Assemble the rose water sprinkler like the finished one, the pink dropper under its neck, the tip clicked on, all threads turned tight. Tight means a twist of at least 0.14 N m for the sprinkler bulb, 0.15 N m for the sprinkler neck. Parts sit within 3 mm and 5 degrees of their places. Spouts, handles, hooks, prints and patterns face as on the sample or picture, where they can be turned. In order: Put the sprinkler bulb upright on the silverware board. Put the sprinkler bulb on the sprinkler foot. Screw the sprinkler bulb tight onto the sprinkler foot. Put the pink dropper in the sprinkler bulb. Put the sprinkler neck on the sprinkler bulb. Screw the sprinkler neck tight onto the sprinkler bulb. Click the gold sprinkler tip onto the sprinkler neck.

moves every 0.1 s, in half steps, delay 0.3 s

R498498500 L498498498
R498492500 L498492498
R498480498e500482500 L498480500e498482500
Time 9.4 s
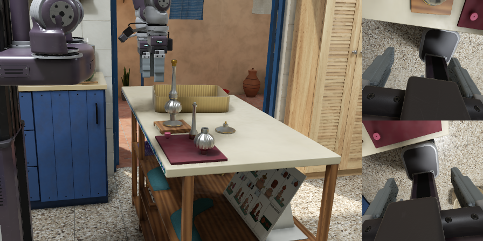C516 R478555554501600500519500402094e446440533 L461566629499600500519500402094e436444619

R497466497e500466500 L498464500e502466500
R497460497e502458500 L498458500e504458501
R498464500e503464503 L497464497e504464501
R498478500e503478503 L498478498e504478501
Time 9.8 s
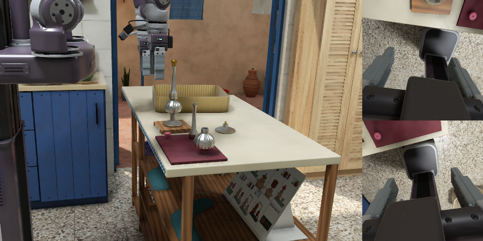C516 R479552554501600500519500402094e445438532 L462563629499600500519500402094e435443619

hold
hold
hold
hold
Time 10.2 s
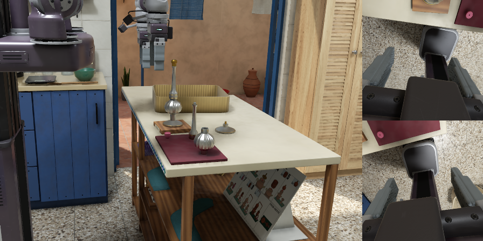C516 R478546554501600500519500402094e446431533 L461557628499600500519500402094e436435619

R498498498
B499502495
B497504486
B495507476
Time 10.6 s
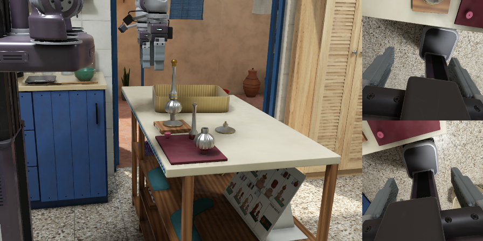C516 R478546554501600500519500402094e446431533 L462557628499600500519500402094e436435619

B494510468
B492512459
B491515451
B489517444
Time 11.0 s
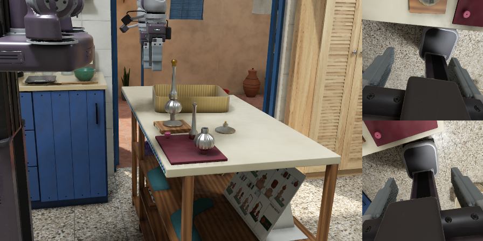C516 R477546551501600500514500401094e443431532 L464557626499600500514500401094e437435619

B488519438
B487521432
B487523426
B486524422
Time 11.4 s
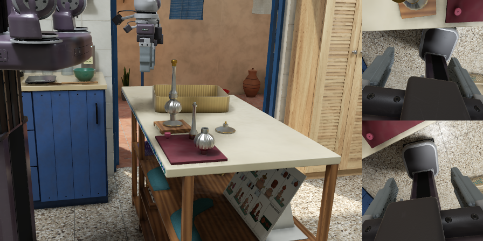C516 R470546544501600500499500400094e435431530 L468557620499600500499500400094e440435617

B486525420
B485525418
B485525417
B485525418
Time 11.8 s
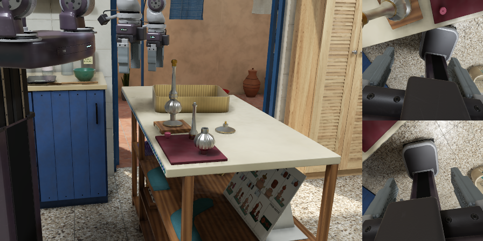C516 R458546535501600500477500403094e421431529 L474557610499600500476500403094e446435613

B486525419
B486525422
B486524425
B487522429
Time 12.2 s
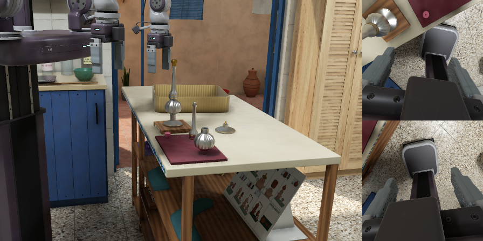C516 R443546529501600500453500411094e406431532 L477557598499600500453500412094e450435607

B488519435
B489517442
B490516449
B492514456
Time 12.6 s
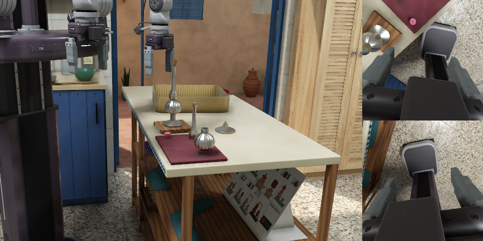C516 R429546527501600500435500424094e394431538 L477557587499600500435500424094e454435602

B493511464
B495507474
B497505483
B499502492
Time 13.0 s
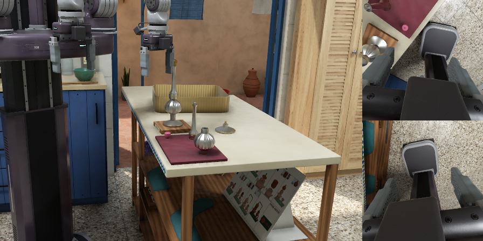C516 R420546527501600500425500434094e386431544 L476557579499600500425500434094e455435597

hold
hold
hold
hold
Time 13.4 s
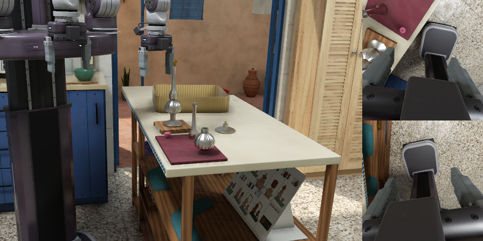C516 R417546527500600499422500438094e383431546 L475557577499600500422500438094e455435595

L503502500500490500460
L508506496500480500460
L515512492500474500472
L523516488498468499500
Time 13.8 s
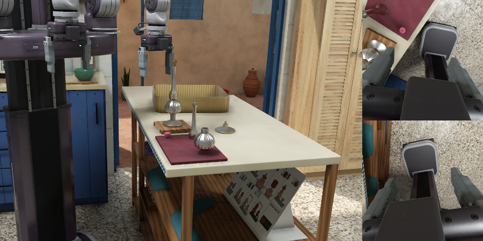C516 R417546527500600500422500437094e383431546 L475557577499600500422500437093e455435595

L530522486498464499500
L534526484498464499500
L537528481500464500500
L537528481501464498500
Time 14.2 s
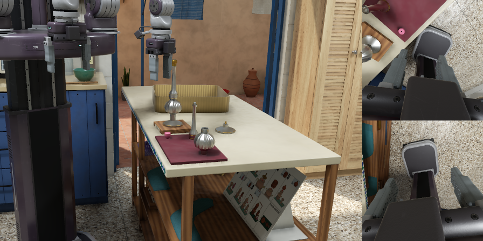C516 R417546527500600500422500437094e383431546 L480560575499600500438500422052e458438593

L537528481500464497500
L537528481498464499500
L537528481498464499500
L537528481498464499500
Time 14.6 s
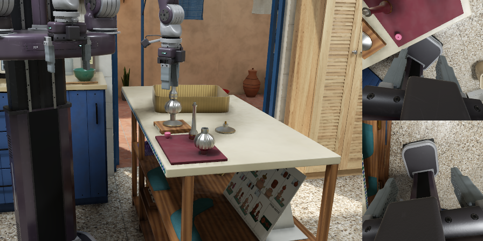C516 R417546527500600499422500437094e383431546 L488567570499600501461500408052e465445589

L538528479498464499500
L538528479498464499500
L537528481498464499500
L537528481498464499500
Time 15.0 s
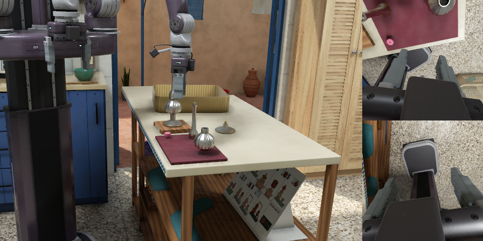C516 R417546527501600499422500437094e383431546 L496573566499600500487500401052e471452586

L537526481500464497500
L537526481500464497500
L535526483500464500500
L533524483500464500500
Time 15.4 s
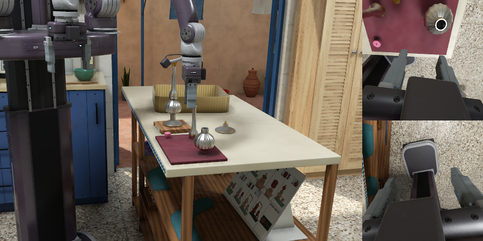C516 R417546527501600499422500437094e383431546 L505580562500600500515500401052e477461583

L527520486498464499500
L520516488498466499500
L515508492498470499500
L507504495498478499500
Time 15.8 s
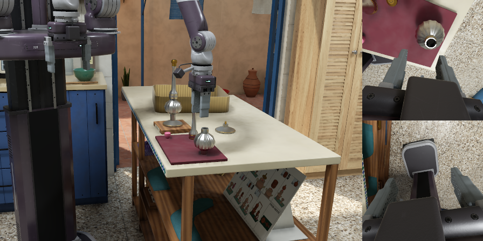C516 R417546527500600499422500437094e383431546 L513586558499600501541501409052e481470581

L503502497498488499500
hold
hold
L497498503501500498500
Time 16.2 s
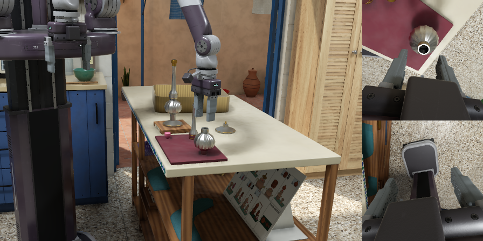C516 R417546527500600499422500437094e383431546 L516588556500600500558500419052e483474581

hold
L497498500
hold
L499510502
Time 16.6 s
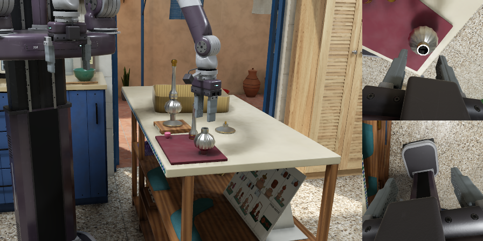C516 R417546527500600499422500437094e383431546 L516588556500600500559500419052e483474580

L502526501
L500536500
L500540500
L499532502
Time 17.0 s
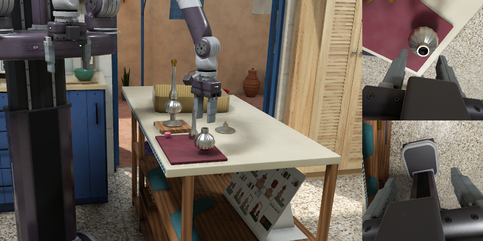C516 R417546527500600499422500437094e383431546 L516590556500600500559500419052e483475580

L499520502
L497508500
hold
hold
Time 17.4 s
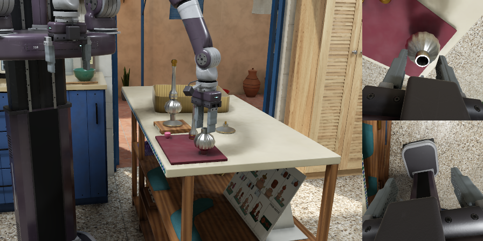C516 R417546527500600500422500437094e383431546 L517598556500600500559500419052e485482579

L497496500500500500460
L499498502500500500460
L499498502500500500460
hold
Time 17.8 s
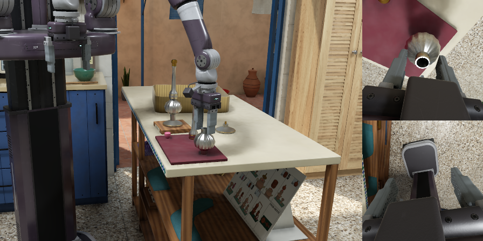C516 R417546527500600499422500437094e383431546 L516599556500600500559500419052e485483579

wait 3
L497498500
L496498502
L496496502
hold
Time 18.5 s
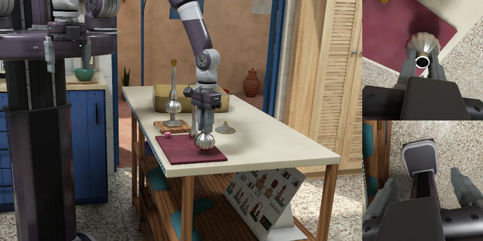C516 R417546527500600500422500437094e383431546 L517599556500600500559500419024e485483579

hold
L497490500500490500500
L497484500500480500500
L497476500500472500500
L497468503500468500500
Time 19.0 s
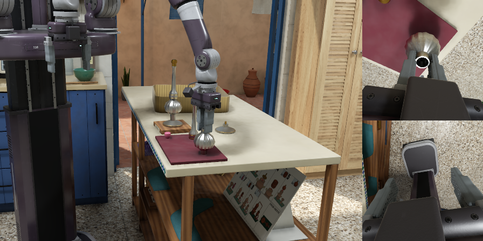C516 R417546527500600500422500437094e383431546 L516599556500600500559500419024e485483579

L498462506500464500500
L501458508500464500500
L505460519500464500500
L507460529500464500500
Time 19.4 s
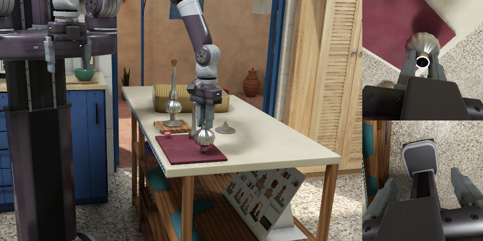C516 R417546527500600500422500437094e383431546 L516594556500600500573500432025e484479580

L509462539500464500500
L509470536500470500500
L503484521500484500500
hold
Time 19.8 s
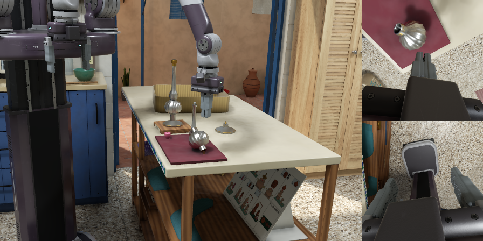C516 R417546527500600500422500437094e383431546 L517586560500600500589500454000e484472583

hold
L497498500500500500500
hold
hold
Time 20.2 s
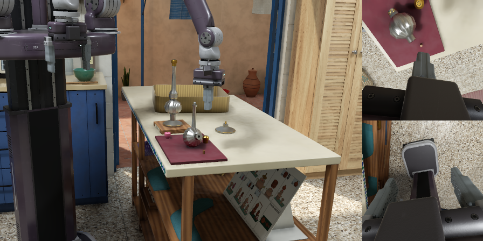C516 R417546527500600499422500437094e383431546 L519582565500600500594500467000e484468587

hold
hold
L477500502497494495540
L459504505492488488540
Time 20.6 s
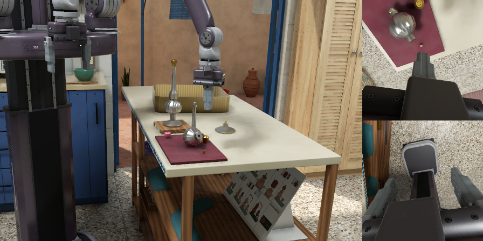C516 R417546527500600499422500437094e383431546 L519582565500600500594500467000e484468587

L454506508489482485540
L461506509487476484540
L470506508484474484540
L475508511483474483514
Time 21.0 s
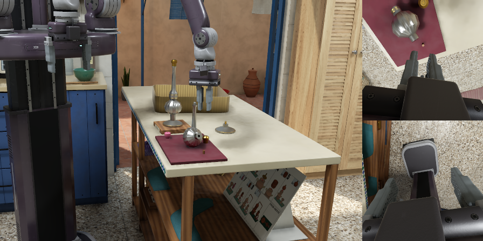C516 R417546527500600500422500437094e383431546 L515583565504600497596495471034e482466587

L480510512483474483500
L478508511482474485500
L480508509480474486500
L481510510480476486500
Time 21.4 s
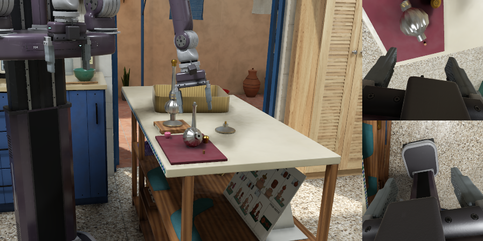C516 R417546527500600500422500437094e383431546 L508585568518598488598481491086e478463588

L483512512477476486500
L484512513477476486500
L484512513477478486500
L484512513477478486500
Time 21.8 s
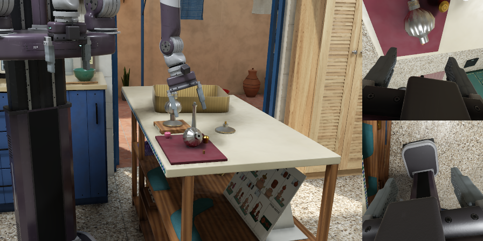C516 R417546527500600500422500437094e383431546 L505587570531593480595471513086e477465588

L487514513476478488500
L488516514475480487500
L489522517472484487500
L490526518472486487500
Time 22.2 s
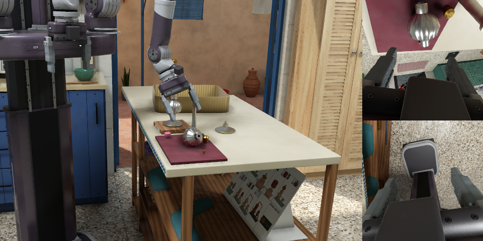C516 R417546527500600500422500437094e383431546 L502590572544585471588466534086e477472589

L499536520478490489500
L506540521485494490500
L504528514
hold
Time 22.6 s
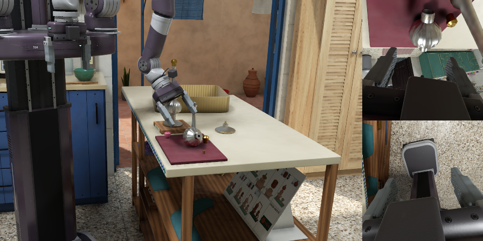C516 R417546527500600500422500437094e383431546 L500595575556574462579467552086e479485591

hold
hold
hold
L510514491
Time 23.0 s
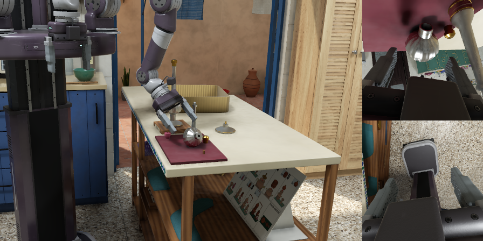C516 R417546527500600499422500437094e383431546 L501601578560569459576468556086e482495595

L524530481500498500500
L528534479
L527530481
L522522487
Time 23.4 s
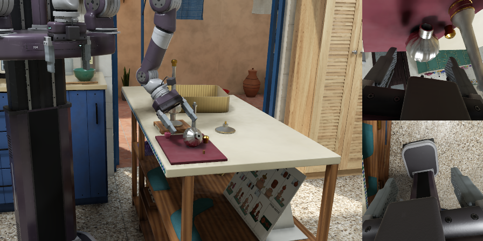C516 R417546527500600499422500437094e383431546 L502602577560569459576467556086e482496594

L512514492
L505506497
hold
L497498500
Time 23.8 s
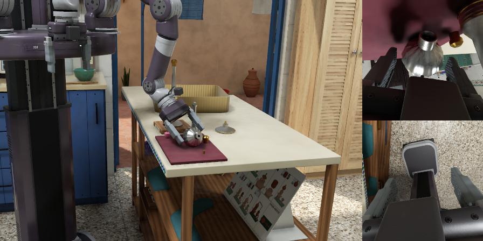C516 R417546527500600500422500437094e383431546 L508610573560569459576468557086e482502592

L497498500500500500460
L497498500500500500460
L497498500501500498460
L497498500501500498490
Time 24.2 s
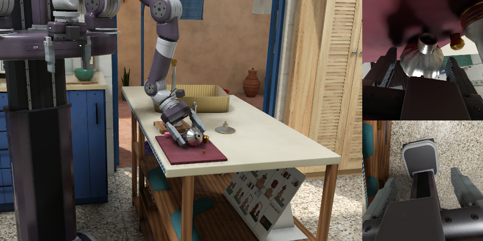C516 R417546527500600499422500437094e383431546 L509611573560569459576468557086e482502592

L497498500500500500490
L499498502500500500490
hold
hold
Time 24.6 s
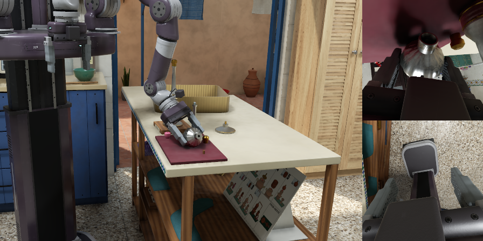C516 R417546527500600499422500437094e383431546 L509611572560569460575467557071e482503592

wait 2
L494466495503504500500
L489436491505508497500
L488436490510516491500
L488454490518522484500
L489470491521524481500
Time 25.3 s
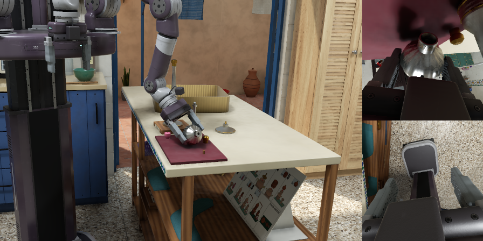C516 R417546527500600500422500437094e383431546 L508606572560569460576466555071e482500591

L491478492522524479500
L492482494524522478500
L492484494524522478500
L491488495525522479500
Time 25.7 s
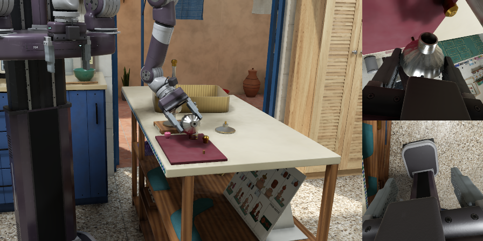C516 R417546527500600499422500437094e383431546 L506598570561568459579451537071e480490589

L491488495525520479500
L491490495525520479500
L491490495525520479500
L491492498525520479500
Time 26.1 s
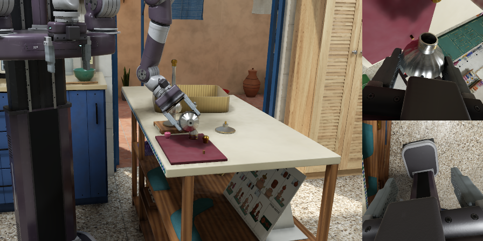C516 R417546527500600499422500437094e383431546 L505595569565565461574434513071e477489586

L491492498525518479500
L493494496525518479500
L493494496525518479500
L494494498527518481500
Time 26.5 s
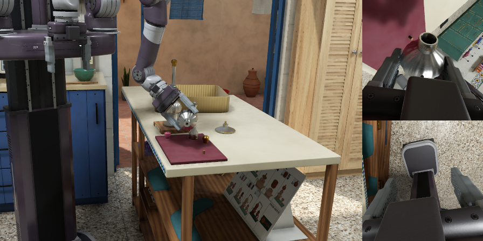C516 R417546527500600499422500437094e383431546 L503594568569562463563423489071e473490582

L494494498527516481500
L494496498528516479500
L493496499528516479500
L493496499528516482500
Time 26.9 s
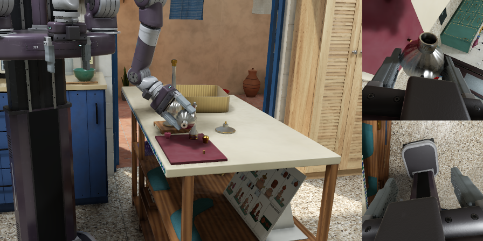C516 R417546527500600499422500437094e383431546 L503593567573559465548420466071e470491578

L493496499528516482500
L493498499529516480500
L493500499529514480500
L496500499529514480500
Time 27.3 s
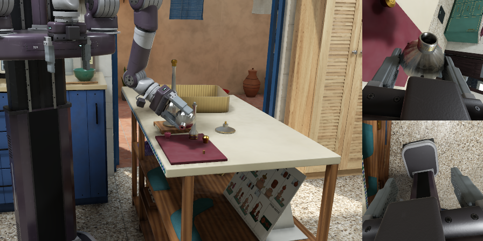C516 R417546527500600499422500437094e383431546 L502593567577555468531423444071e467493575

L496500499531514482500
L493500499531514482500
L493500499531512482500
L494502501531512482500
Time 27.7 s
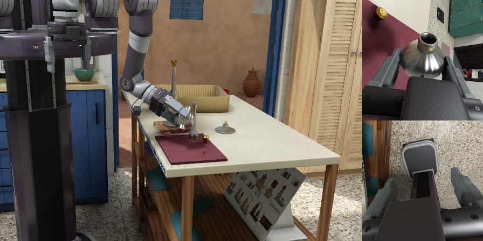C516 R417546527500600499422500437094e383431546 L501593566581550471513435425071e463496571

L494504501530512483500
L494506501530512483500
L494506501533512483500
L496508502533512483500
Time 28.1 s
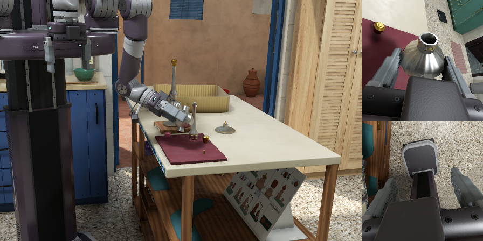C516 R417546527500600499422500437094e383431546 L500594566585545474498454411071e459500568

L496510502533510483500
L494514501533510483500
L494520501530510483500
L497538500521510487500
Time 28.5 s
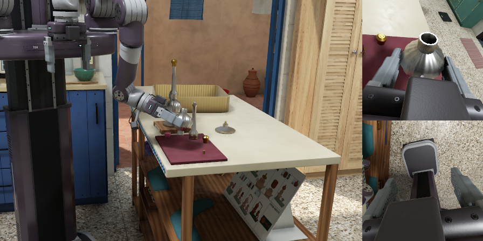C516 R417546527500600499422500437094e383431546 L499596566588540476485477404071e456505566

L497552500513506490500
L496536502
L496512502
hold
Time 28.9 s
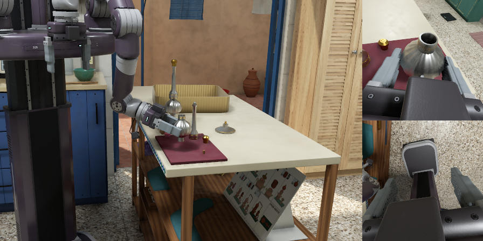C516 R417546527501600500422500437094e383431546 L499603566591534478477499403071e453514565

hold
hold
L499502502
L499506502
L499508502
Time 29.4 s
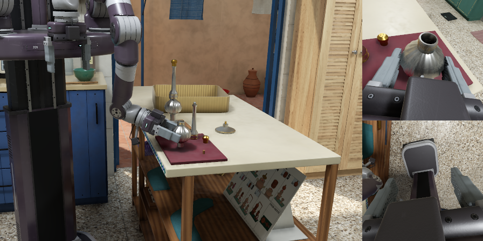C516 R417546527500600500422500437094e383431546 L499606566591534478476500403071e452519565

L500508500
L499508502
L497508500
L499498502
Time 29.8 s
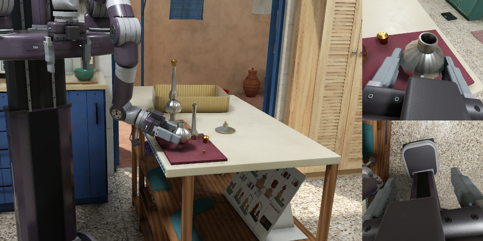C516 R417546527500600500422500437094e383431546 L499607566591534478476500403071e452521566

hold
hold
L498498499
hold
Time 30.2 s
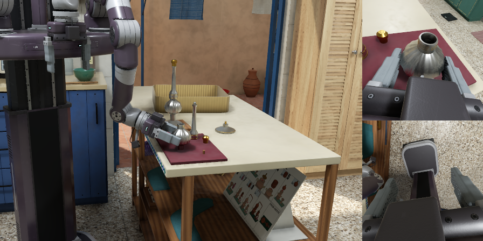C516 R417546527501600499422500437094e383431546 L499609566592533478476500403071e452522566

hold
L499498502500500500523
hold
L497498500500502500500
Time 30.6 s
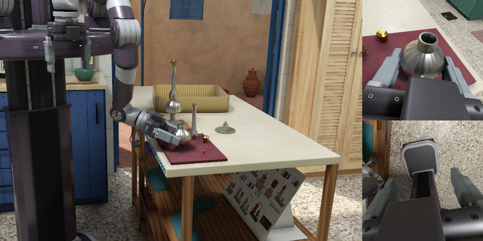C516 R417546527500600500422500437094e383431546 L499609566591534478476500403071e452522566

hold
hold
L492494504500504503500
L481486505502510507500
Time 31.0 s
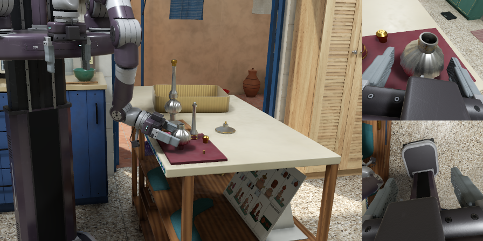C516 R417546527500600500422500437094e383431546 L499609566591534477475500403094e452522566

L476480506503516515500
L481480505503522521500
L486482504501522527500
L490482502496516533500
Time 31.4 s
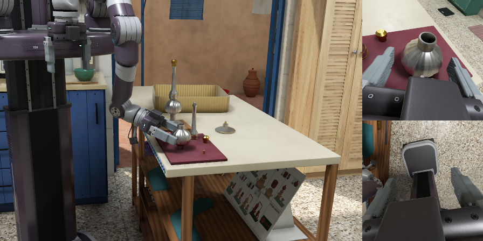C516 R417546527500600500422500437094e383431546 L496607566588538473470500404094e452520566

L493482502492510535500
L493482502489504535500
L493484502489498535500
L496484502489492535500
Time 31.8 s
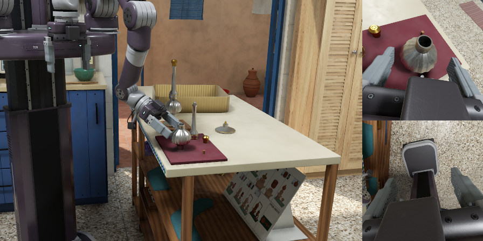C516 R417546527500600500422500437094e383431546 L493603567574555461459491409094e462508571

L497486500489488535500
L497486500490486534500
L496486502493482533500
L499486502494480532500
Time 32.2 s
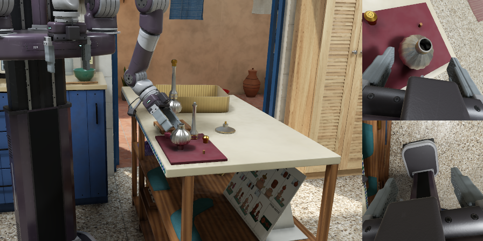C516 R417546527500600500422500437094e383431546 L492600567559569458467474409094e472496577

L499488502496476530500
L497488500497474526500
L498488499498474524500
L498488499500474526500
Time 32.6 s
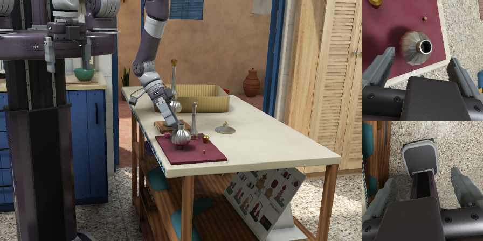C516 R417546527500600500422500437094e383431546 L492597567547579462487463408094e475485581

L499488502500472526500
L499488502498472524500
L500488500499470523500
L500488500502470523500
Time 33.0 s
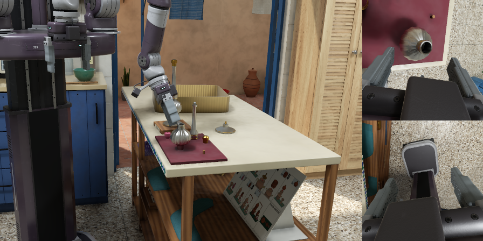C516 R417546527500600500422500437094e383431546 L492595567538587469513462408094e475477581

L501488498503470521500
L501488498502470520500
L500490500502468520500
L502490501503468518500
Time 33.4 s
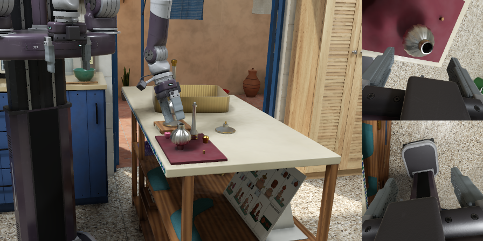C516 R417546527500600499422500437094e383431546 L492593567528593477540467414094e474470581

L502490501503468518500
L502490501503468518500
L503490500506468518500
Re499500502 L503492500507468516500e512494492
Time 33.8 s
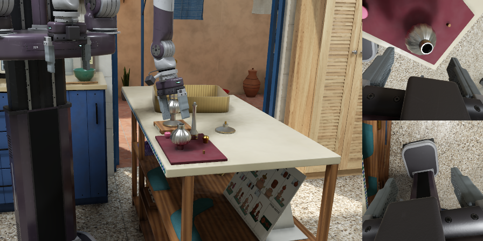C516 R417546527500600500422500437094e383431546 L493591567520597485563476426094e474467582

Re499502502 L504492498505472512500e521492484
L503494500504478508500
L503496500504484508500
L500498500505486507500
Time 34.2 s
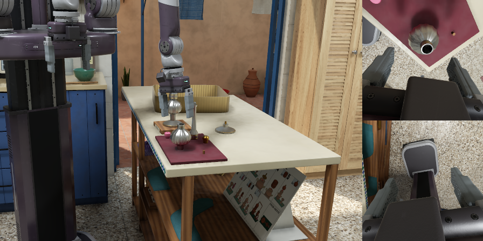C516 R417546527500600499422500437094e383431546 L494589566510599492581488443094e476464581

L502496501505482507460
L508498499506474508460
L513498497506474508460
L508498499503486505488
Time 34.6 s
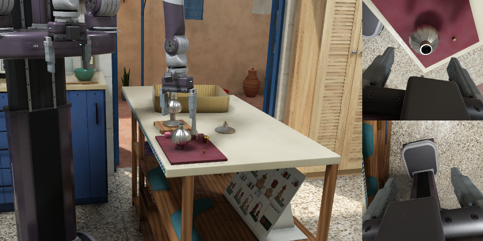C516 R417546527500600499422500437094e383431546 L495589566504600496589494454094e478464580

L502498501502496501500
L497498500
hold
hold
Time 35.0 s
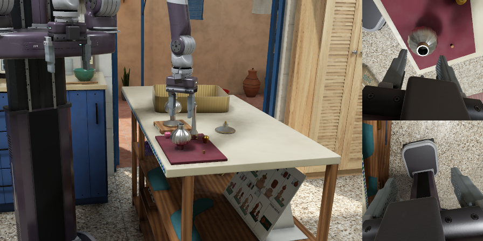C516 R417546527500600500422500437094e383431546 L497589566500600500594501467052e480465580

hold
L500512503
L500524503
L499534504498500499500
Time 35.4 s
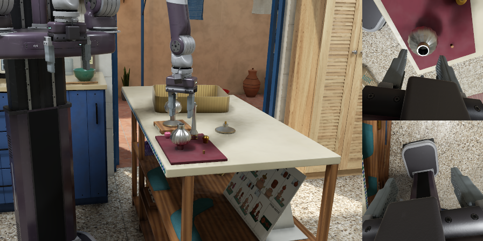C516 R417546527500600499422500437094e383431546 L497589566500600501594500467052e479465579

L499536504
L499530502
L498518499
L497508500
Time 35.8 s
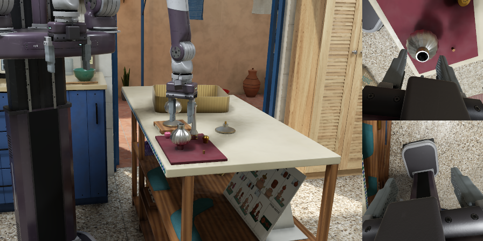C516 R417546527500600499422500437094e383431546 L497595566500600500594500467052e481469579

hold
hold
L499498502500500500460
L499498502500500500460
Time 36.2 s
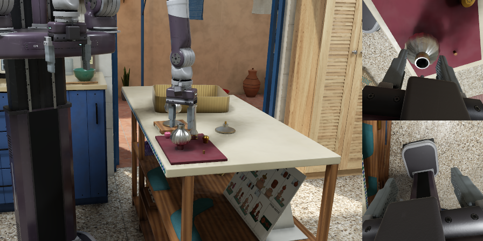C516 R417546527500600499422500437094e383431546 L497599566500600500594500467052e482474578

L497498500500500500460
L497498500
hold
hold
L497486500500490500500
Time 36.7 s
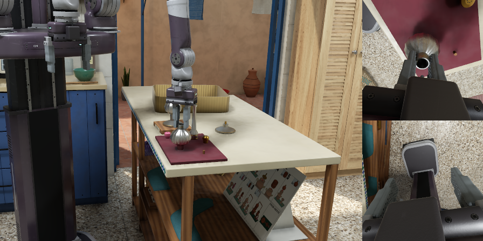C516 R417546527500600499422500437094e383431546 L497599566500600500594500467024e482474578

L499474502500480500500
L502460501500472500500
L505450507500466500500
L521442512500462500500
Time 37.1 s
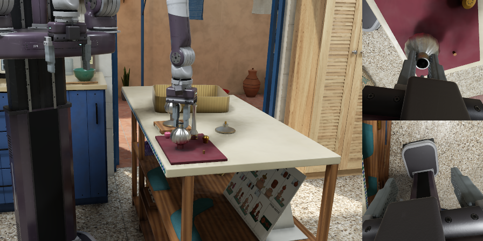C516 R417546527500600500422500437094e383431546 L497597566500600500596500472024e482473578

L535442521500462500500
L548450527500462500500
L556460533500462500500
L560468540500462500500
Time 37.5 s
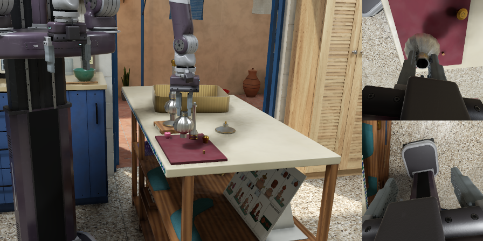C516 R417546527500600500422500437094e383431546 L501587568500600500600500497024e481465582

L559476544500462500500
L558482549501462498500
L555488553501462498500
L549496559501462498500
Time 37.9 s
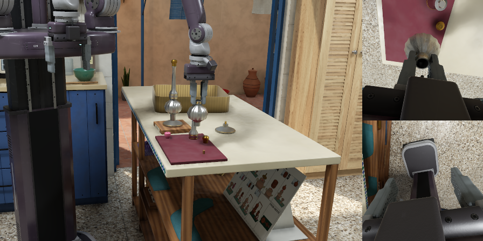C516 R417546527500600500422500437094e383431546 L513579575499600500597501525024e484460590

L544500563500462497500
L536504569500462497500
L528504573500462500500
L522504573500462500500
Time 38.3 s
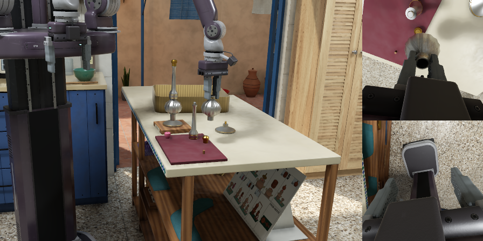C516 R417546527500600500422500437094e383431546 L525578587500600500586500552024e489461599

L520506576501462498500
L516508578501462498500
L513508576500462500500
L511510574500462500500
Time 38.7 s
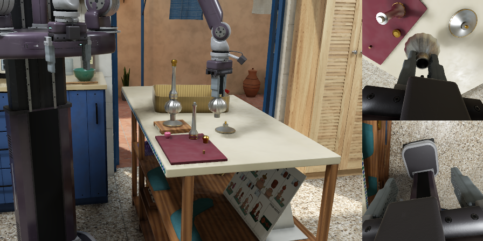C516 R417546527500600500422500437094e383431546 L532579603500600499567501574024e493463609

L511514574501462498500
L508516569501464498500
L505514559501464498500
L504510542500468500500
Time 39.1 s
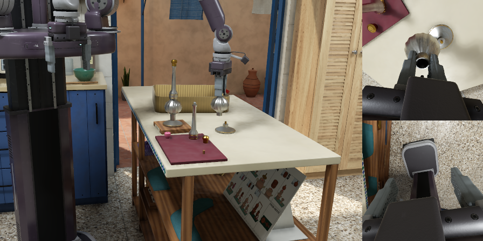C516 R417546527500600500422500437094e383431546 L535582619500600499543501590024e496466620

L501506527500476500500
L498502512500486500500
L497498503
hold
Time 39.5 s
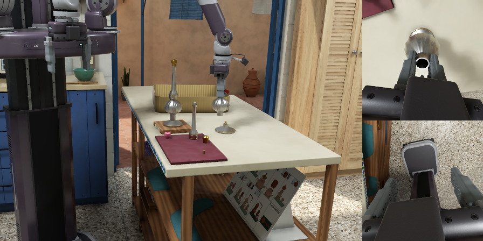C516 R417546527500600499422500437094e383431546 L537586630500600499520501598024e497470628

hold
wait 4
L509500495
L522504489
L526508488
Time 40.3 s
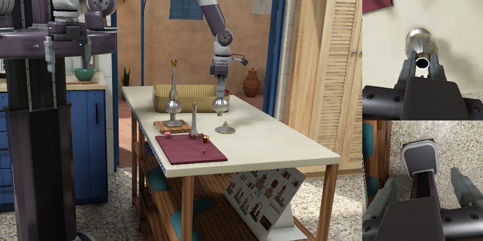C516 R417546527500600499422500437094e383431546 L537586631500600499516501599024e497471629

L523514488
L514514493501500498500
L503514500
L497512500
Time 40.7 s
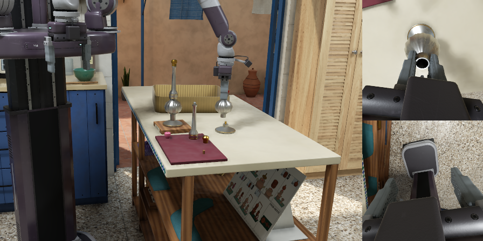C516 R417546527500600499422500437094e383431546 L541588629500600499516501599024e499474628

L496512502
L497508500
hold
L497496500
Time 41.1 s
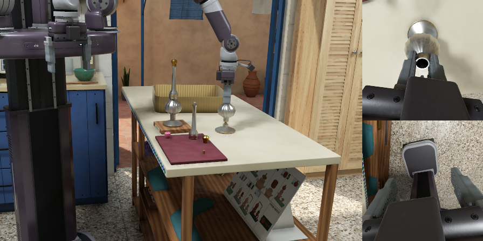C516 R417546527500600499422500437094e383431546 L543591628500600500516500599024e500478627

hold
hold
L497500500
L497506500500508500500
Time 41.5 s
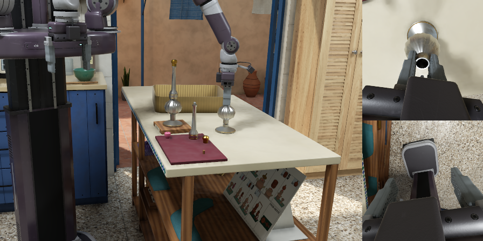C516 R417546527500600499422500437094e383431546 L543593628500600500516500599024e500480627

L497508500500544500500
L497508500500582500500
L497508500500602500500
L496506502502606501500
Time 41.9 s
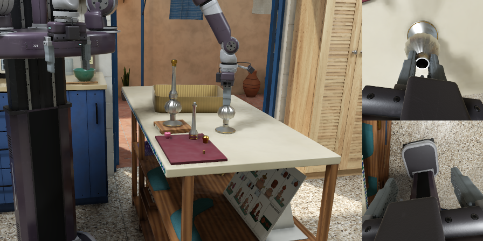C516 R417546527501600499422500437094e383431546 L543593628500600500522500598024e500480627

L496504502503606500500
L497504500503608500500
L496504499501608498500
L496504499501606498500
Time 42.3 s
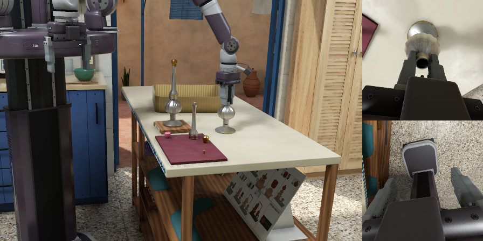C516 R417546527500600499422500437094e383431546 L543593628500600500582500558024e500481627

L494504501500606500500
L494502501502608501500
L494504501503608500500
L494504501503606500500
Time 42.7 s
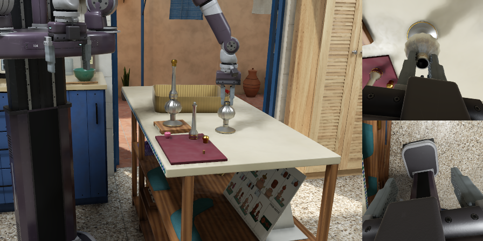C516 R417546527500600499422500437094e383431546 L543593628501600500599499483024e500480627

L494504501502606501500
L494502501502606501500
L493504502502606501500
L493504502502608501500
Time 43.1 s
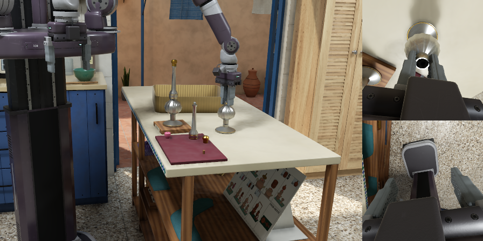C516 R417546527500600499422500437094e383431546 L544593628501600500558500418024e500481627

L493504502503608500500
L493504502503606500500
L493504502502606501500
L493504502502606501500
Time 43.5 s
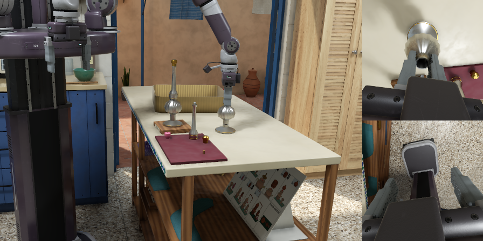C516 R417546527500600500422500437094e383431546 L544593628501600499483499401024e500481627

L493504502503608500500
L495506503503608500500
L495504503503606500500
L495504503503606500500
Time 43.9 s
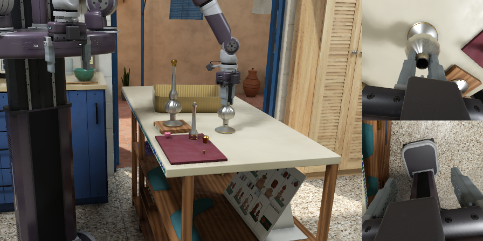C516 R417546527500600499422500437094e383431546 L543593628500600499419500442024e500481627

L496504502503608500500
L496504502501606498500
L496504502501606498500
L496504502501608498500
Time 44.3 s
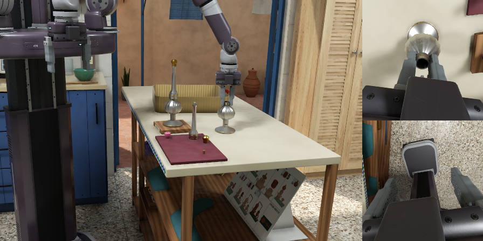C516 R417546527500600500422500437094e383431546 L543593628500600499401500516024e500481627

L496504502501608498500
L496504502501600498500
L497504500501562498500
L497504500501524498500
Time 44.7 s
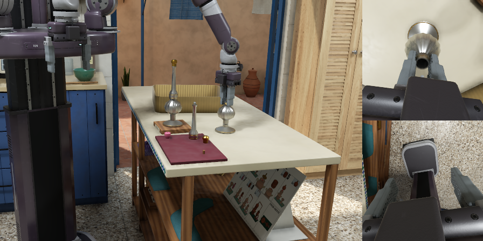C516 R417546527500600499422500437094e383431546 L543593628500600499442500581024e500481627

hold
hold
L497504500500500500511
hold
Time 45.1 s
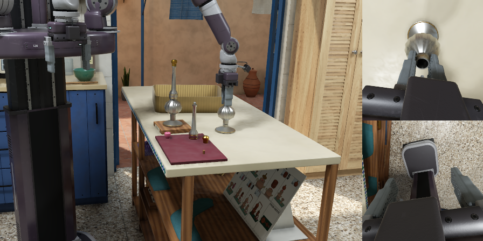C516 R417546527500600499422500437094e383431546 L543593628501600500476500597024e500481627

hold
hold
L494496501500494500500
L494496501500456500500
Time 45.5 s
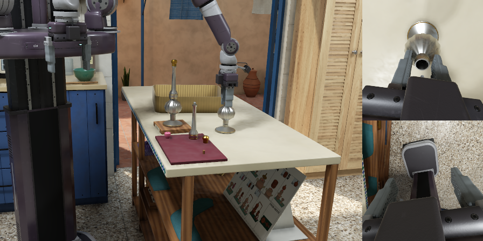C516 R417546527500600499422500437094e383431546 L543594628500600500476500597035e500482627

L497496500500416500500
L498496499500398500500
L497498500498396499500
L497498500498396499500
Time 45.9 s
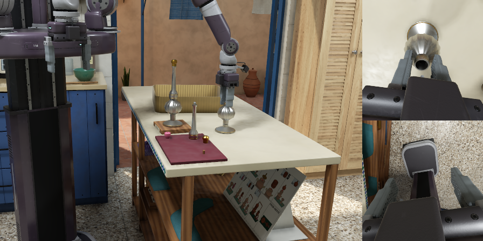C516 R417546527500600499422500437094e383431546 L543594628500600500455500589035e500481627

L497496500499394502500
L497496500499394502500
L497496500500394500500
L497496500500396500500
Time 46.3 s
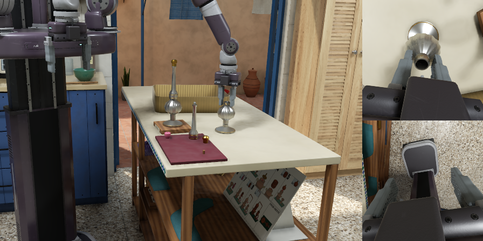C516 R417546527500600499422500437094e383431546 L543594628500600500406501533035e500481627

L497496500498396499500
L497496500498394499500
L497498500500394500500
L497498500500396500500
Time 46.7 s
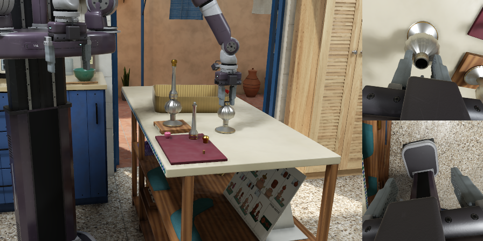C516 R417546527500600499422500437094e383431546 L543594628500600500410500457035e500481627

L497498500498396499500
L497496500498394499500
L497496500497394500500
L497498500497396500500
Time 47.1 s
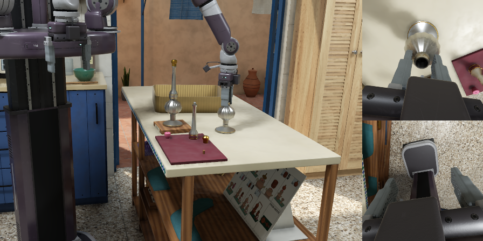C516 R417546527500600499422500437094e383431546 L543594628500600500467500406035e500481627

L497498500500396500500
L497498500500394500500
L497498500498394499500
L497498500498394499500
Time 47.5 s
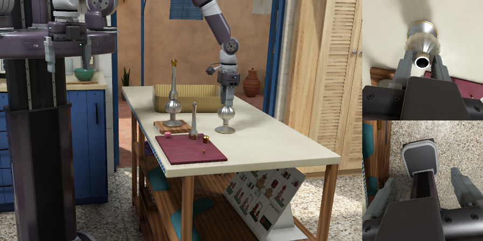C516 R417546527500600499422500437094e383431546 L543594628500600500543500410035e500481627

L497496500500396500500
L497496500500396500500
L497498500498396499500
L497498500498394499500
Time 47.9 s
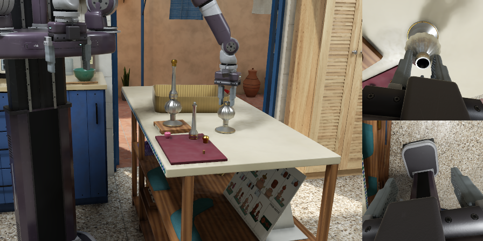C516 R417546527500600499422500437094e383431546 L543594628500600500594500467035e499481627

L499496502498394499500
L499496502498396499500
L497498500500396500500
L497498500500394500500
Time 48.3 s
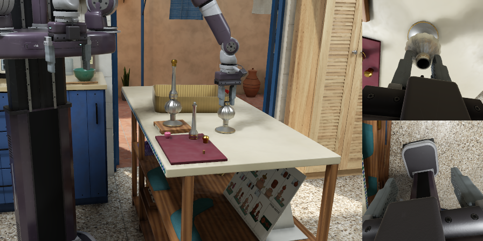C516 R417546527500600499422500437094e383431546 L543594628500600500590500543035e499481627

L497498500498402499465
L497496500498438499500
hold
L497498500500496500500
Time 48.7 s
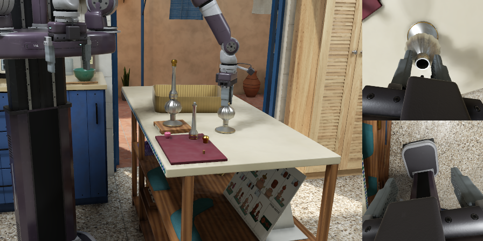C516 R417546527500600499422500437094e383431546 L543594629500600500535500594035e499481627

L497500500
L497502500
hold
hold
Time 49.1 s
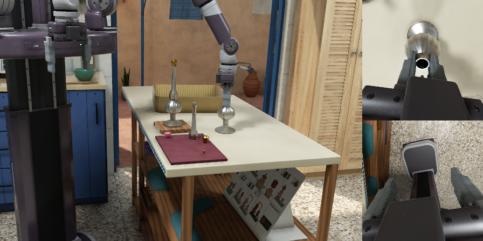C516 R417546527500600499422500437094e383431546 L543594629500600500516500599024e499481627

L497502500500508500500
L497504500500548500500
L497504500500590500500
L497502500502610501500
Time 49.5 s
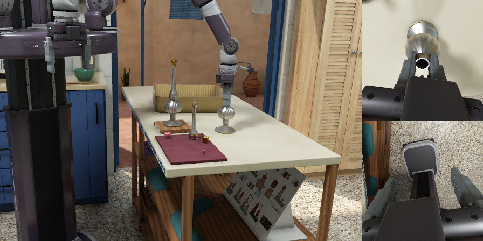C516 R417546527500600499422500437094e383431546 L543594629500600500517500599024e499482627

L497502500503614500500
L496502499501614498500
L496504499500614500500
L496504499500614500500
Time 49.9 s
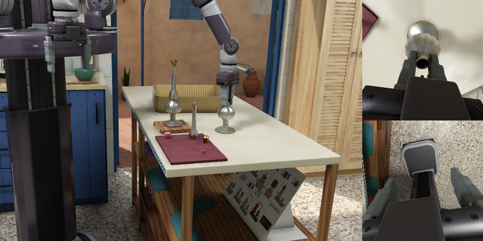C516 R417546527500600499422500437094e383431546 L543594629500600500572500569024e499482627

L496502499500614500500
L494502501503614500500
L494504501503614500500
L494504501502614501500
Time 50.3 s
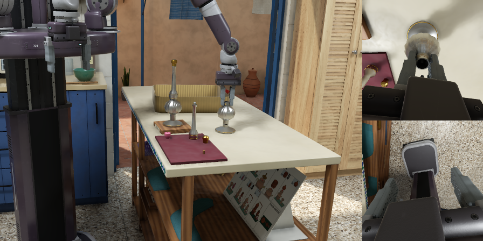C516 R417546527500600499422500437094e383431546 L543594628500600500600500493024e499482627

L494504501502616501500
L494502501502616501500
L494504501502614501500
L494504501502614501500
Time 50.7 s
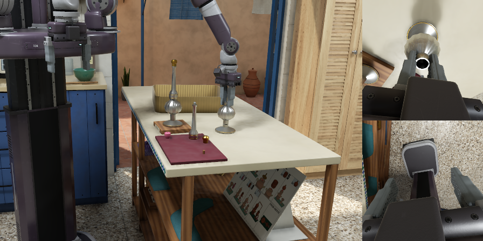C516 R417546527500600499422500437094e383431546 L543594628501600500561500421024e499482627

L494502501502614501500
L493504502502614501500
L493504502503614500500
L493504502503614500500
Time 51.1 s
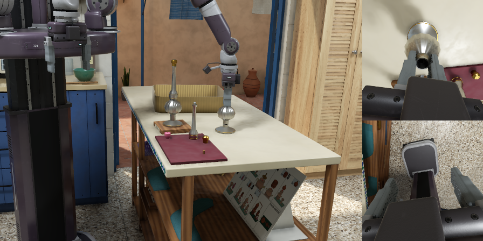C516 R417546527500600499422500437094e383431546 L543594628501600499482500402024e499482627

L494502501503614500500
L494504501503616500500
L496504502503616500500
L496504502503614500500
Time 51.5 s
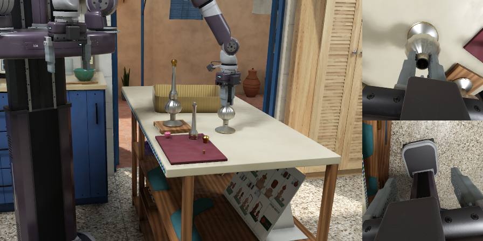C516 R417546527500600500422500437094e383431546 L543594628500600499415500447024e499482627

L496504502501614498500
L496504502500614500500
L496504502500614500500
L496504502501614498500
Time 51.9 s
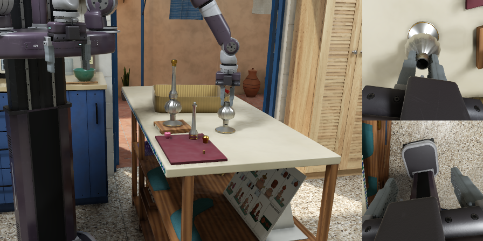C516 R417546527500600500422500437094e383431546 L543594628500600500404500528024e499482627

L496504502501606498500
L496502502502568501500
L496502502502526501500
L496502502500506500500
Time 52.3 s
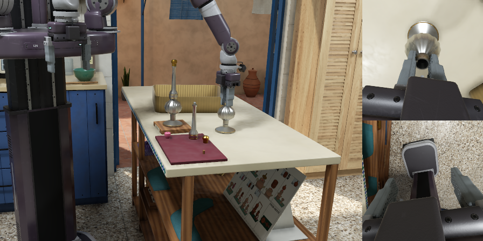C516 R417546527500600499422500437094e383431546 L543594628501600500456501590024e499482627

hold
hold
L497502500500502500511
hold
hold
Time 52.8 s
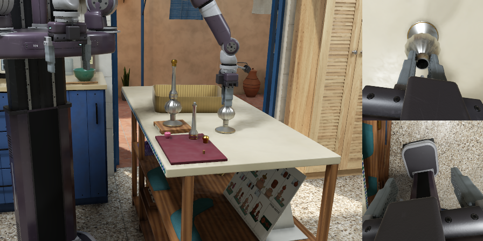C516 R417546527500600500422500437094e383431546 L543594628500600500475500597024e499482627

hold
L494498501500492500500
L494496501500454500500
L497496500500412500500
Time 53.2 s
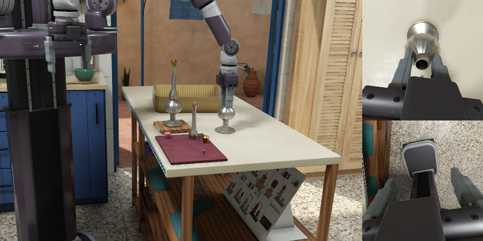C516 R417546527500600499422500437094e383431546 L543595629500600500476500597035e499483627

L497496500498392499500
L497498500498388499500
L497496500500386500500
L497496500500386500500
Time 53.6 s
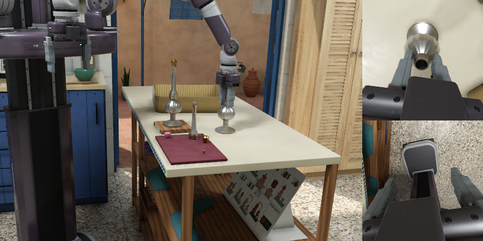C516 R417546527500600499422500437094e383431546 L543594628500600500437500578035e499483627

L497496500500388500500
L497496500500388500500
L497496500498388499500
L497496500498388499500
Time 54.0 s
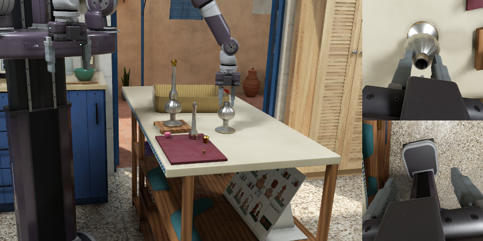C516 R417546527500600499422500437094e383431546 L543594628500600500400500505035e499482627

L497498500497388500500
L498498499499386502500
L497498500500386500500
L497496500500388500500
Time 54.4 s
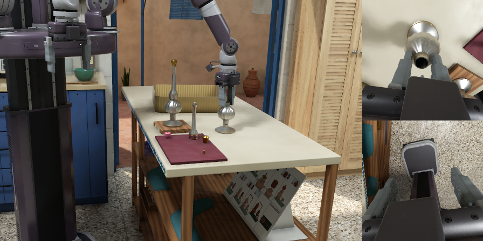C516 R417546527500600499422500437094e383431546 L543594628501600500429500429035e499482627

L497496500498388499500
L497498500498388499500
L497498500498388499500
L497498500498386499500
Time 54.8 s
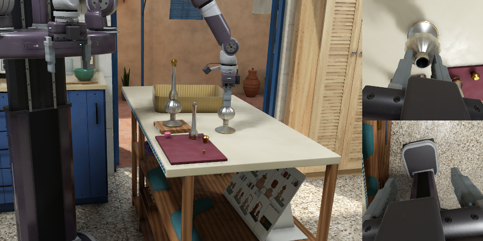C516 R417546527500600499422500437094e383431546 L543594628500600500505500400035e499482627

L499496502498386499500
L497496500497388500500
L497498500497388500500
L497498500500388500500
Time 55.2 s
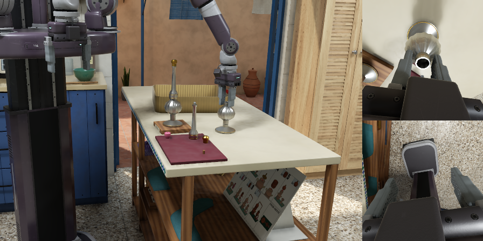C516 R417546527500600499422500437094e383431546 L543594628500600500578500437035e499482627

L497498500500388500500
L497496500498388499500
L497496500498386499500
L497498500500386500500
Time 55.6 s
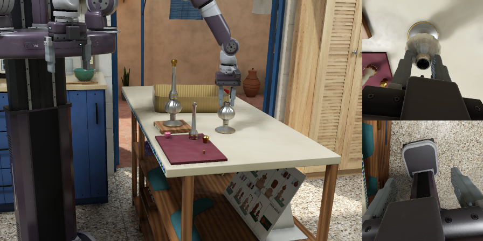C516 R417546527500600499422500437094e383431546 L543594628500600500599500516035e499482627

L497498500500388500500
L497498500498396499465
L497498500498434499500
L497498500500476500500
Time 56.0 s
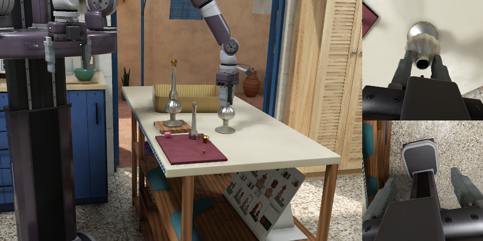C516 R417546527500600499422500437094e383431546 L543594628500600500554500584035e499482627

hold
L497500500500500500500
L497502500
L497504500
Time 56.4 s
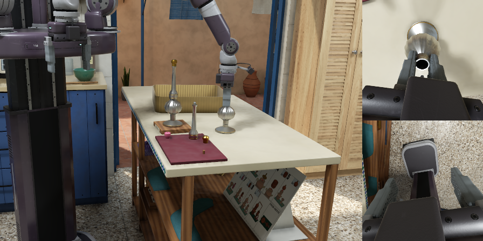C516 R417546527500600499422500437094e383431546 L543594628500600500517500598024e499482627

hold
L497504500500508500500
L497504500500548500500
L497504500500590500500
L497504500502610501500
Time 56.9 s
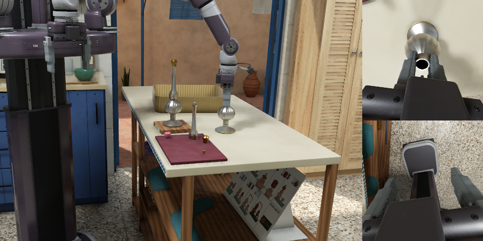C516 R417546527500600499422500437094e383431546 L543594628500600500517500599024e499483627

L497504500503612500500
L497504500501614498500
L496504499501614498500
L496504499501614498500
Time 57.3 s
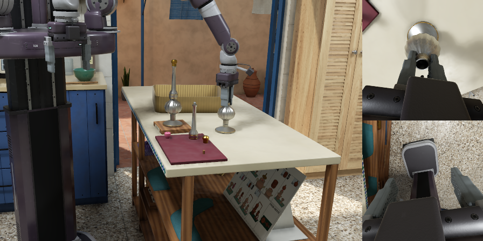C516 R417546527500600499422500437094e383431546 L543594629500600500565500576024e499483627

L496504499502614501500
L496504499502616501500
L494504501500616500500
L493504499500614500500
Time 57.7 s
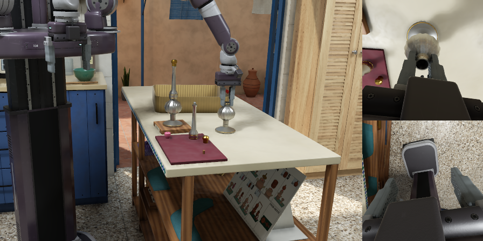C516 R417546527500600499422500437094e383431546 L543594629501600500600499503024e499483627

L494504501503614500500
L494504501503614500500
L493504502502614501500
L493504502502616501500
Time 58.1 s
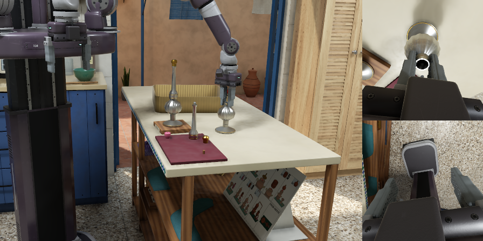C516 R417546527500600500422500437094e383431546 L543594628500600499569499427024e499483627

L493504502502616501500
L493506502503614500500
L493506502503614500500
L495504503503614500500
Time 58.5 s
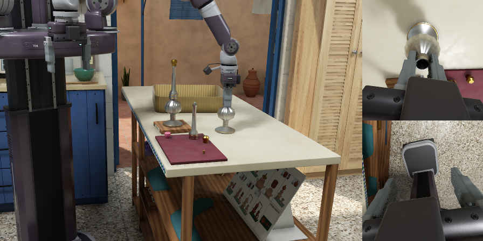C516 R417546527500600500422500437094e383431546 L544594628501600499492499400024e499483627

L495504503503616500500
L495506503503616500500
L495506503503614500500
L495504503503614500500
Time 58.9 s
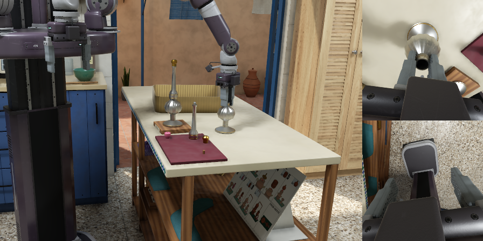C516 R417546527500600500422500437094e383431546 L543594628501600499421500439024e499483627

L497504503503614500500
L497504503503614500500
L497506503501614498500
L497504503501616498500
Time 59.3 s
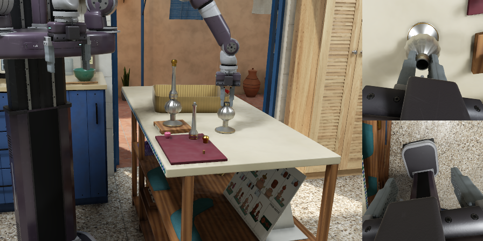C516 R417546527500600500422500437094e383431546 L543594628500600499402500518024e499483627

L499504502501608498500
L499504502501568498500
L499504502501526498500
hold
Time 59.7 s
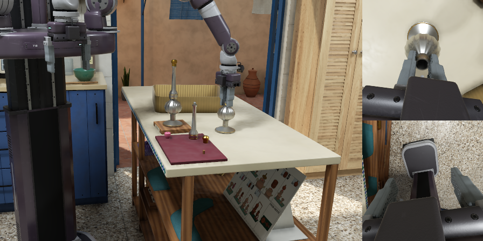C516 R417546527500600500422500437094e383431546 L543595628500600499448500585024e499484627

hold
L499504502500502500511
hold
L499500502501500498500
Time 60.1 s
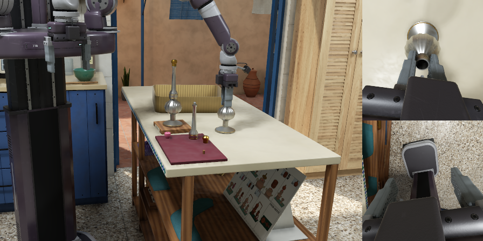C516 R417546527500600499422500437094e383431546 L543595628500600500475500597024e498483627

hold
L496494499500476500500
L496496499500432500500
L497496500498398499500
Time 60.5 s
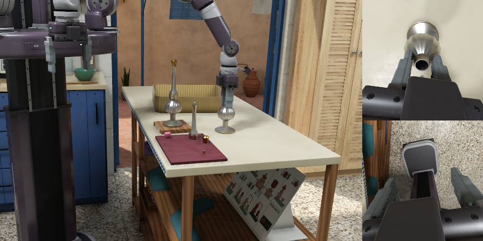C516 R418546527500600499422500437094e383431546 L543596629500600500476500597035e499484627

L497496500498388499500
L497496500500386500500
L497496500499388502500
L497496500498388499500
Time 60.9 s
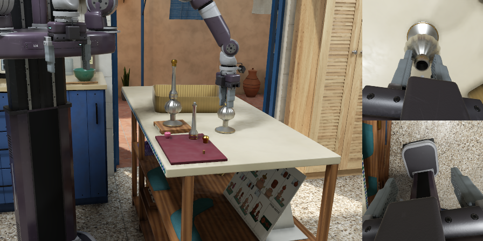C516 R417546527500600499422500437094e383431546 L543595628500600500437500578035e498484627

L497496500500388500500
L497496500499388502500
L497496500498386499500
L497498500498386499500
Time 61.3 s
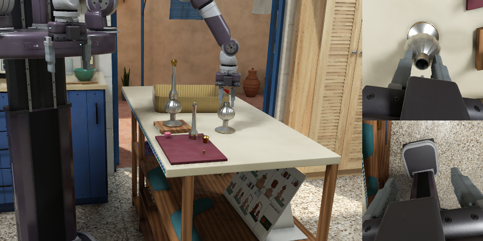C516 R417546527500600499422500437094e383431546 L543595629501600500400501505035e498483627

L497498500499388502500
L497496500499414502465
L497496500500458500500
L497498500
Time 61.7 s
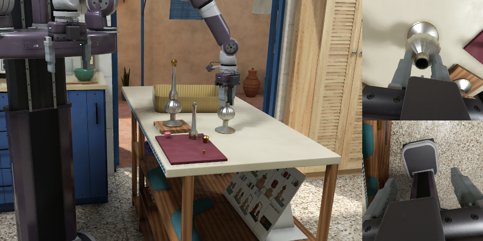C516 R417546527500600499422500437094e383431546 L543595628501600500430500429035e498483627

L497500500
L497504500
L497508500
L497510500
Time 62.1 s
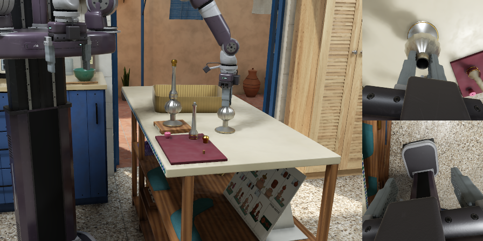C516 R417546527500600499422500437094e383431546 L543594628500600500462500407024e498483627

hold
L497510500500520500500
L497508500500554500500
L497508500501578498500
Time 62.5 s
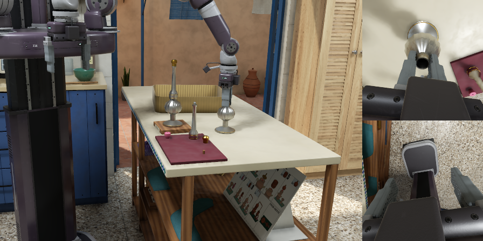C516 R417546527501600499422500437094e383431546 L543594628500600500462500407024e498484627

L497508500501588498500
L497508500501590498500
L497508500503590500500
L497508500503590500500
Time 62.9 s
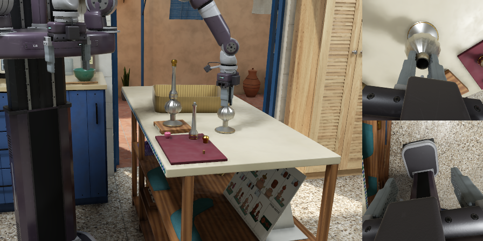C516 R417546527500600499422500437094e383431546 L543594628500600500434500425024e498484627

L497508500500590500500
L497508500500586500500
L497510500501576498500
L497508500501566498500
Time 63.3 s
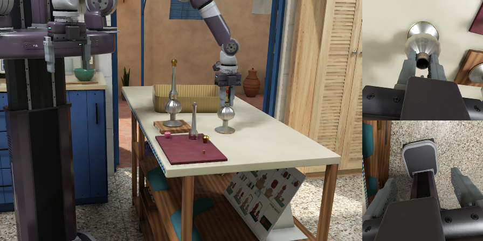C516 R417546527501600499422500437094e383431546 L543594629500600500402500481024e498484627

L496508499500558500500
L496508499500548500500
L497508500500540500500
L496508502500534500500
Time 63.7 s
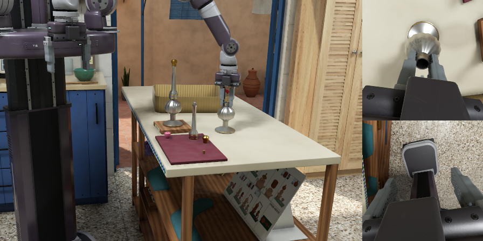C516 R417546527501600499422500437094e383431546 L543595629500600500406500535024e498484627

L494506501500528500500
L496506499500518500500
hold
L497506500500504500500
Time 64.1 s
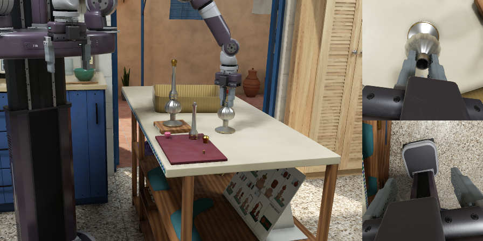C516 R417546527500600499422500437094e383431546 L543595628500600500421500561025e498484627

hold
hold
L497498500
L497498500500502500522
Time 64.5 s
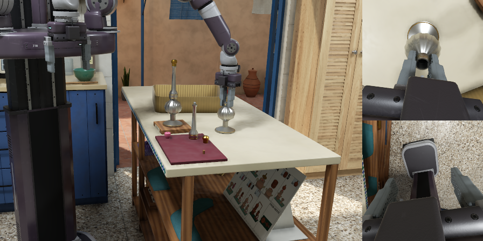C516 R417546527500600499422500437094e383431546 L543595628500600500425500567024e498484627

hold
hold
L494496501
L494492501
L497476500501492498500
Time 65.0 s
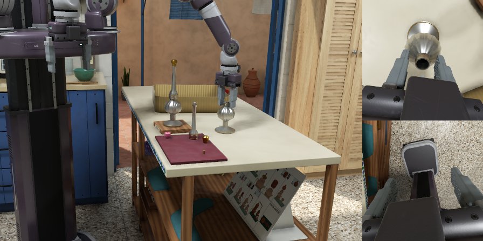C516 R417546527500600499422500437094e383431546 L543595628500600500426500567046e498484627

L494456498501484498500
L482434485500476500500
L465424471499470502500
L449426455500468500500
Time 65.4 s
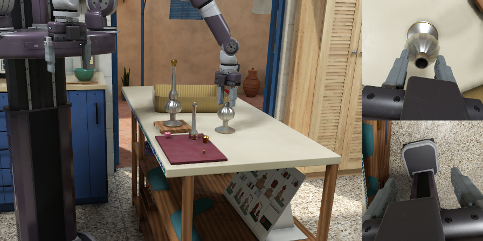C516 R417546527500600499422500437094e383431546 L543593628500600500424500566046e498482627

L434436442500468500500
L424450435499466502500
L421462432499466502500
L417474431499468502500
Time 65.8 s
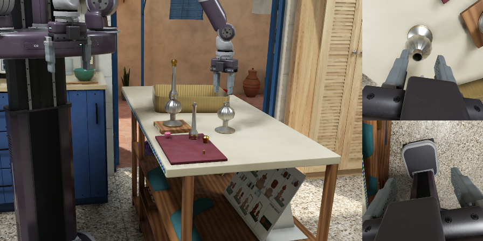C516 R417546527500600499422500437094e383431546 L537579623501600500413501549046e492467623

L414484431499468502500
L410494433499468502500
L409504435499468502500
L409518440497466503500
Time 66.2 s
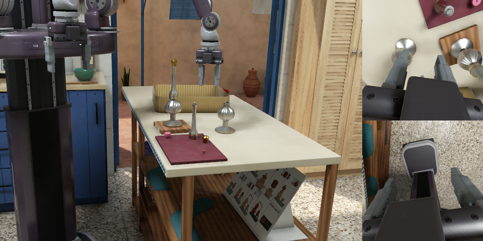C516 R417546527500600499422500437094e383431546 L521570609501600500403501526046e483454615

L410534446497466503500
L418554458499468502500
L426572473499468502500
L442586491499468502500
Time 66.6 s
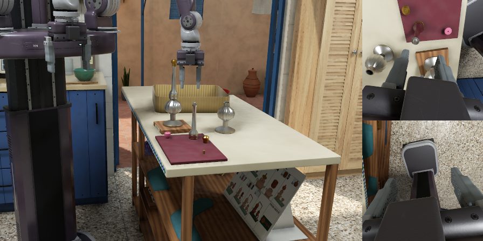C516 R417546527500600499422500437094e383431546 L502571595501600501400501502046e475450605

Re501500498 L458596507499466502500e510586485
Re503500497 L475598521498466499500e499594507
L487592528498468499500
L494568526500474500500
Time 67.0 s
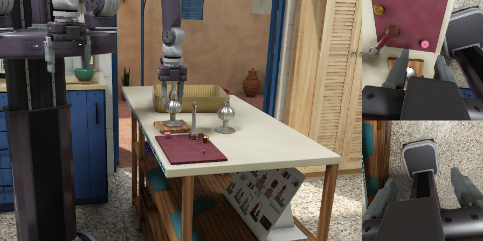C516 R417546527500600499422500437094e383431546 L488586589500600501402500478046e476460596

L497546519501480498500
L499522510500488497500
Le470512517
Le466504516
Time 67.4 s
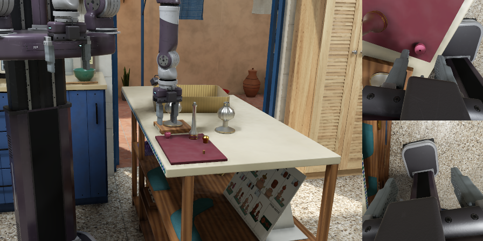C516 R417546527501600499422500437094e383431546 L485605594499600500410500456046e478478597

L497496500500500500500e466504516
Re500500500 L497498500e467504514
hold
hold
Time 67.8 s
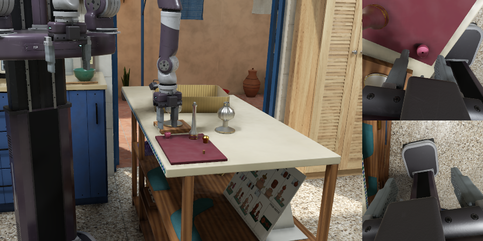C516 R417546527500600500422500437094e383431546 L485608595500600500413501451046e479481598

Re503502497 L501520496500500500500e493522502
L504532493
L501532496
L500524500
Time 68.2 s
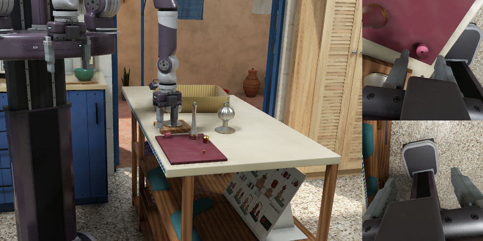C516 R417546527500600499422500437094e383431546 L485608595500600500413500451046e476482600

L497512500
L497502500
hold
L497498500500500500460
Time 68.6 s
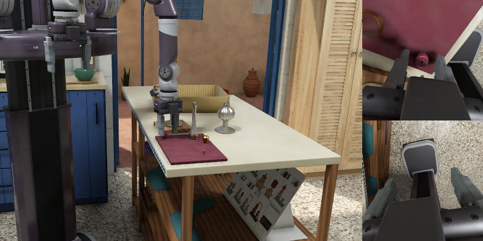C516 R417546527500600500422500437094e383431546 L486615594500600500413500451046e476488599

L497498500500500500460
L499498502500500500468
hold
hold
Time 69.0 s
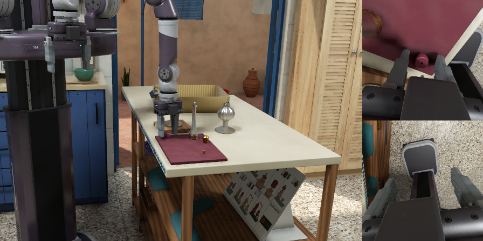C516 R417546527500600499422500437094e383431546 L485615594500600500413500451032e476489599

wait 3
L497482500500492500500
L495462503500482500500
L492438509500474500500
Re499500502 L490420515500468500500e493422515
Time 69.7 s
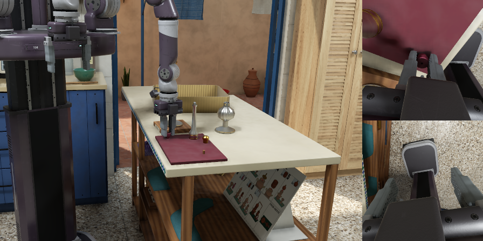C516 R417546527500600499422500437094e383431546 L485615594500600500413500451022e476489599

Re499502502 L499410520499464502500e500414516
Re499502502 L512410520499464502500e507414519
Re499502502 L528414523502464501500e511420522
Re497502503 L542422525502464501500e505432528
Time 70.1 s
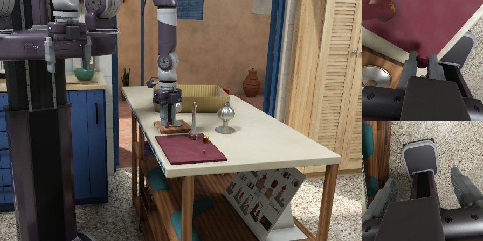C516 R417546527500600500422500437094e383431546 L485603596501600500423500436022e474477601

L558432525502464501500
L570442525500464500500
L580456525500464500500
L585470526500466500500
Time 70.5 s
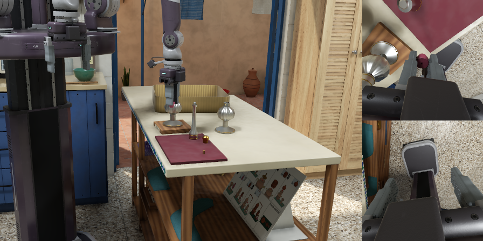C516 R417546527500600499422500437094e383431546 L490585600500600499442500418022e475460606

L587484530501466498500
L588494535501464498500
L583504541501464498500
L578512547501466498500
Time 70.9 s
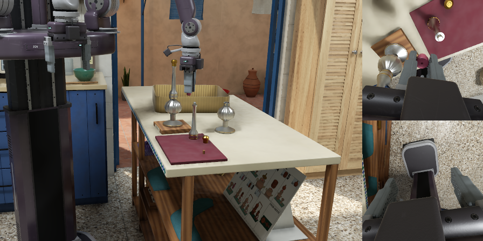C516 R417546527501600500422500437094e383431547 L507576605499600499466499406022e477456612

L573520553501466498500
L569526555500464497500
L565528554500464497500
L556528549501466498500
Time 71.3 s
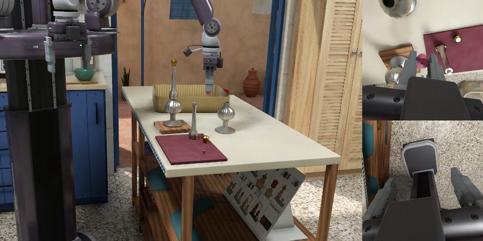C516 R417546527501600500422500437094e382431547 L526577614499600500491500400022e485462618

L542522537501472498500
L526514525500478497500
L511504512500488497500
hold
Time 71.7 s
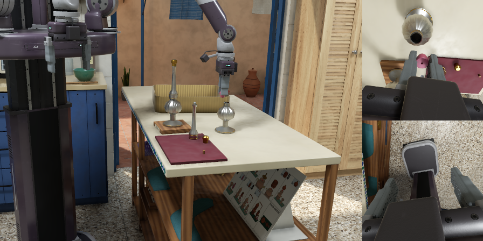C516 R417546527501600499422500437094e382431547 L540583625499600499517500402022e493474625

hold
L497498500500500500500
hold
L499504502
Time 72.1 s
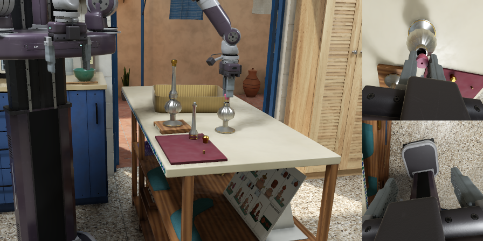C516 R417546527500600499422500437094e382431547 L544585628500600499528499404022e495477627

L497508503
L496510502
L494512501
L497512500
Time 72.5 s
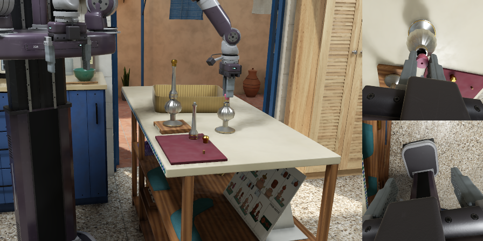C516 R417546527500600499422500437094e382431547 L544585628500600499528499404022e495478627

L498510499
L498510499
L497512500
L497518500
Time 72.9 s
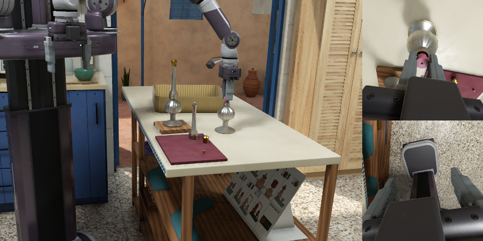C516 R417546527500600499422500437094e382431547 L544588628500600499528500404022e496480627

L497520500
L497520500
L497520500
hold
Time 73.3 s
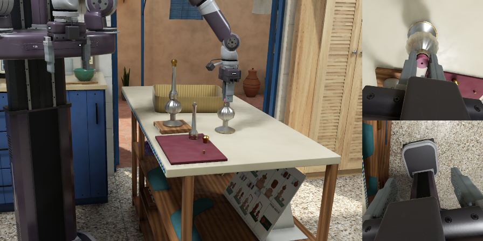C516 R417546527501600499422500437094e383431547 L544590629500600500528500404022e496482627

hold
hold
L497508500
L497498500
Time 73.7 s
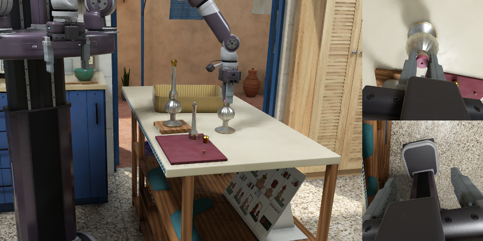C516 R416546527501600499422500437094e383431546 L544591629501600500528500404022e496483627

L497496500
hold
hold
hold
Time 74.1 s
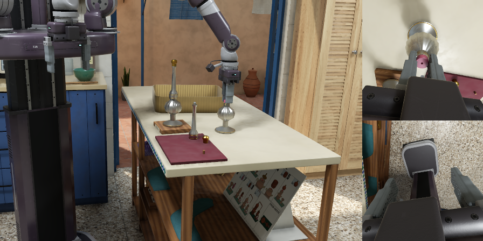C516 R417546527500600499422500437094e383432547 L544591629500600500528500404022e496483627

L497494500
hold
hold
hold
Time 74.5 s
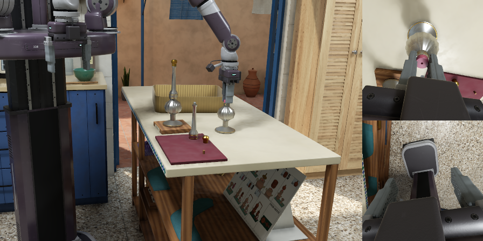C516 R417546527500600499422500437094e382431547 L544591629500600499528499404022e496482627

L497494500500500500520
hold
hold
hold
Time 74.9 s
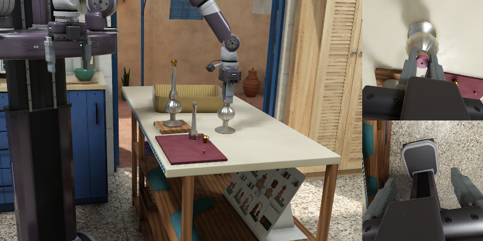C516 R417546527500600499422500437094e382431547 L544591629500600499528499404022e496482627

L498492499500494500500
L497482500500486500500
L493468496500476500500
L485454490500468500500
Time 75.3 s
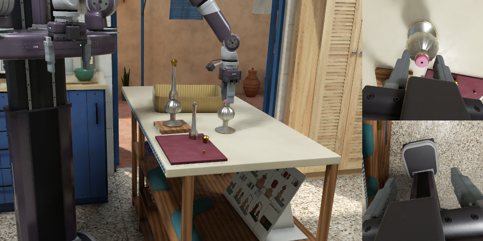C516 R417546527500600499422500437094e382431547 L544590629500600499528499404042e496482627

L475446480500464500500
L466448469500464500500
L457456461500464500500
L449466455499462502500
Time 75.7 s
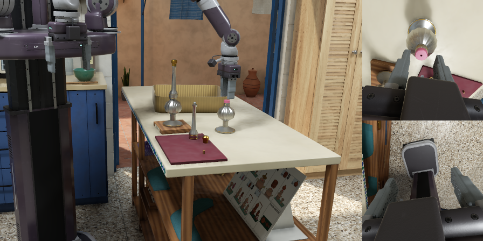C516 R417546527500600499422500437094e382431547 L543584628500600500543500410042e494476626

L447476451499462502500
L443484450499462502500
L443492450499462502500
L444500448499462502500
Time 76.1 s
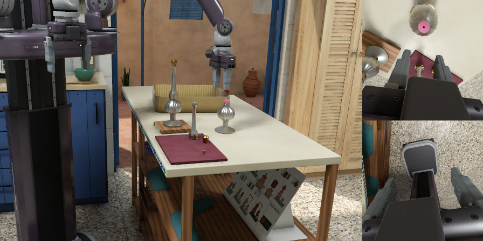C516 R417546527500600499422500437094e382431547 L535575620501600500566499425042e489465622

L444506448499464502500
L444512448500464500500
L449514452500462500500
L455514460499462502500
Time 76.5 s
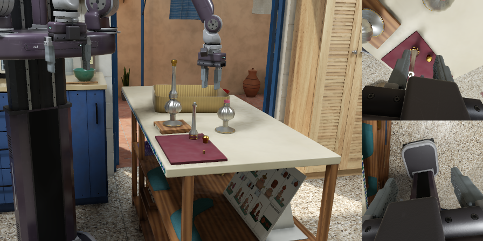C516 R417546527500600499422500437094e383431547 L523574609500600500585500447042e483459615

L465512471497466500500
L474510478497474500500
L485504487500482500500
hold
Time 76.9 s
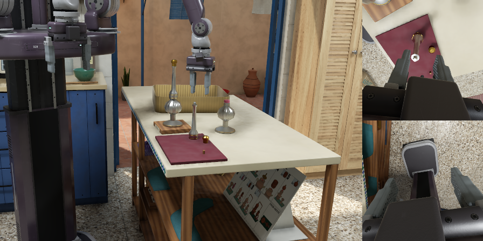C516 R417546527500600499422500437094e383431547 L513577599500600500596500472042e480458608

L496498499
L497498500
hold
L497508500
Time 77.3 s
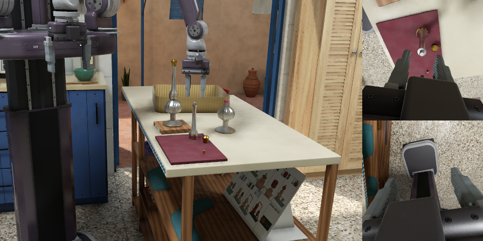C516 R417546527500600499422500437094e382431547 L510578596500600500599500486042e479459606

L496524499
L495544496
L497562497
L497568500
L497564500
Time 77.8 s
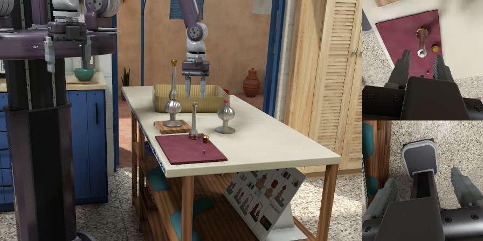C516 R417546527500600499422500437094e382431547 L509581596500600500599500486042e480461605

L497550500498500499500
L497534500
L496518502
hold
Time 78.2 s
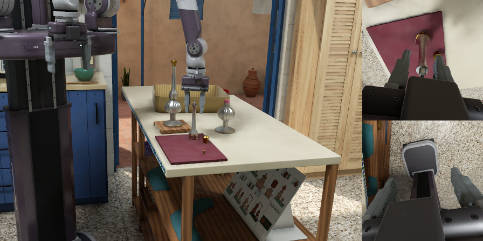C516 R417546527500600499422500437094e382431547 L509595595499600500599501486042e485472604

hold
hold
L497498500500500500460
L497498500500500500460
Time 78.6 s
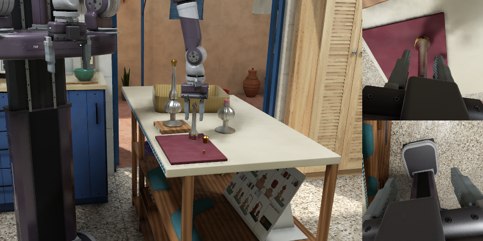C516 R417546527500600499422500437094e382431547 L509600595500600500599500486042e486477603

L497498500500500500476
hold
hold
hold
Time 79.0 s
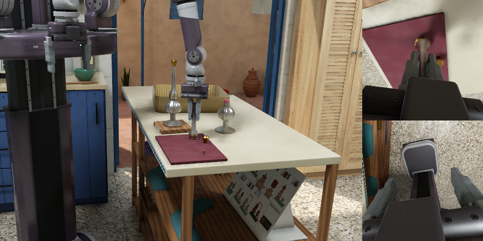C516 R417546527500600499422500437094e382431547 L509600595500600500599500486016e486477603

L497490500500490500500
L497480500500480500500
L500470500500472500500
L499462502500466500500
L502454507500464500500
L508446512500464500500
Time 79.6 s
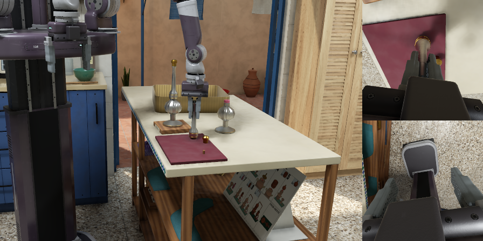C516 R417546527500600499422500437094e382431547 L509598595500600500600500495016e486475604

L516442518500462500500
L521444522500462500500
L525448526500464500500
L527450530500464500500
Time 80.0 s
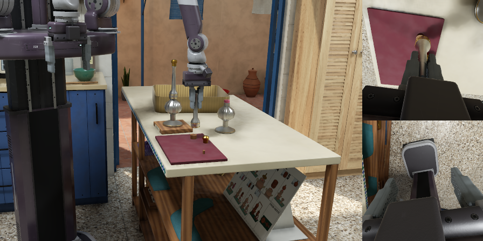C516 R417546527500600500422500437094e382431547 L511588597500600500598500522016e484468605

L529454534500464500500
L533456535501464498500
L535460537502464501500
L536462538500464500500
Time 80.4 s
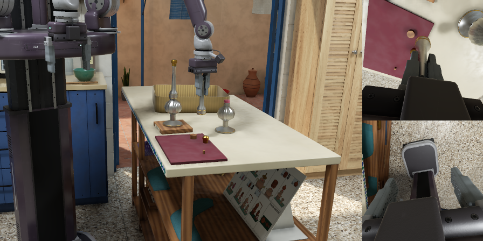C516 R417546527500600500422500437094e383431547 L517577603500600499588500548016e482460611

L536466541500464500500
L538470542501464498500
L541476545501464498500
L541482545500464500500
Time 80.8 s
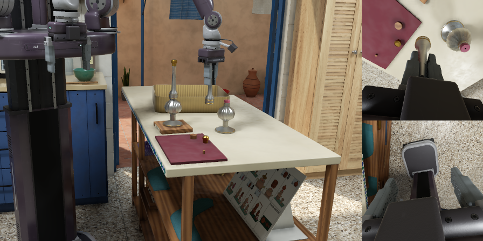C516 R417546527500600500422500437094e382431547 L525569611500600499571501570016e482457616

L542490543500464500500
L541496542501464498500
L535502537501462498500
L527506530501464498500
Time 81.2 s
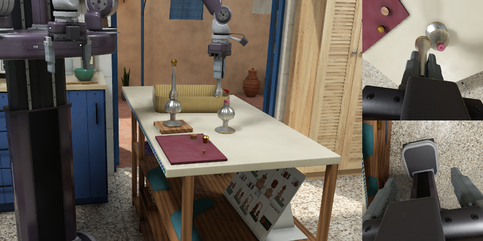C516 R417546527500600500422500437094e382431547 L534565620499600499550501587016e485457622

L518504523501470498500
L510502513501478498500
L503500505500488500500
L499498502
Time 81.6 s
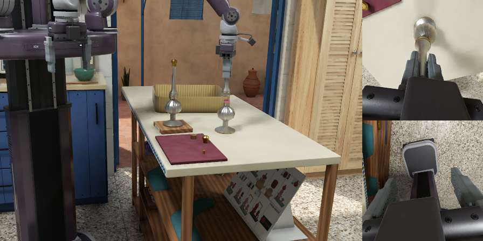C516 R417546527500600499422500437094e382431547 L542566628500600500525500597016e489462626

hold
hold
L496504499
L495510496
L497512497
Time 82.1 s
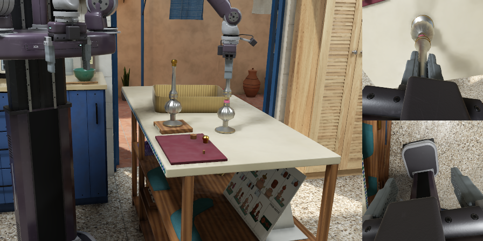C516 R417546527500600499422500437094e382431547 L543567629499600500517500598016e490464627

L497512500
L497512500
L497512500
L497514500
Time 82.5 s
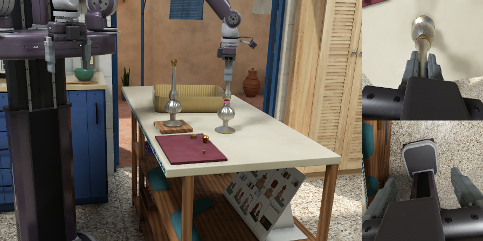C516 R417546527500600499422500437094e382431547 L543569628499600500517500598016e491465627

L497512500
L497506500
hold
hold
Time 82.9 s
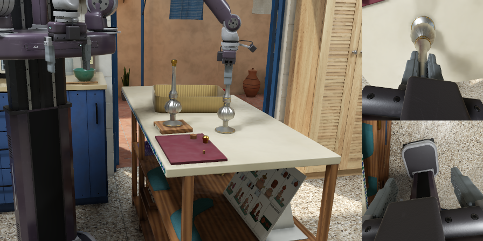C516 R417546527500600499422500437094e382431547 L543573628499600500517500598016e492468627

hold
L496500499
L497506500
L497508500498524499500
L494508501501568498500
L496508499501600498500
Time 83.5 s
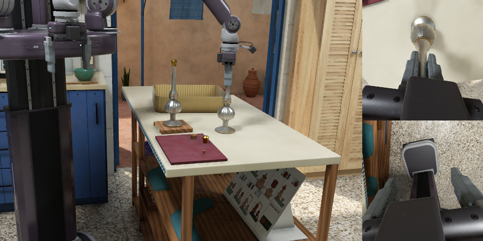C516 R417546527500600499422500437094e382431547 L543574628500600500517500598016e492469627

L496506499502612501500
L496504499502614501500
L496504499502614501500
L496504499500614500500
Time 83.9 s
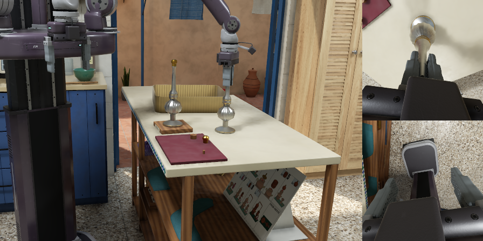C516 R417546527501600499422500437094e383431546 L543574628501600500556500583016e492469627

L496504499500614500500
L496504499501614498500
L496502499501614498500
L494502501503614500500
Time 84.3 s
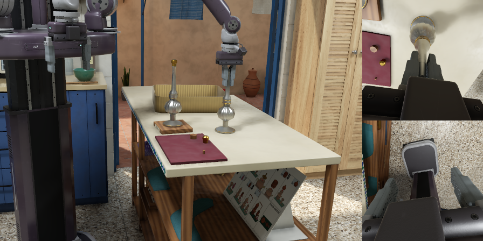C516 R417546527500600499422500437094e383431547 L543574628500600499599500513016e492469627

L494504501503614500500
L494504501502614501500
L494504501502614501500
L494504501502614501500
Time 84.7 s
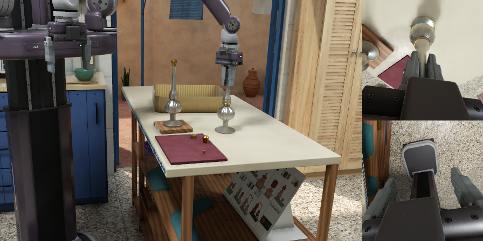C516 R417546527500600499422500437094e383431546 L543574628500600500576499436016e492469627

L494504501500614500500
L494504501500614500500
L494504501501614498500
L494502501503614500500
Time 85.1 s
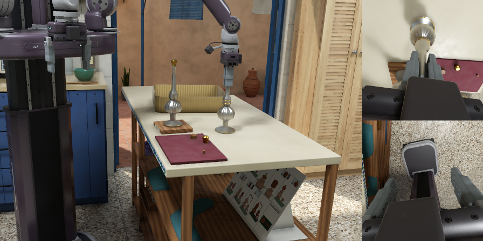C516 R417546527500600499422500437094e383431547 L543574628500600500503500400016e492469627

L494504501503614500500
L496504502500614500500
L496502502500614500500
L494502501501614498500
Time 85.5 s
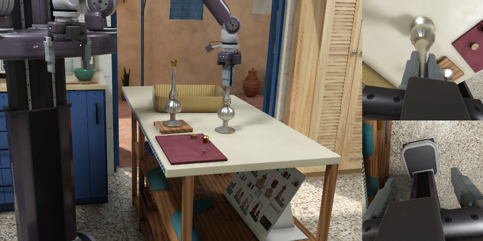C516 R417546527500600499422500437094e383431547 L543574628500600500428500431016e492469627

L496504499501614498500
L497504500501614498500
L496502502500614500500
L496502502500614500500
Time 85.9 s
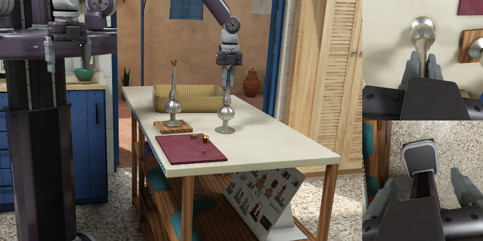C516 R417546527500600499422500437094e382431547 L543574628500600500400500507016e492469627

L496504502500614500500
L496504502501590498500
L496504502501546498500
hold
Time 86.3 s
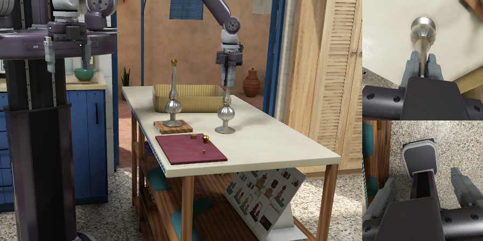C516 R417546527500600499422500437094e383431547 L543574628500600500439500579016e492469627

hold
L496504499500500500511
hold
hold
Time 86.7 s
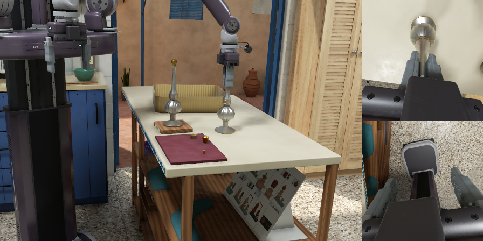C516 R417546527500600499422500437094e383431547 L543574628500600500475500597016e492469627

L499496502500500500500
L496496502500492500500
L496496502500454500500
L497496500500412500500
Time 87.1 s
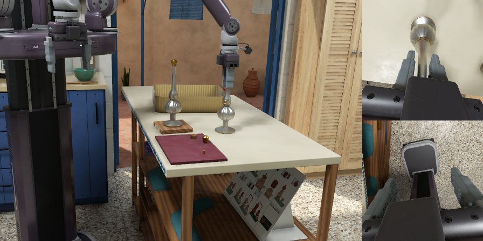C516 R417546527500600499422500437094e383431547 L543576628500600500475500597027e493469627

L498496499500392500500
L497496500498388499500
L497496500498386499500
L497494500500386500500
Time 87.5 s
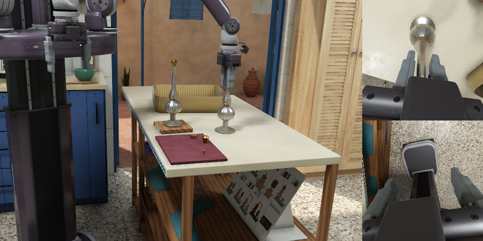C516 R417546527500600499422500437094e382431547 L543575628500600500445500583027e493469627

L497494500499388502500
L497496500499388502500
L497498500500386500500
L497496500500388500500
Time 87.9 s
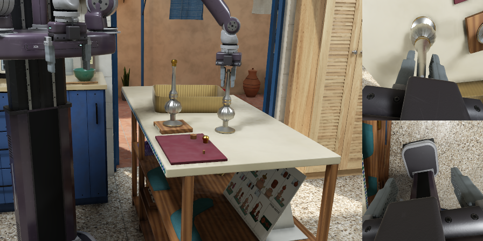C516 R417546527500600499422500437094e382431547 L543575628500600500401500515027e492469627

L497496500498388499500
L497496500498388499500
L497498500500388500500
L497498500500386500500
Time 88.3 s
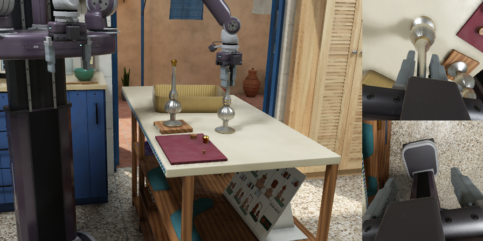C516 R417546527500600499422500437094e382431547 L543574628500600500423500437027e492469627

L497498500500386500500
L497498500497388500500
L497498500498388499500
L496496502500388500500
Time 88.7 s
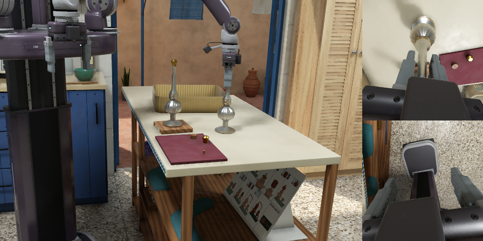C516 R417546527500600499422500437094e382431547 L543574628500600500496500400027e492469627

L496496499500388500500
L497498500498386499500
L497498500498386499500
L497498500498388499500
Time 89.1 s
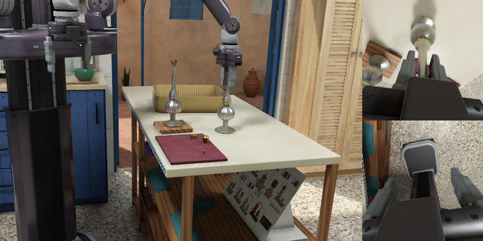C516 R417546527500600499422500437094e382431547 L543574628500600500571500430027e492469627

L497498500500388500500
L497498500499388502500
L497496500498388499500
L497496500498386499500
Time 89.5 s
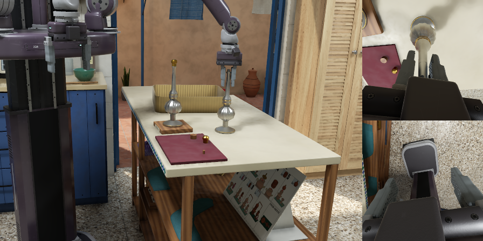C516 R417546527500600499422500437094e382431547 L543574628500600500600500506027e492469627

L496498499500386500500
L497498500500396500473
L497498500500434500500
hold
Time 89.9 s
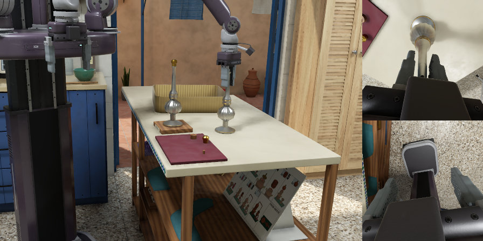C516 R417546527500600499422500437094e382431547 L543574628500600499562500578027e492469627

L497498500500496500500
L497500500
L497502500
hold
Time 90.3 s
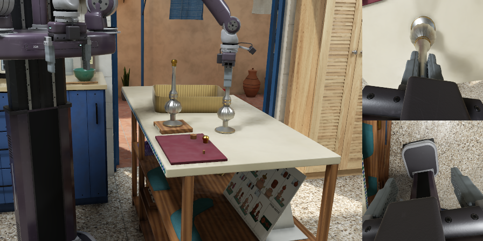C516 R417546527500600499422500437094e382431547 L543574628500600500517500599017e492469627

L497504500
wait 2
L497504500500508500500
L497504500500548500500
L497504500500590500500
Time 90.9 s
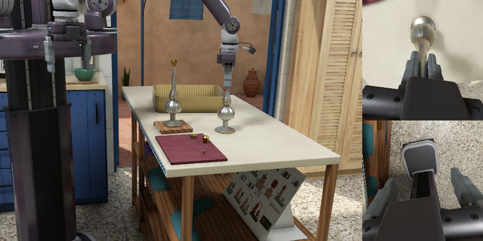C516 R417546527500600499422500437094e383431547 L543574628500600500516500599017e493469627

L497504500501610498500
L497504500501614498500
L496504499502614501500
L496504499502614501500
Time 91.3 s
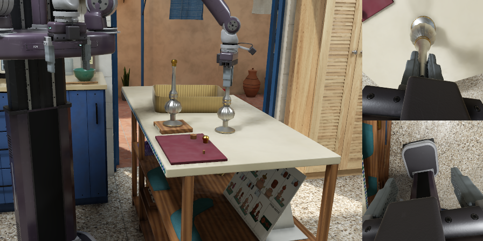C516 R417546527500600499422500437094e383431547 L543574628500600499548501588017e493469627

L496504499503614500500
L496504499501614498500
L496504499500614500500
L494504501502616501500
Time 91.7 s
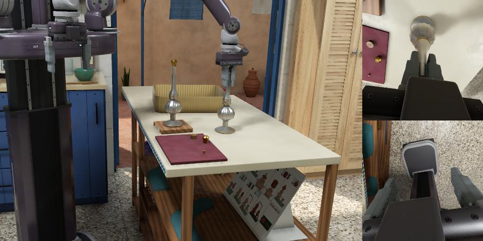C516 R417546527500600499422500437094e383431547 L543575628500600499597500524017e493469627

L494504501502616501500
L494504501502614501500
L494504501500614500500
L494504501501614498500
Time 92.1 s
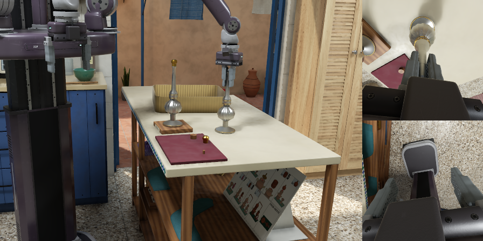C516 R417546527500600499422500437094e383431546 L543575628500600499583499444017e493469627

L494504501503616500500
L494504501502616501500
L493504502502614501500
L493504502501614498500
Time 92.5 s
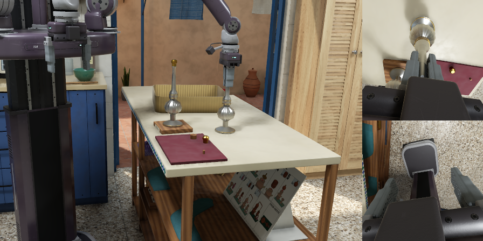C516 R417546527500600499422500437094e382431547 L543575628500600499514499401017e493469627

L494504501501616498500
L494504501502614501500
L496506502502614501500
L496504502500614500500
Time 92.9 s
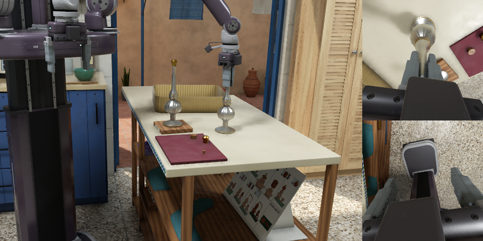C516 R417546527500600499422500437094e382431547 L543575628500600500436500424017e493469627

L496504502500614500500
L496504502501616498500
L496504502501616498500
L496504502500614500500
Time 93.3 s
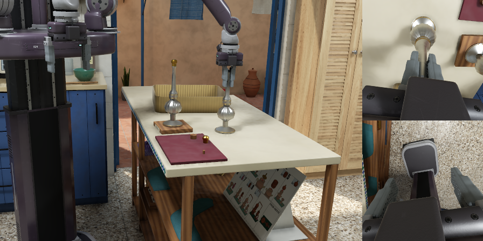C516 R417546527500600500422500437094e383431547 L543575628500600500400500497017e493469627

L496504502500614500500
L496504502500608500500
L496504502500568500500
L496504502500526500500
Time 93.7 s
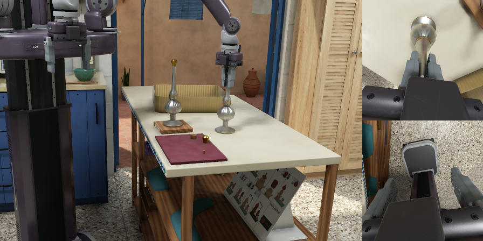C516 R417546527500600500422500437094e383431547 L543575628500600500431500572017e493469627

hold
hold
L496504502502500501511
hold
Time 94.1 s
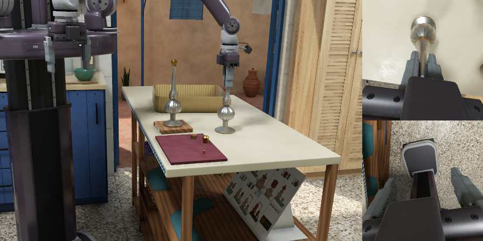C516 R417546527500600499422500437094e383431547 L543575628501600499475501597017e493469627

hold
hold
L496496499498494499500
L496496499498454499500
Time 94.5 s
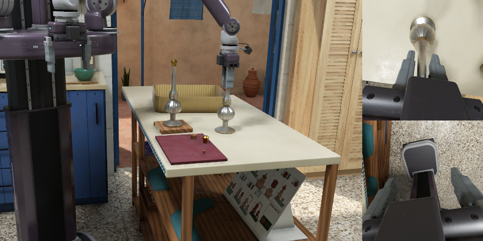C516 R417546527500600499422500437094e383431547 L543576628500600500475500597028e493470627

L497496500500412500500
L497496500499392502500
L497498500499388502500
L497498500500388500500
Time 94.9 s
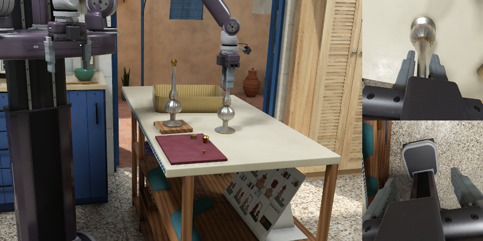C516 R417546527500600499422500437094e382431547 L543576628500600500462501592028e493469627

L497496500500388500500
L497494500500386500500
L496496502500386500500
L497496500500388500500
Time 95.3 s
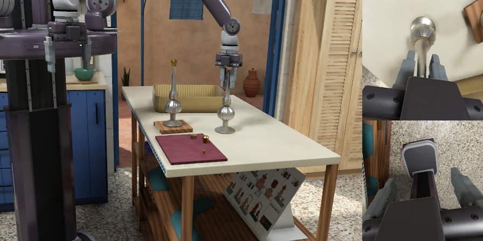C516 R417546527500600499422500437094e382431547 L543576628500600500407500536028e493469627

L497496500498388499500
L497496500498388499500
L496498502499386502500
L497498500499386502500
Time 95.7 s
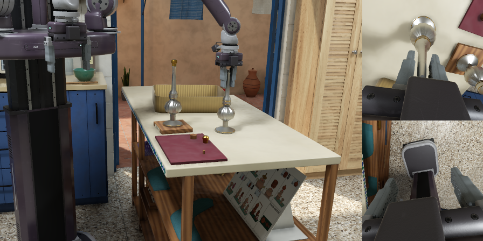C516 R417546527500600499422500437094e382431547 L543575628500600500411500454028e493469627

L497498500500388500500
L497498500500388500500
L497498500498388499500
L497496500498388499500
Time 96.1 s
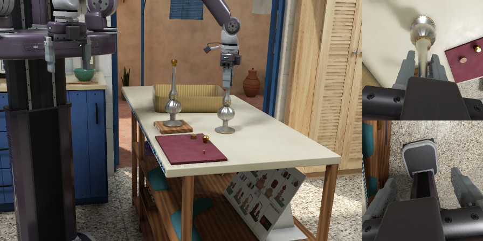C516 R417546527500600499422500437094e382431547 L543575628500600500475500403028e493469627

L497496500500388500500
L497498500500388500500
L497498500498388499500
L496498499498386499500
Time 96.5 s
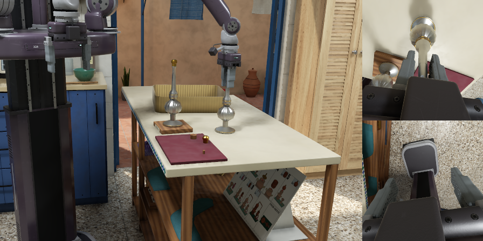C516 R417546527500600499422500437094e382431547 L543575628500600500555500416028e493469627

L497498500500386500500
L497498500500388500500
L497496500498388499500
L497496500498388499500
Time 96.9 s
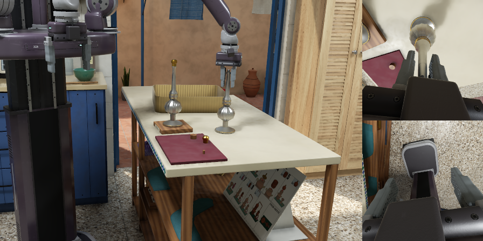C516 R417546527500600499422500437094e382431547 L543575628500600500599500485028e493469627

L497498500500388500500
L497498500500386500500
L497498500498394499473
L497496500498434499500
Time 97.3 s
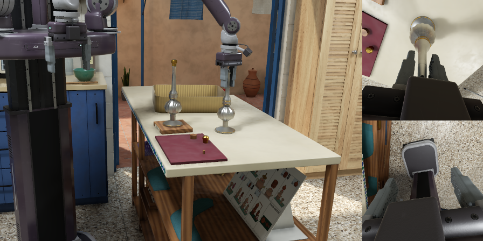C516 R417546527500600499422500437094e382431547 L543575628500600500578500563028e493469627

hold
L497498500
L497500500500500500500
L497504500
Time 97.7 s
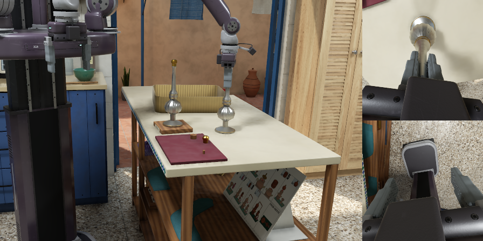C516 R417546527500600499422500437094e382431547 L543575628500600500519500598017e493469627

hold
L496506502
L497506500500508500500
L496506502500548500500
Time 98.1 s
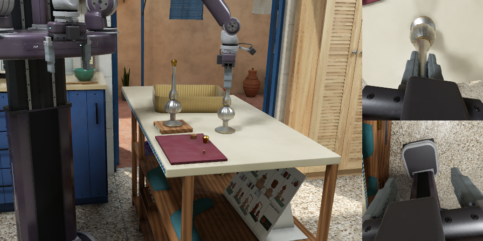C516 R417546527500600499422500437094e382431547 L543575628500600500517500599017e493469627

L496504502500590500500
L496504502502610501500
L496504502502614501500
L496504499500614500500
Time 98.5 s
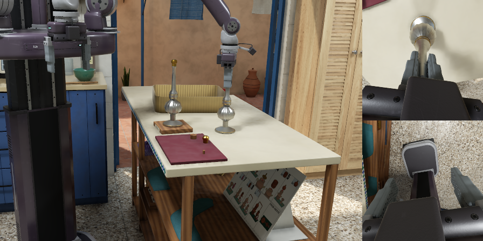C516 R417546527500600499422500437094e383431547 L543575628501600500531500595017e493469627

L496504499500614500500
L494504501500614500500
L494504501503614500500
L494504501503614500500
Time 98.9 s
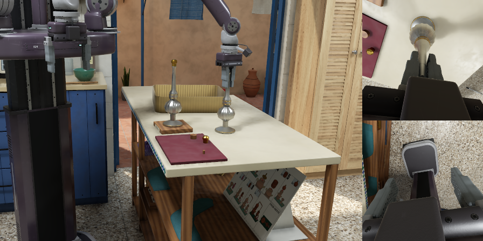C516 R417546527500600499422500437094e383431547 L543575628500600500590500543017e493469627

L494504501500614500500
L494504501500616500500
L494504501502616501500
L494506501502614501500
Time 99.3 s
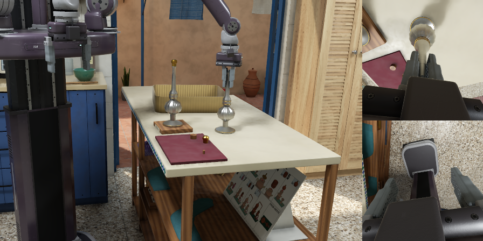C516 R417546527500600499422500437094e383431546 L543575628500600500592500462017e493469627

L494504501502614501500
L494504501501614498500
L494504501501614498500
L493504502502614501500
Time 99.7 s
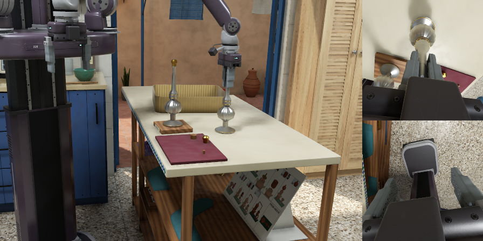C516 R417546527500600499422500437094e383431547 L543575628500600499533499406017e493470627

L493504502502616501500
L496506502501616498500
L496504502501614498500
L494504501500614500500
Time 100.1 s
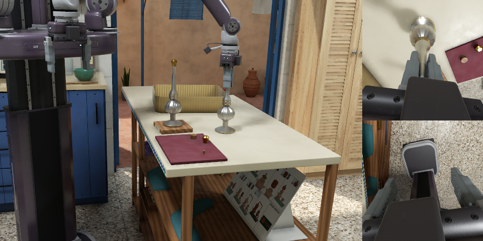C516 R417546527500600499422500437094e382431547 L543575628500600500452500412017e493469627

L494504501500614500500
L496504502500614500500
L496504502500616500500
L496504502501616498500
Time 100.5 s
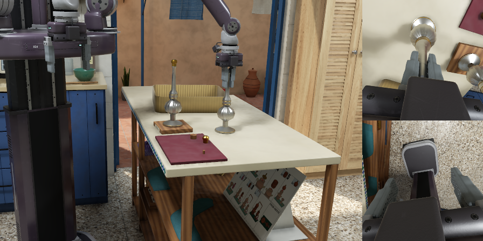C516 R417546527500600500422500437094e383431547 L543576628500600500403500477017e493469627

L496504502501614498500
L496504502502614501500
L496504502502608501500
L496504502500568500500
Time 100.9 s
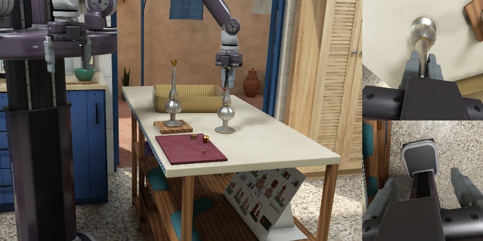C516 R417546527500600500422500437094e383431547 L543576628500600500418501557017e493470627

L497504500500526500500
hold
hold
L497504500500500500511
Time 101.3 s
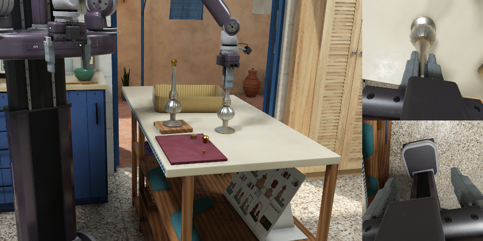C516 R417546527500600499422500437094e383431547 L543576628500600500473500596017e493470627

hold
hold
hold
L496494502500494500500
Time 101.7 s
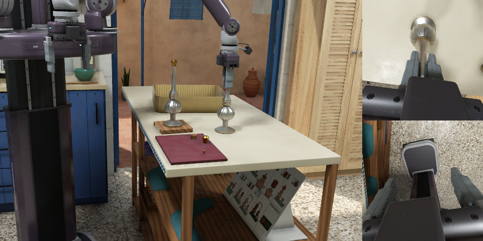C516 R417546527500600499422500437094e383431547 L543576628500600500476500597027e493470627

L496494502500454500500
L497496500500412500500
L497498500500392500500
L497496500498388499500
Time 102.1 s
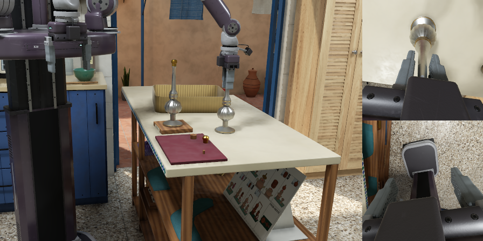C516 R417546527500600499422500437094e382431547 L543576628500600500474500597028e493470627

L497496500498388499500
L497496500500386500500
L497496500499386502500
L497496500500388500500
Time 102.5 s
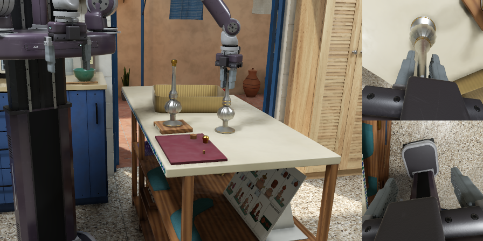C516 R417546527500600499422500437094e382431547 L543576628500600500416500555028e493470627

L497496500500388500500
L496496499500388500500
L497496500498386499500
L497498500498394499472
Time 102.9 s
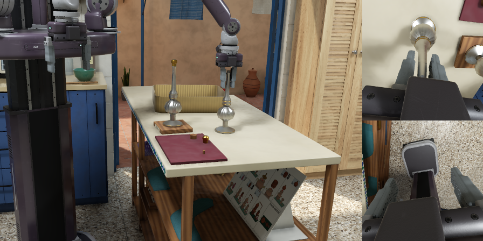C516 R417546527500600499422500437094e382431547 L543576628500600500403500474028e493469627

L497498500499434502500
L497498500499476502500
L497500500
L497504500
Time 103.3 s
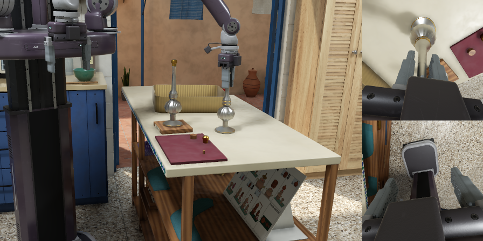C516 R417546527500600499422500437094e382431547 L543576628500600500453500412017e493469627

L497506500
L497508500
hold
L496510502500506500500
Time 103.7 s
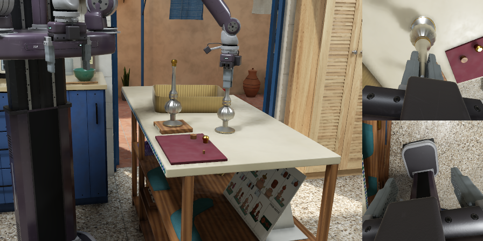C516 R417546527500600499422500437094e382431547 L543576628500600500463500407017e493469627

L496510502500538500500
L496508502500574500500
L496508502502592501500
L496510502502596501500
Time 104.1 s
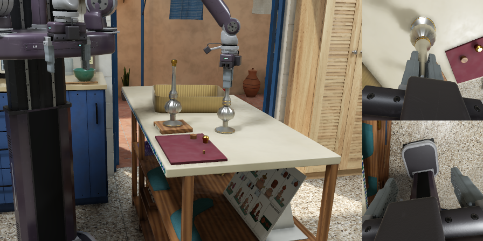C516 R417546527501600499422500437094e383431547 L543576628500600500461500408017e493470627

L496508502500596500500
L496508502500594500500
L497508500502594501500
L496508502500594500500
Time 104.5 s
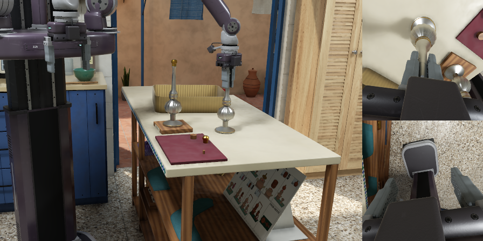C516 R417546527500600500422500437094e383431547 L543576628500600500416500446017e493470627

L494510501500584500500
L494508501500572500500
L494508501500562500500
L496508502500552500500
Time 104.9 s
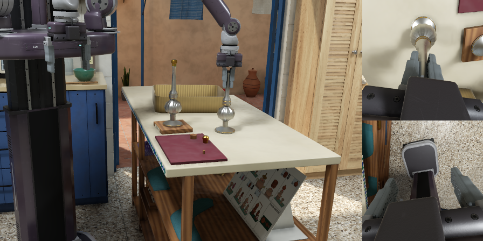C516 R417546527501600499422500437094e383431547 L543576628500600499401500511017e493470627

L494508501502544501500
L494508501502538501500
L494508501500530500500
L494508501500522500500
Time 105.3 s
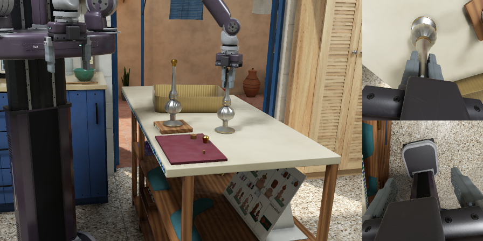C516 R417546527500600499422500437094e383431547 L543576628500600499416501554017e493470627

L494508501500514500500
hold
hold
L497498500
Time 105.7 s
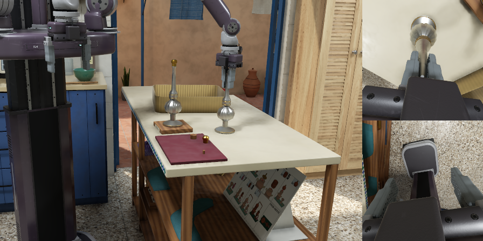C516 R417546527500600499422500437094e383431547 L543576628500600500429500570016e493470627

L496498502500502500530
hold
hold
L496496499
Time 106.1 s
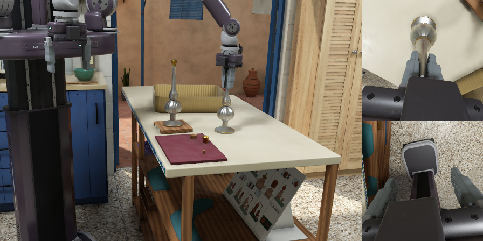C516 R417546527500600499422500437094e383431547 L543576628500600500430500572019e493470627

L496494499
L497478500500494500500
L497458500500484500500
L497434500500476500500
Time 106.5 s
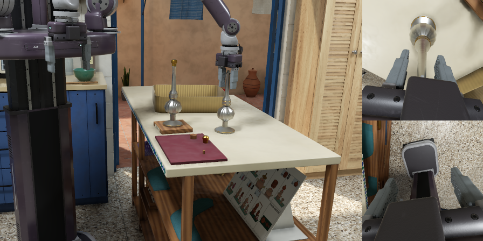C516 R417546527500600499422500437094e382431547 L543576628500600500431500572046e493470627

L496420499500472500500
L492420494500470500500
L487428484500470500500
L477442462499470502500
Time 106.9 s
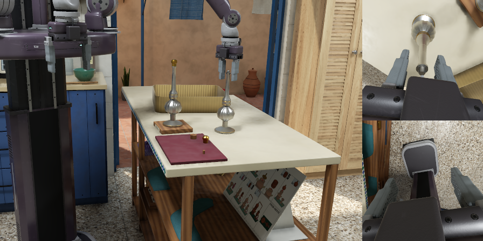C516 R417546527500600499422500437094e382431547 L543566628500600500422500562046e491464627

L465462439499470502500
L459494424500470500500
L456526419500470500500
L457552423499470502500
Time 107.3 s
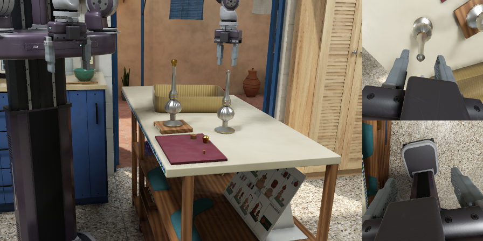C516 R417546527500600499422500437094e382431547 L540552623501600500410501543046e485453624

L461568431497470500500
L466578441497470500500
L468584448498470499500
L471588450498470499500
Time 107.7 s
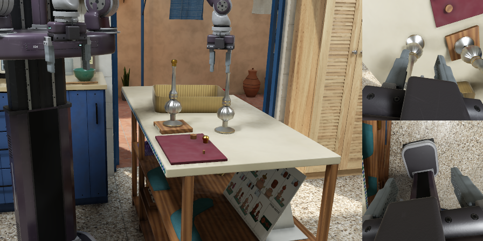C516 R417546527500600499422500437094e383431547 L531559606500600500402500522046e482452615

L473590454498470499500
L478594458498470499500
L479596462498470499500
L480594468498470499500
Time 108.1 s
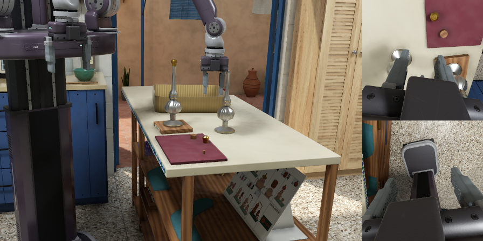C516 R417546527500600499422500437094e382431547 L525578595500600500400500499046e485462607

L483586470498472499500
L487566479498476499500
L489544485498482499500
L494522492498490499500
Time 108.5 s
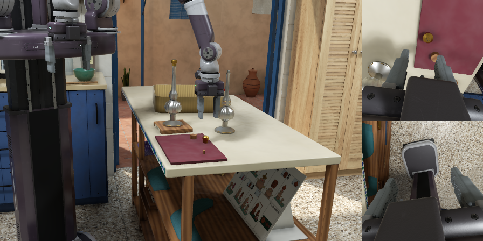C516 R417546527500600499422500437094e382431547 L521598587500600500403500477046e489477600

hold
hold
hold
L500510500
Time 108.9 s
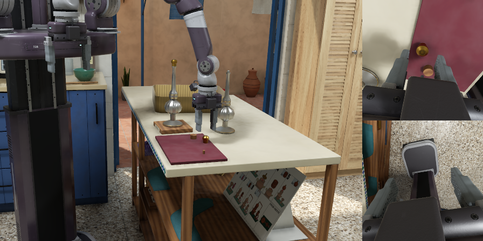C516 R417546527500600499422500437094e382431547 L520607584500600500406500466046e490487597

L501524498
L500532500
L497534500
L497528500
L497518500
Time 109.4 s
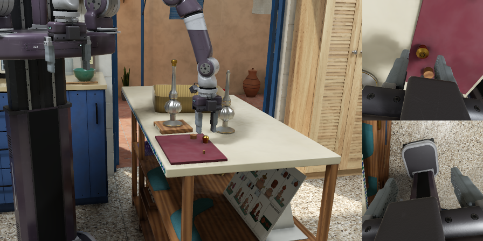C516 R417546527500600499422500437094e382431547 L520609584500600500406500466046e491490597

L497508500
hold
hold
L497498500500500500460
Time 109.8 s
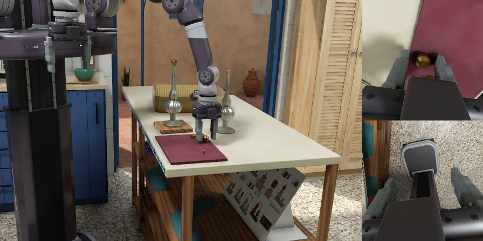C516 R417546527500600499422500437094e382431547 L520616584500600500406500466046e491496596

L497498500500500500460
L498498499500500500465
hold
L497496500
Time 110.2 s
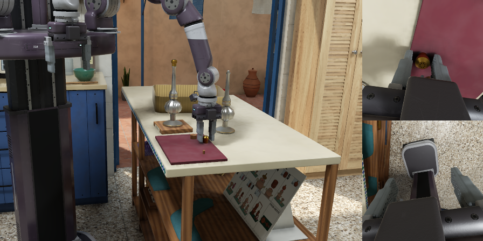C516 R417546527500600499422500437094e382431547 L520616584500600500406500466023e491496596

hold
hold
hold
L499478502
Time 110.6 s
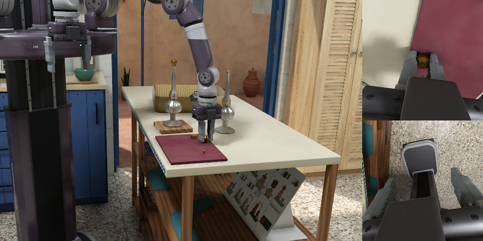C516 R417546527500600499422500437094e382431547 L520616584500600500406500466023e491496596

L499452504
L503424513
L506406521
L513396529
L516398534
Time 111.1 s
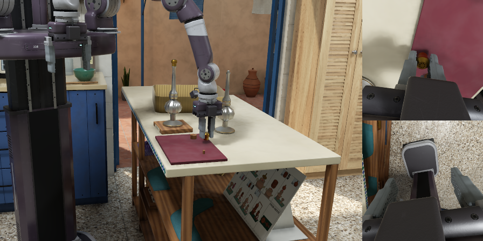C516 R417546527500600500422500437094e382431547 L520612584501600500406500466023e491492597

L519400539
L521400544
L521402546
L523404550
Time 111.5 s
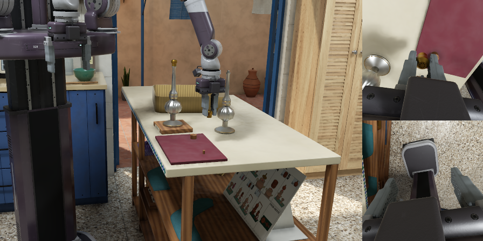C516 R417546527500600500422500437094e382431547 L523591590501600499406501466023e489474602

L526408556
L527414561
L533422569
L537434578
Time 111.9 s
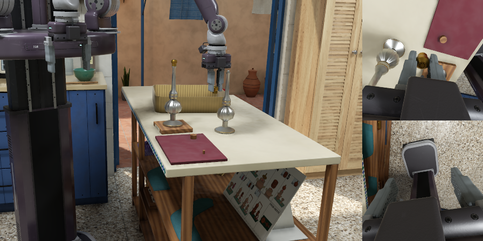C516 R417546527500600500422500437094e382431547 L529571599501600499406500466023e485459610

L537456583
L537476583
L529494568
L518502547
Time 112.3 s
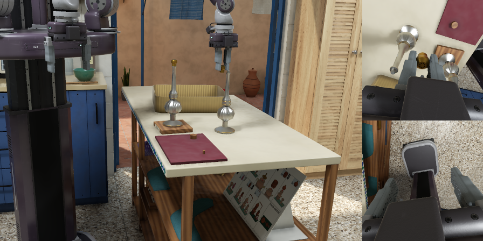C516 R417546527500600500422500437094e383431547 L536555614500600499406500466023e483452619

L508502525
L499500507
hold
hold
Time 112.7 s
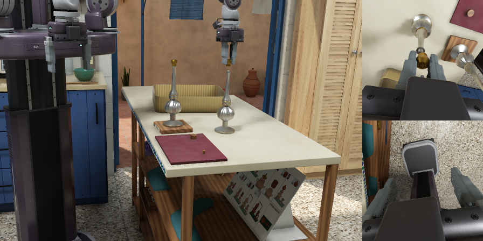C516 R417546527500600499422500437094e382431547 L543553628500600499406500466023e486455626

L497504497
L495512496
L495514496
L496514499
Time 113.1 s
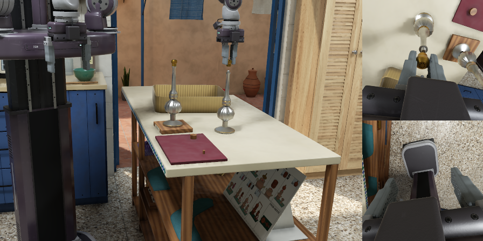C516 R417546527500600500422500437094e382431546 L543553629500600500406500466023e486455627

L496514499
L497514500
L497514500
L497518500
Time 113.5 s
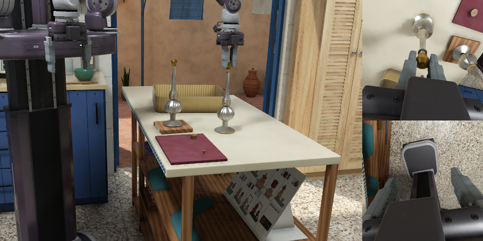C516 R417546527500600499422500437094e382431547 L543556628500600500406500466023e487457626

L496522499
L496526499
L496526499
hold
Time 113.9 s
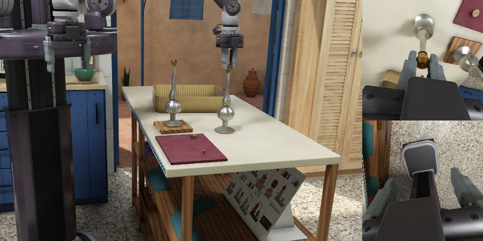C516 R417546527501600499422500437094e383431546 L543558628501600500406501466023e488458626

hold
L496506499
L496498499
L496496499
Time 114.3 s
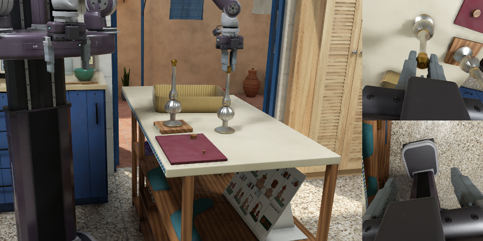C516 R417546527501600499422500437094e383431546 L543559628501600500406501466023e488459626

hold
hold
hold
hold
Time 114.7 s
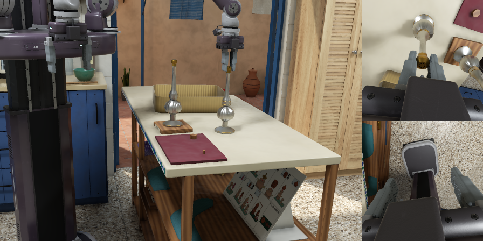C516 R417546527500600499422500437094e383431547 L543559628500600500406500466023e488458626

L497494500
hold
hold
L497492500500498500537
hold
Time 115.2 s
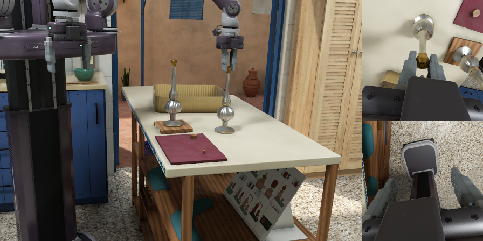C516 R417546527500600499422500437094e382431547 L543559628500600500406500466023e488458626

hold
hold
L497496500
L497478500
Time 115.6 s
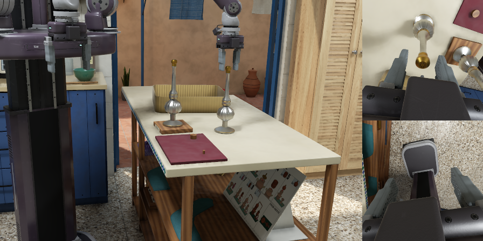C516 R417546527500600499422500437094e382431547 L543558628500600500406500465060e488458626

L492458501
L474442500
L453440497
L429458498
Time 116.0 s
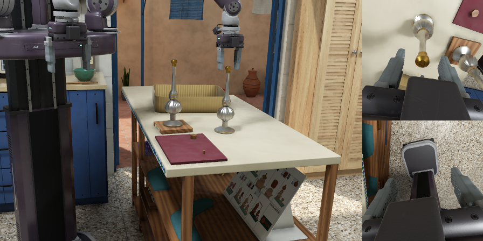C516 R417546527500600499422500437094e382431547 L543557628500600500406500465060e487457626

L414482496
L424500497
L447508498
L472508500
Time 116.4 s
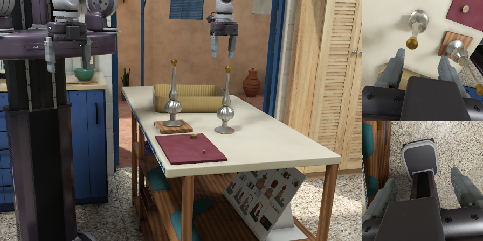C516 R417546527500600499422500437094e382431547 L534546628501600500406501465060e478446626

hold
hold
hold
hold
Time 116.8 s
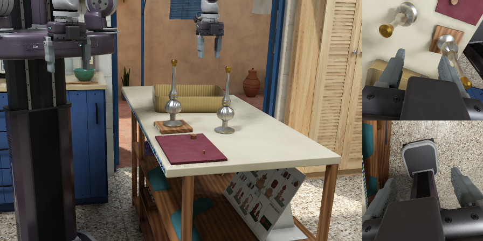C516 R417546527500600499422500437094e383431547 L523547627501600500406501465060e472442626

hold
hold
hold
hold
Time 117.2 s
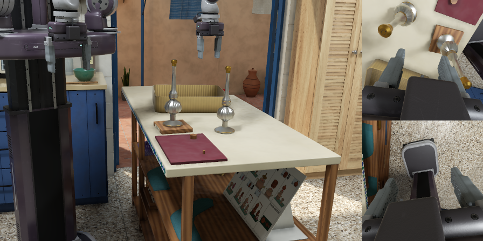C516 R417546527500600499422500437094e383431547 L523547627500600500406500465060e472442626

hold
hold
hold
hold
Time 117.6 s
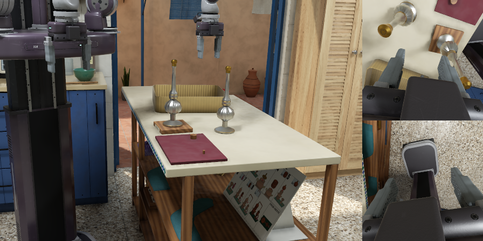C516 R417546527500600499422500437094e383431547 L523547627500600500406500465060e472442626

hold
hold
hold
hold
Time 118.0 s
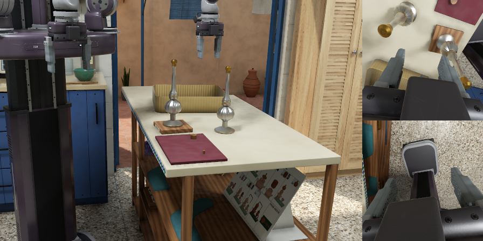C516 R417546527500600499422500437094e383431547 L523547627500600500406500465060e472442626

done
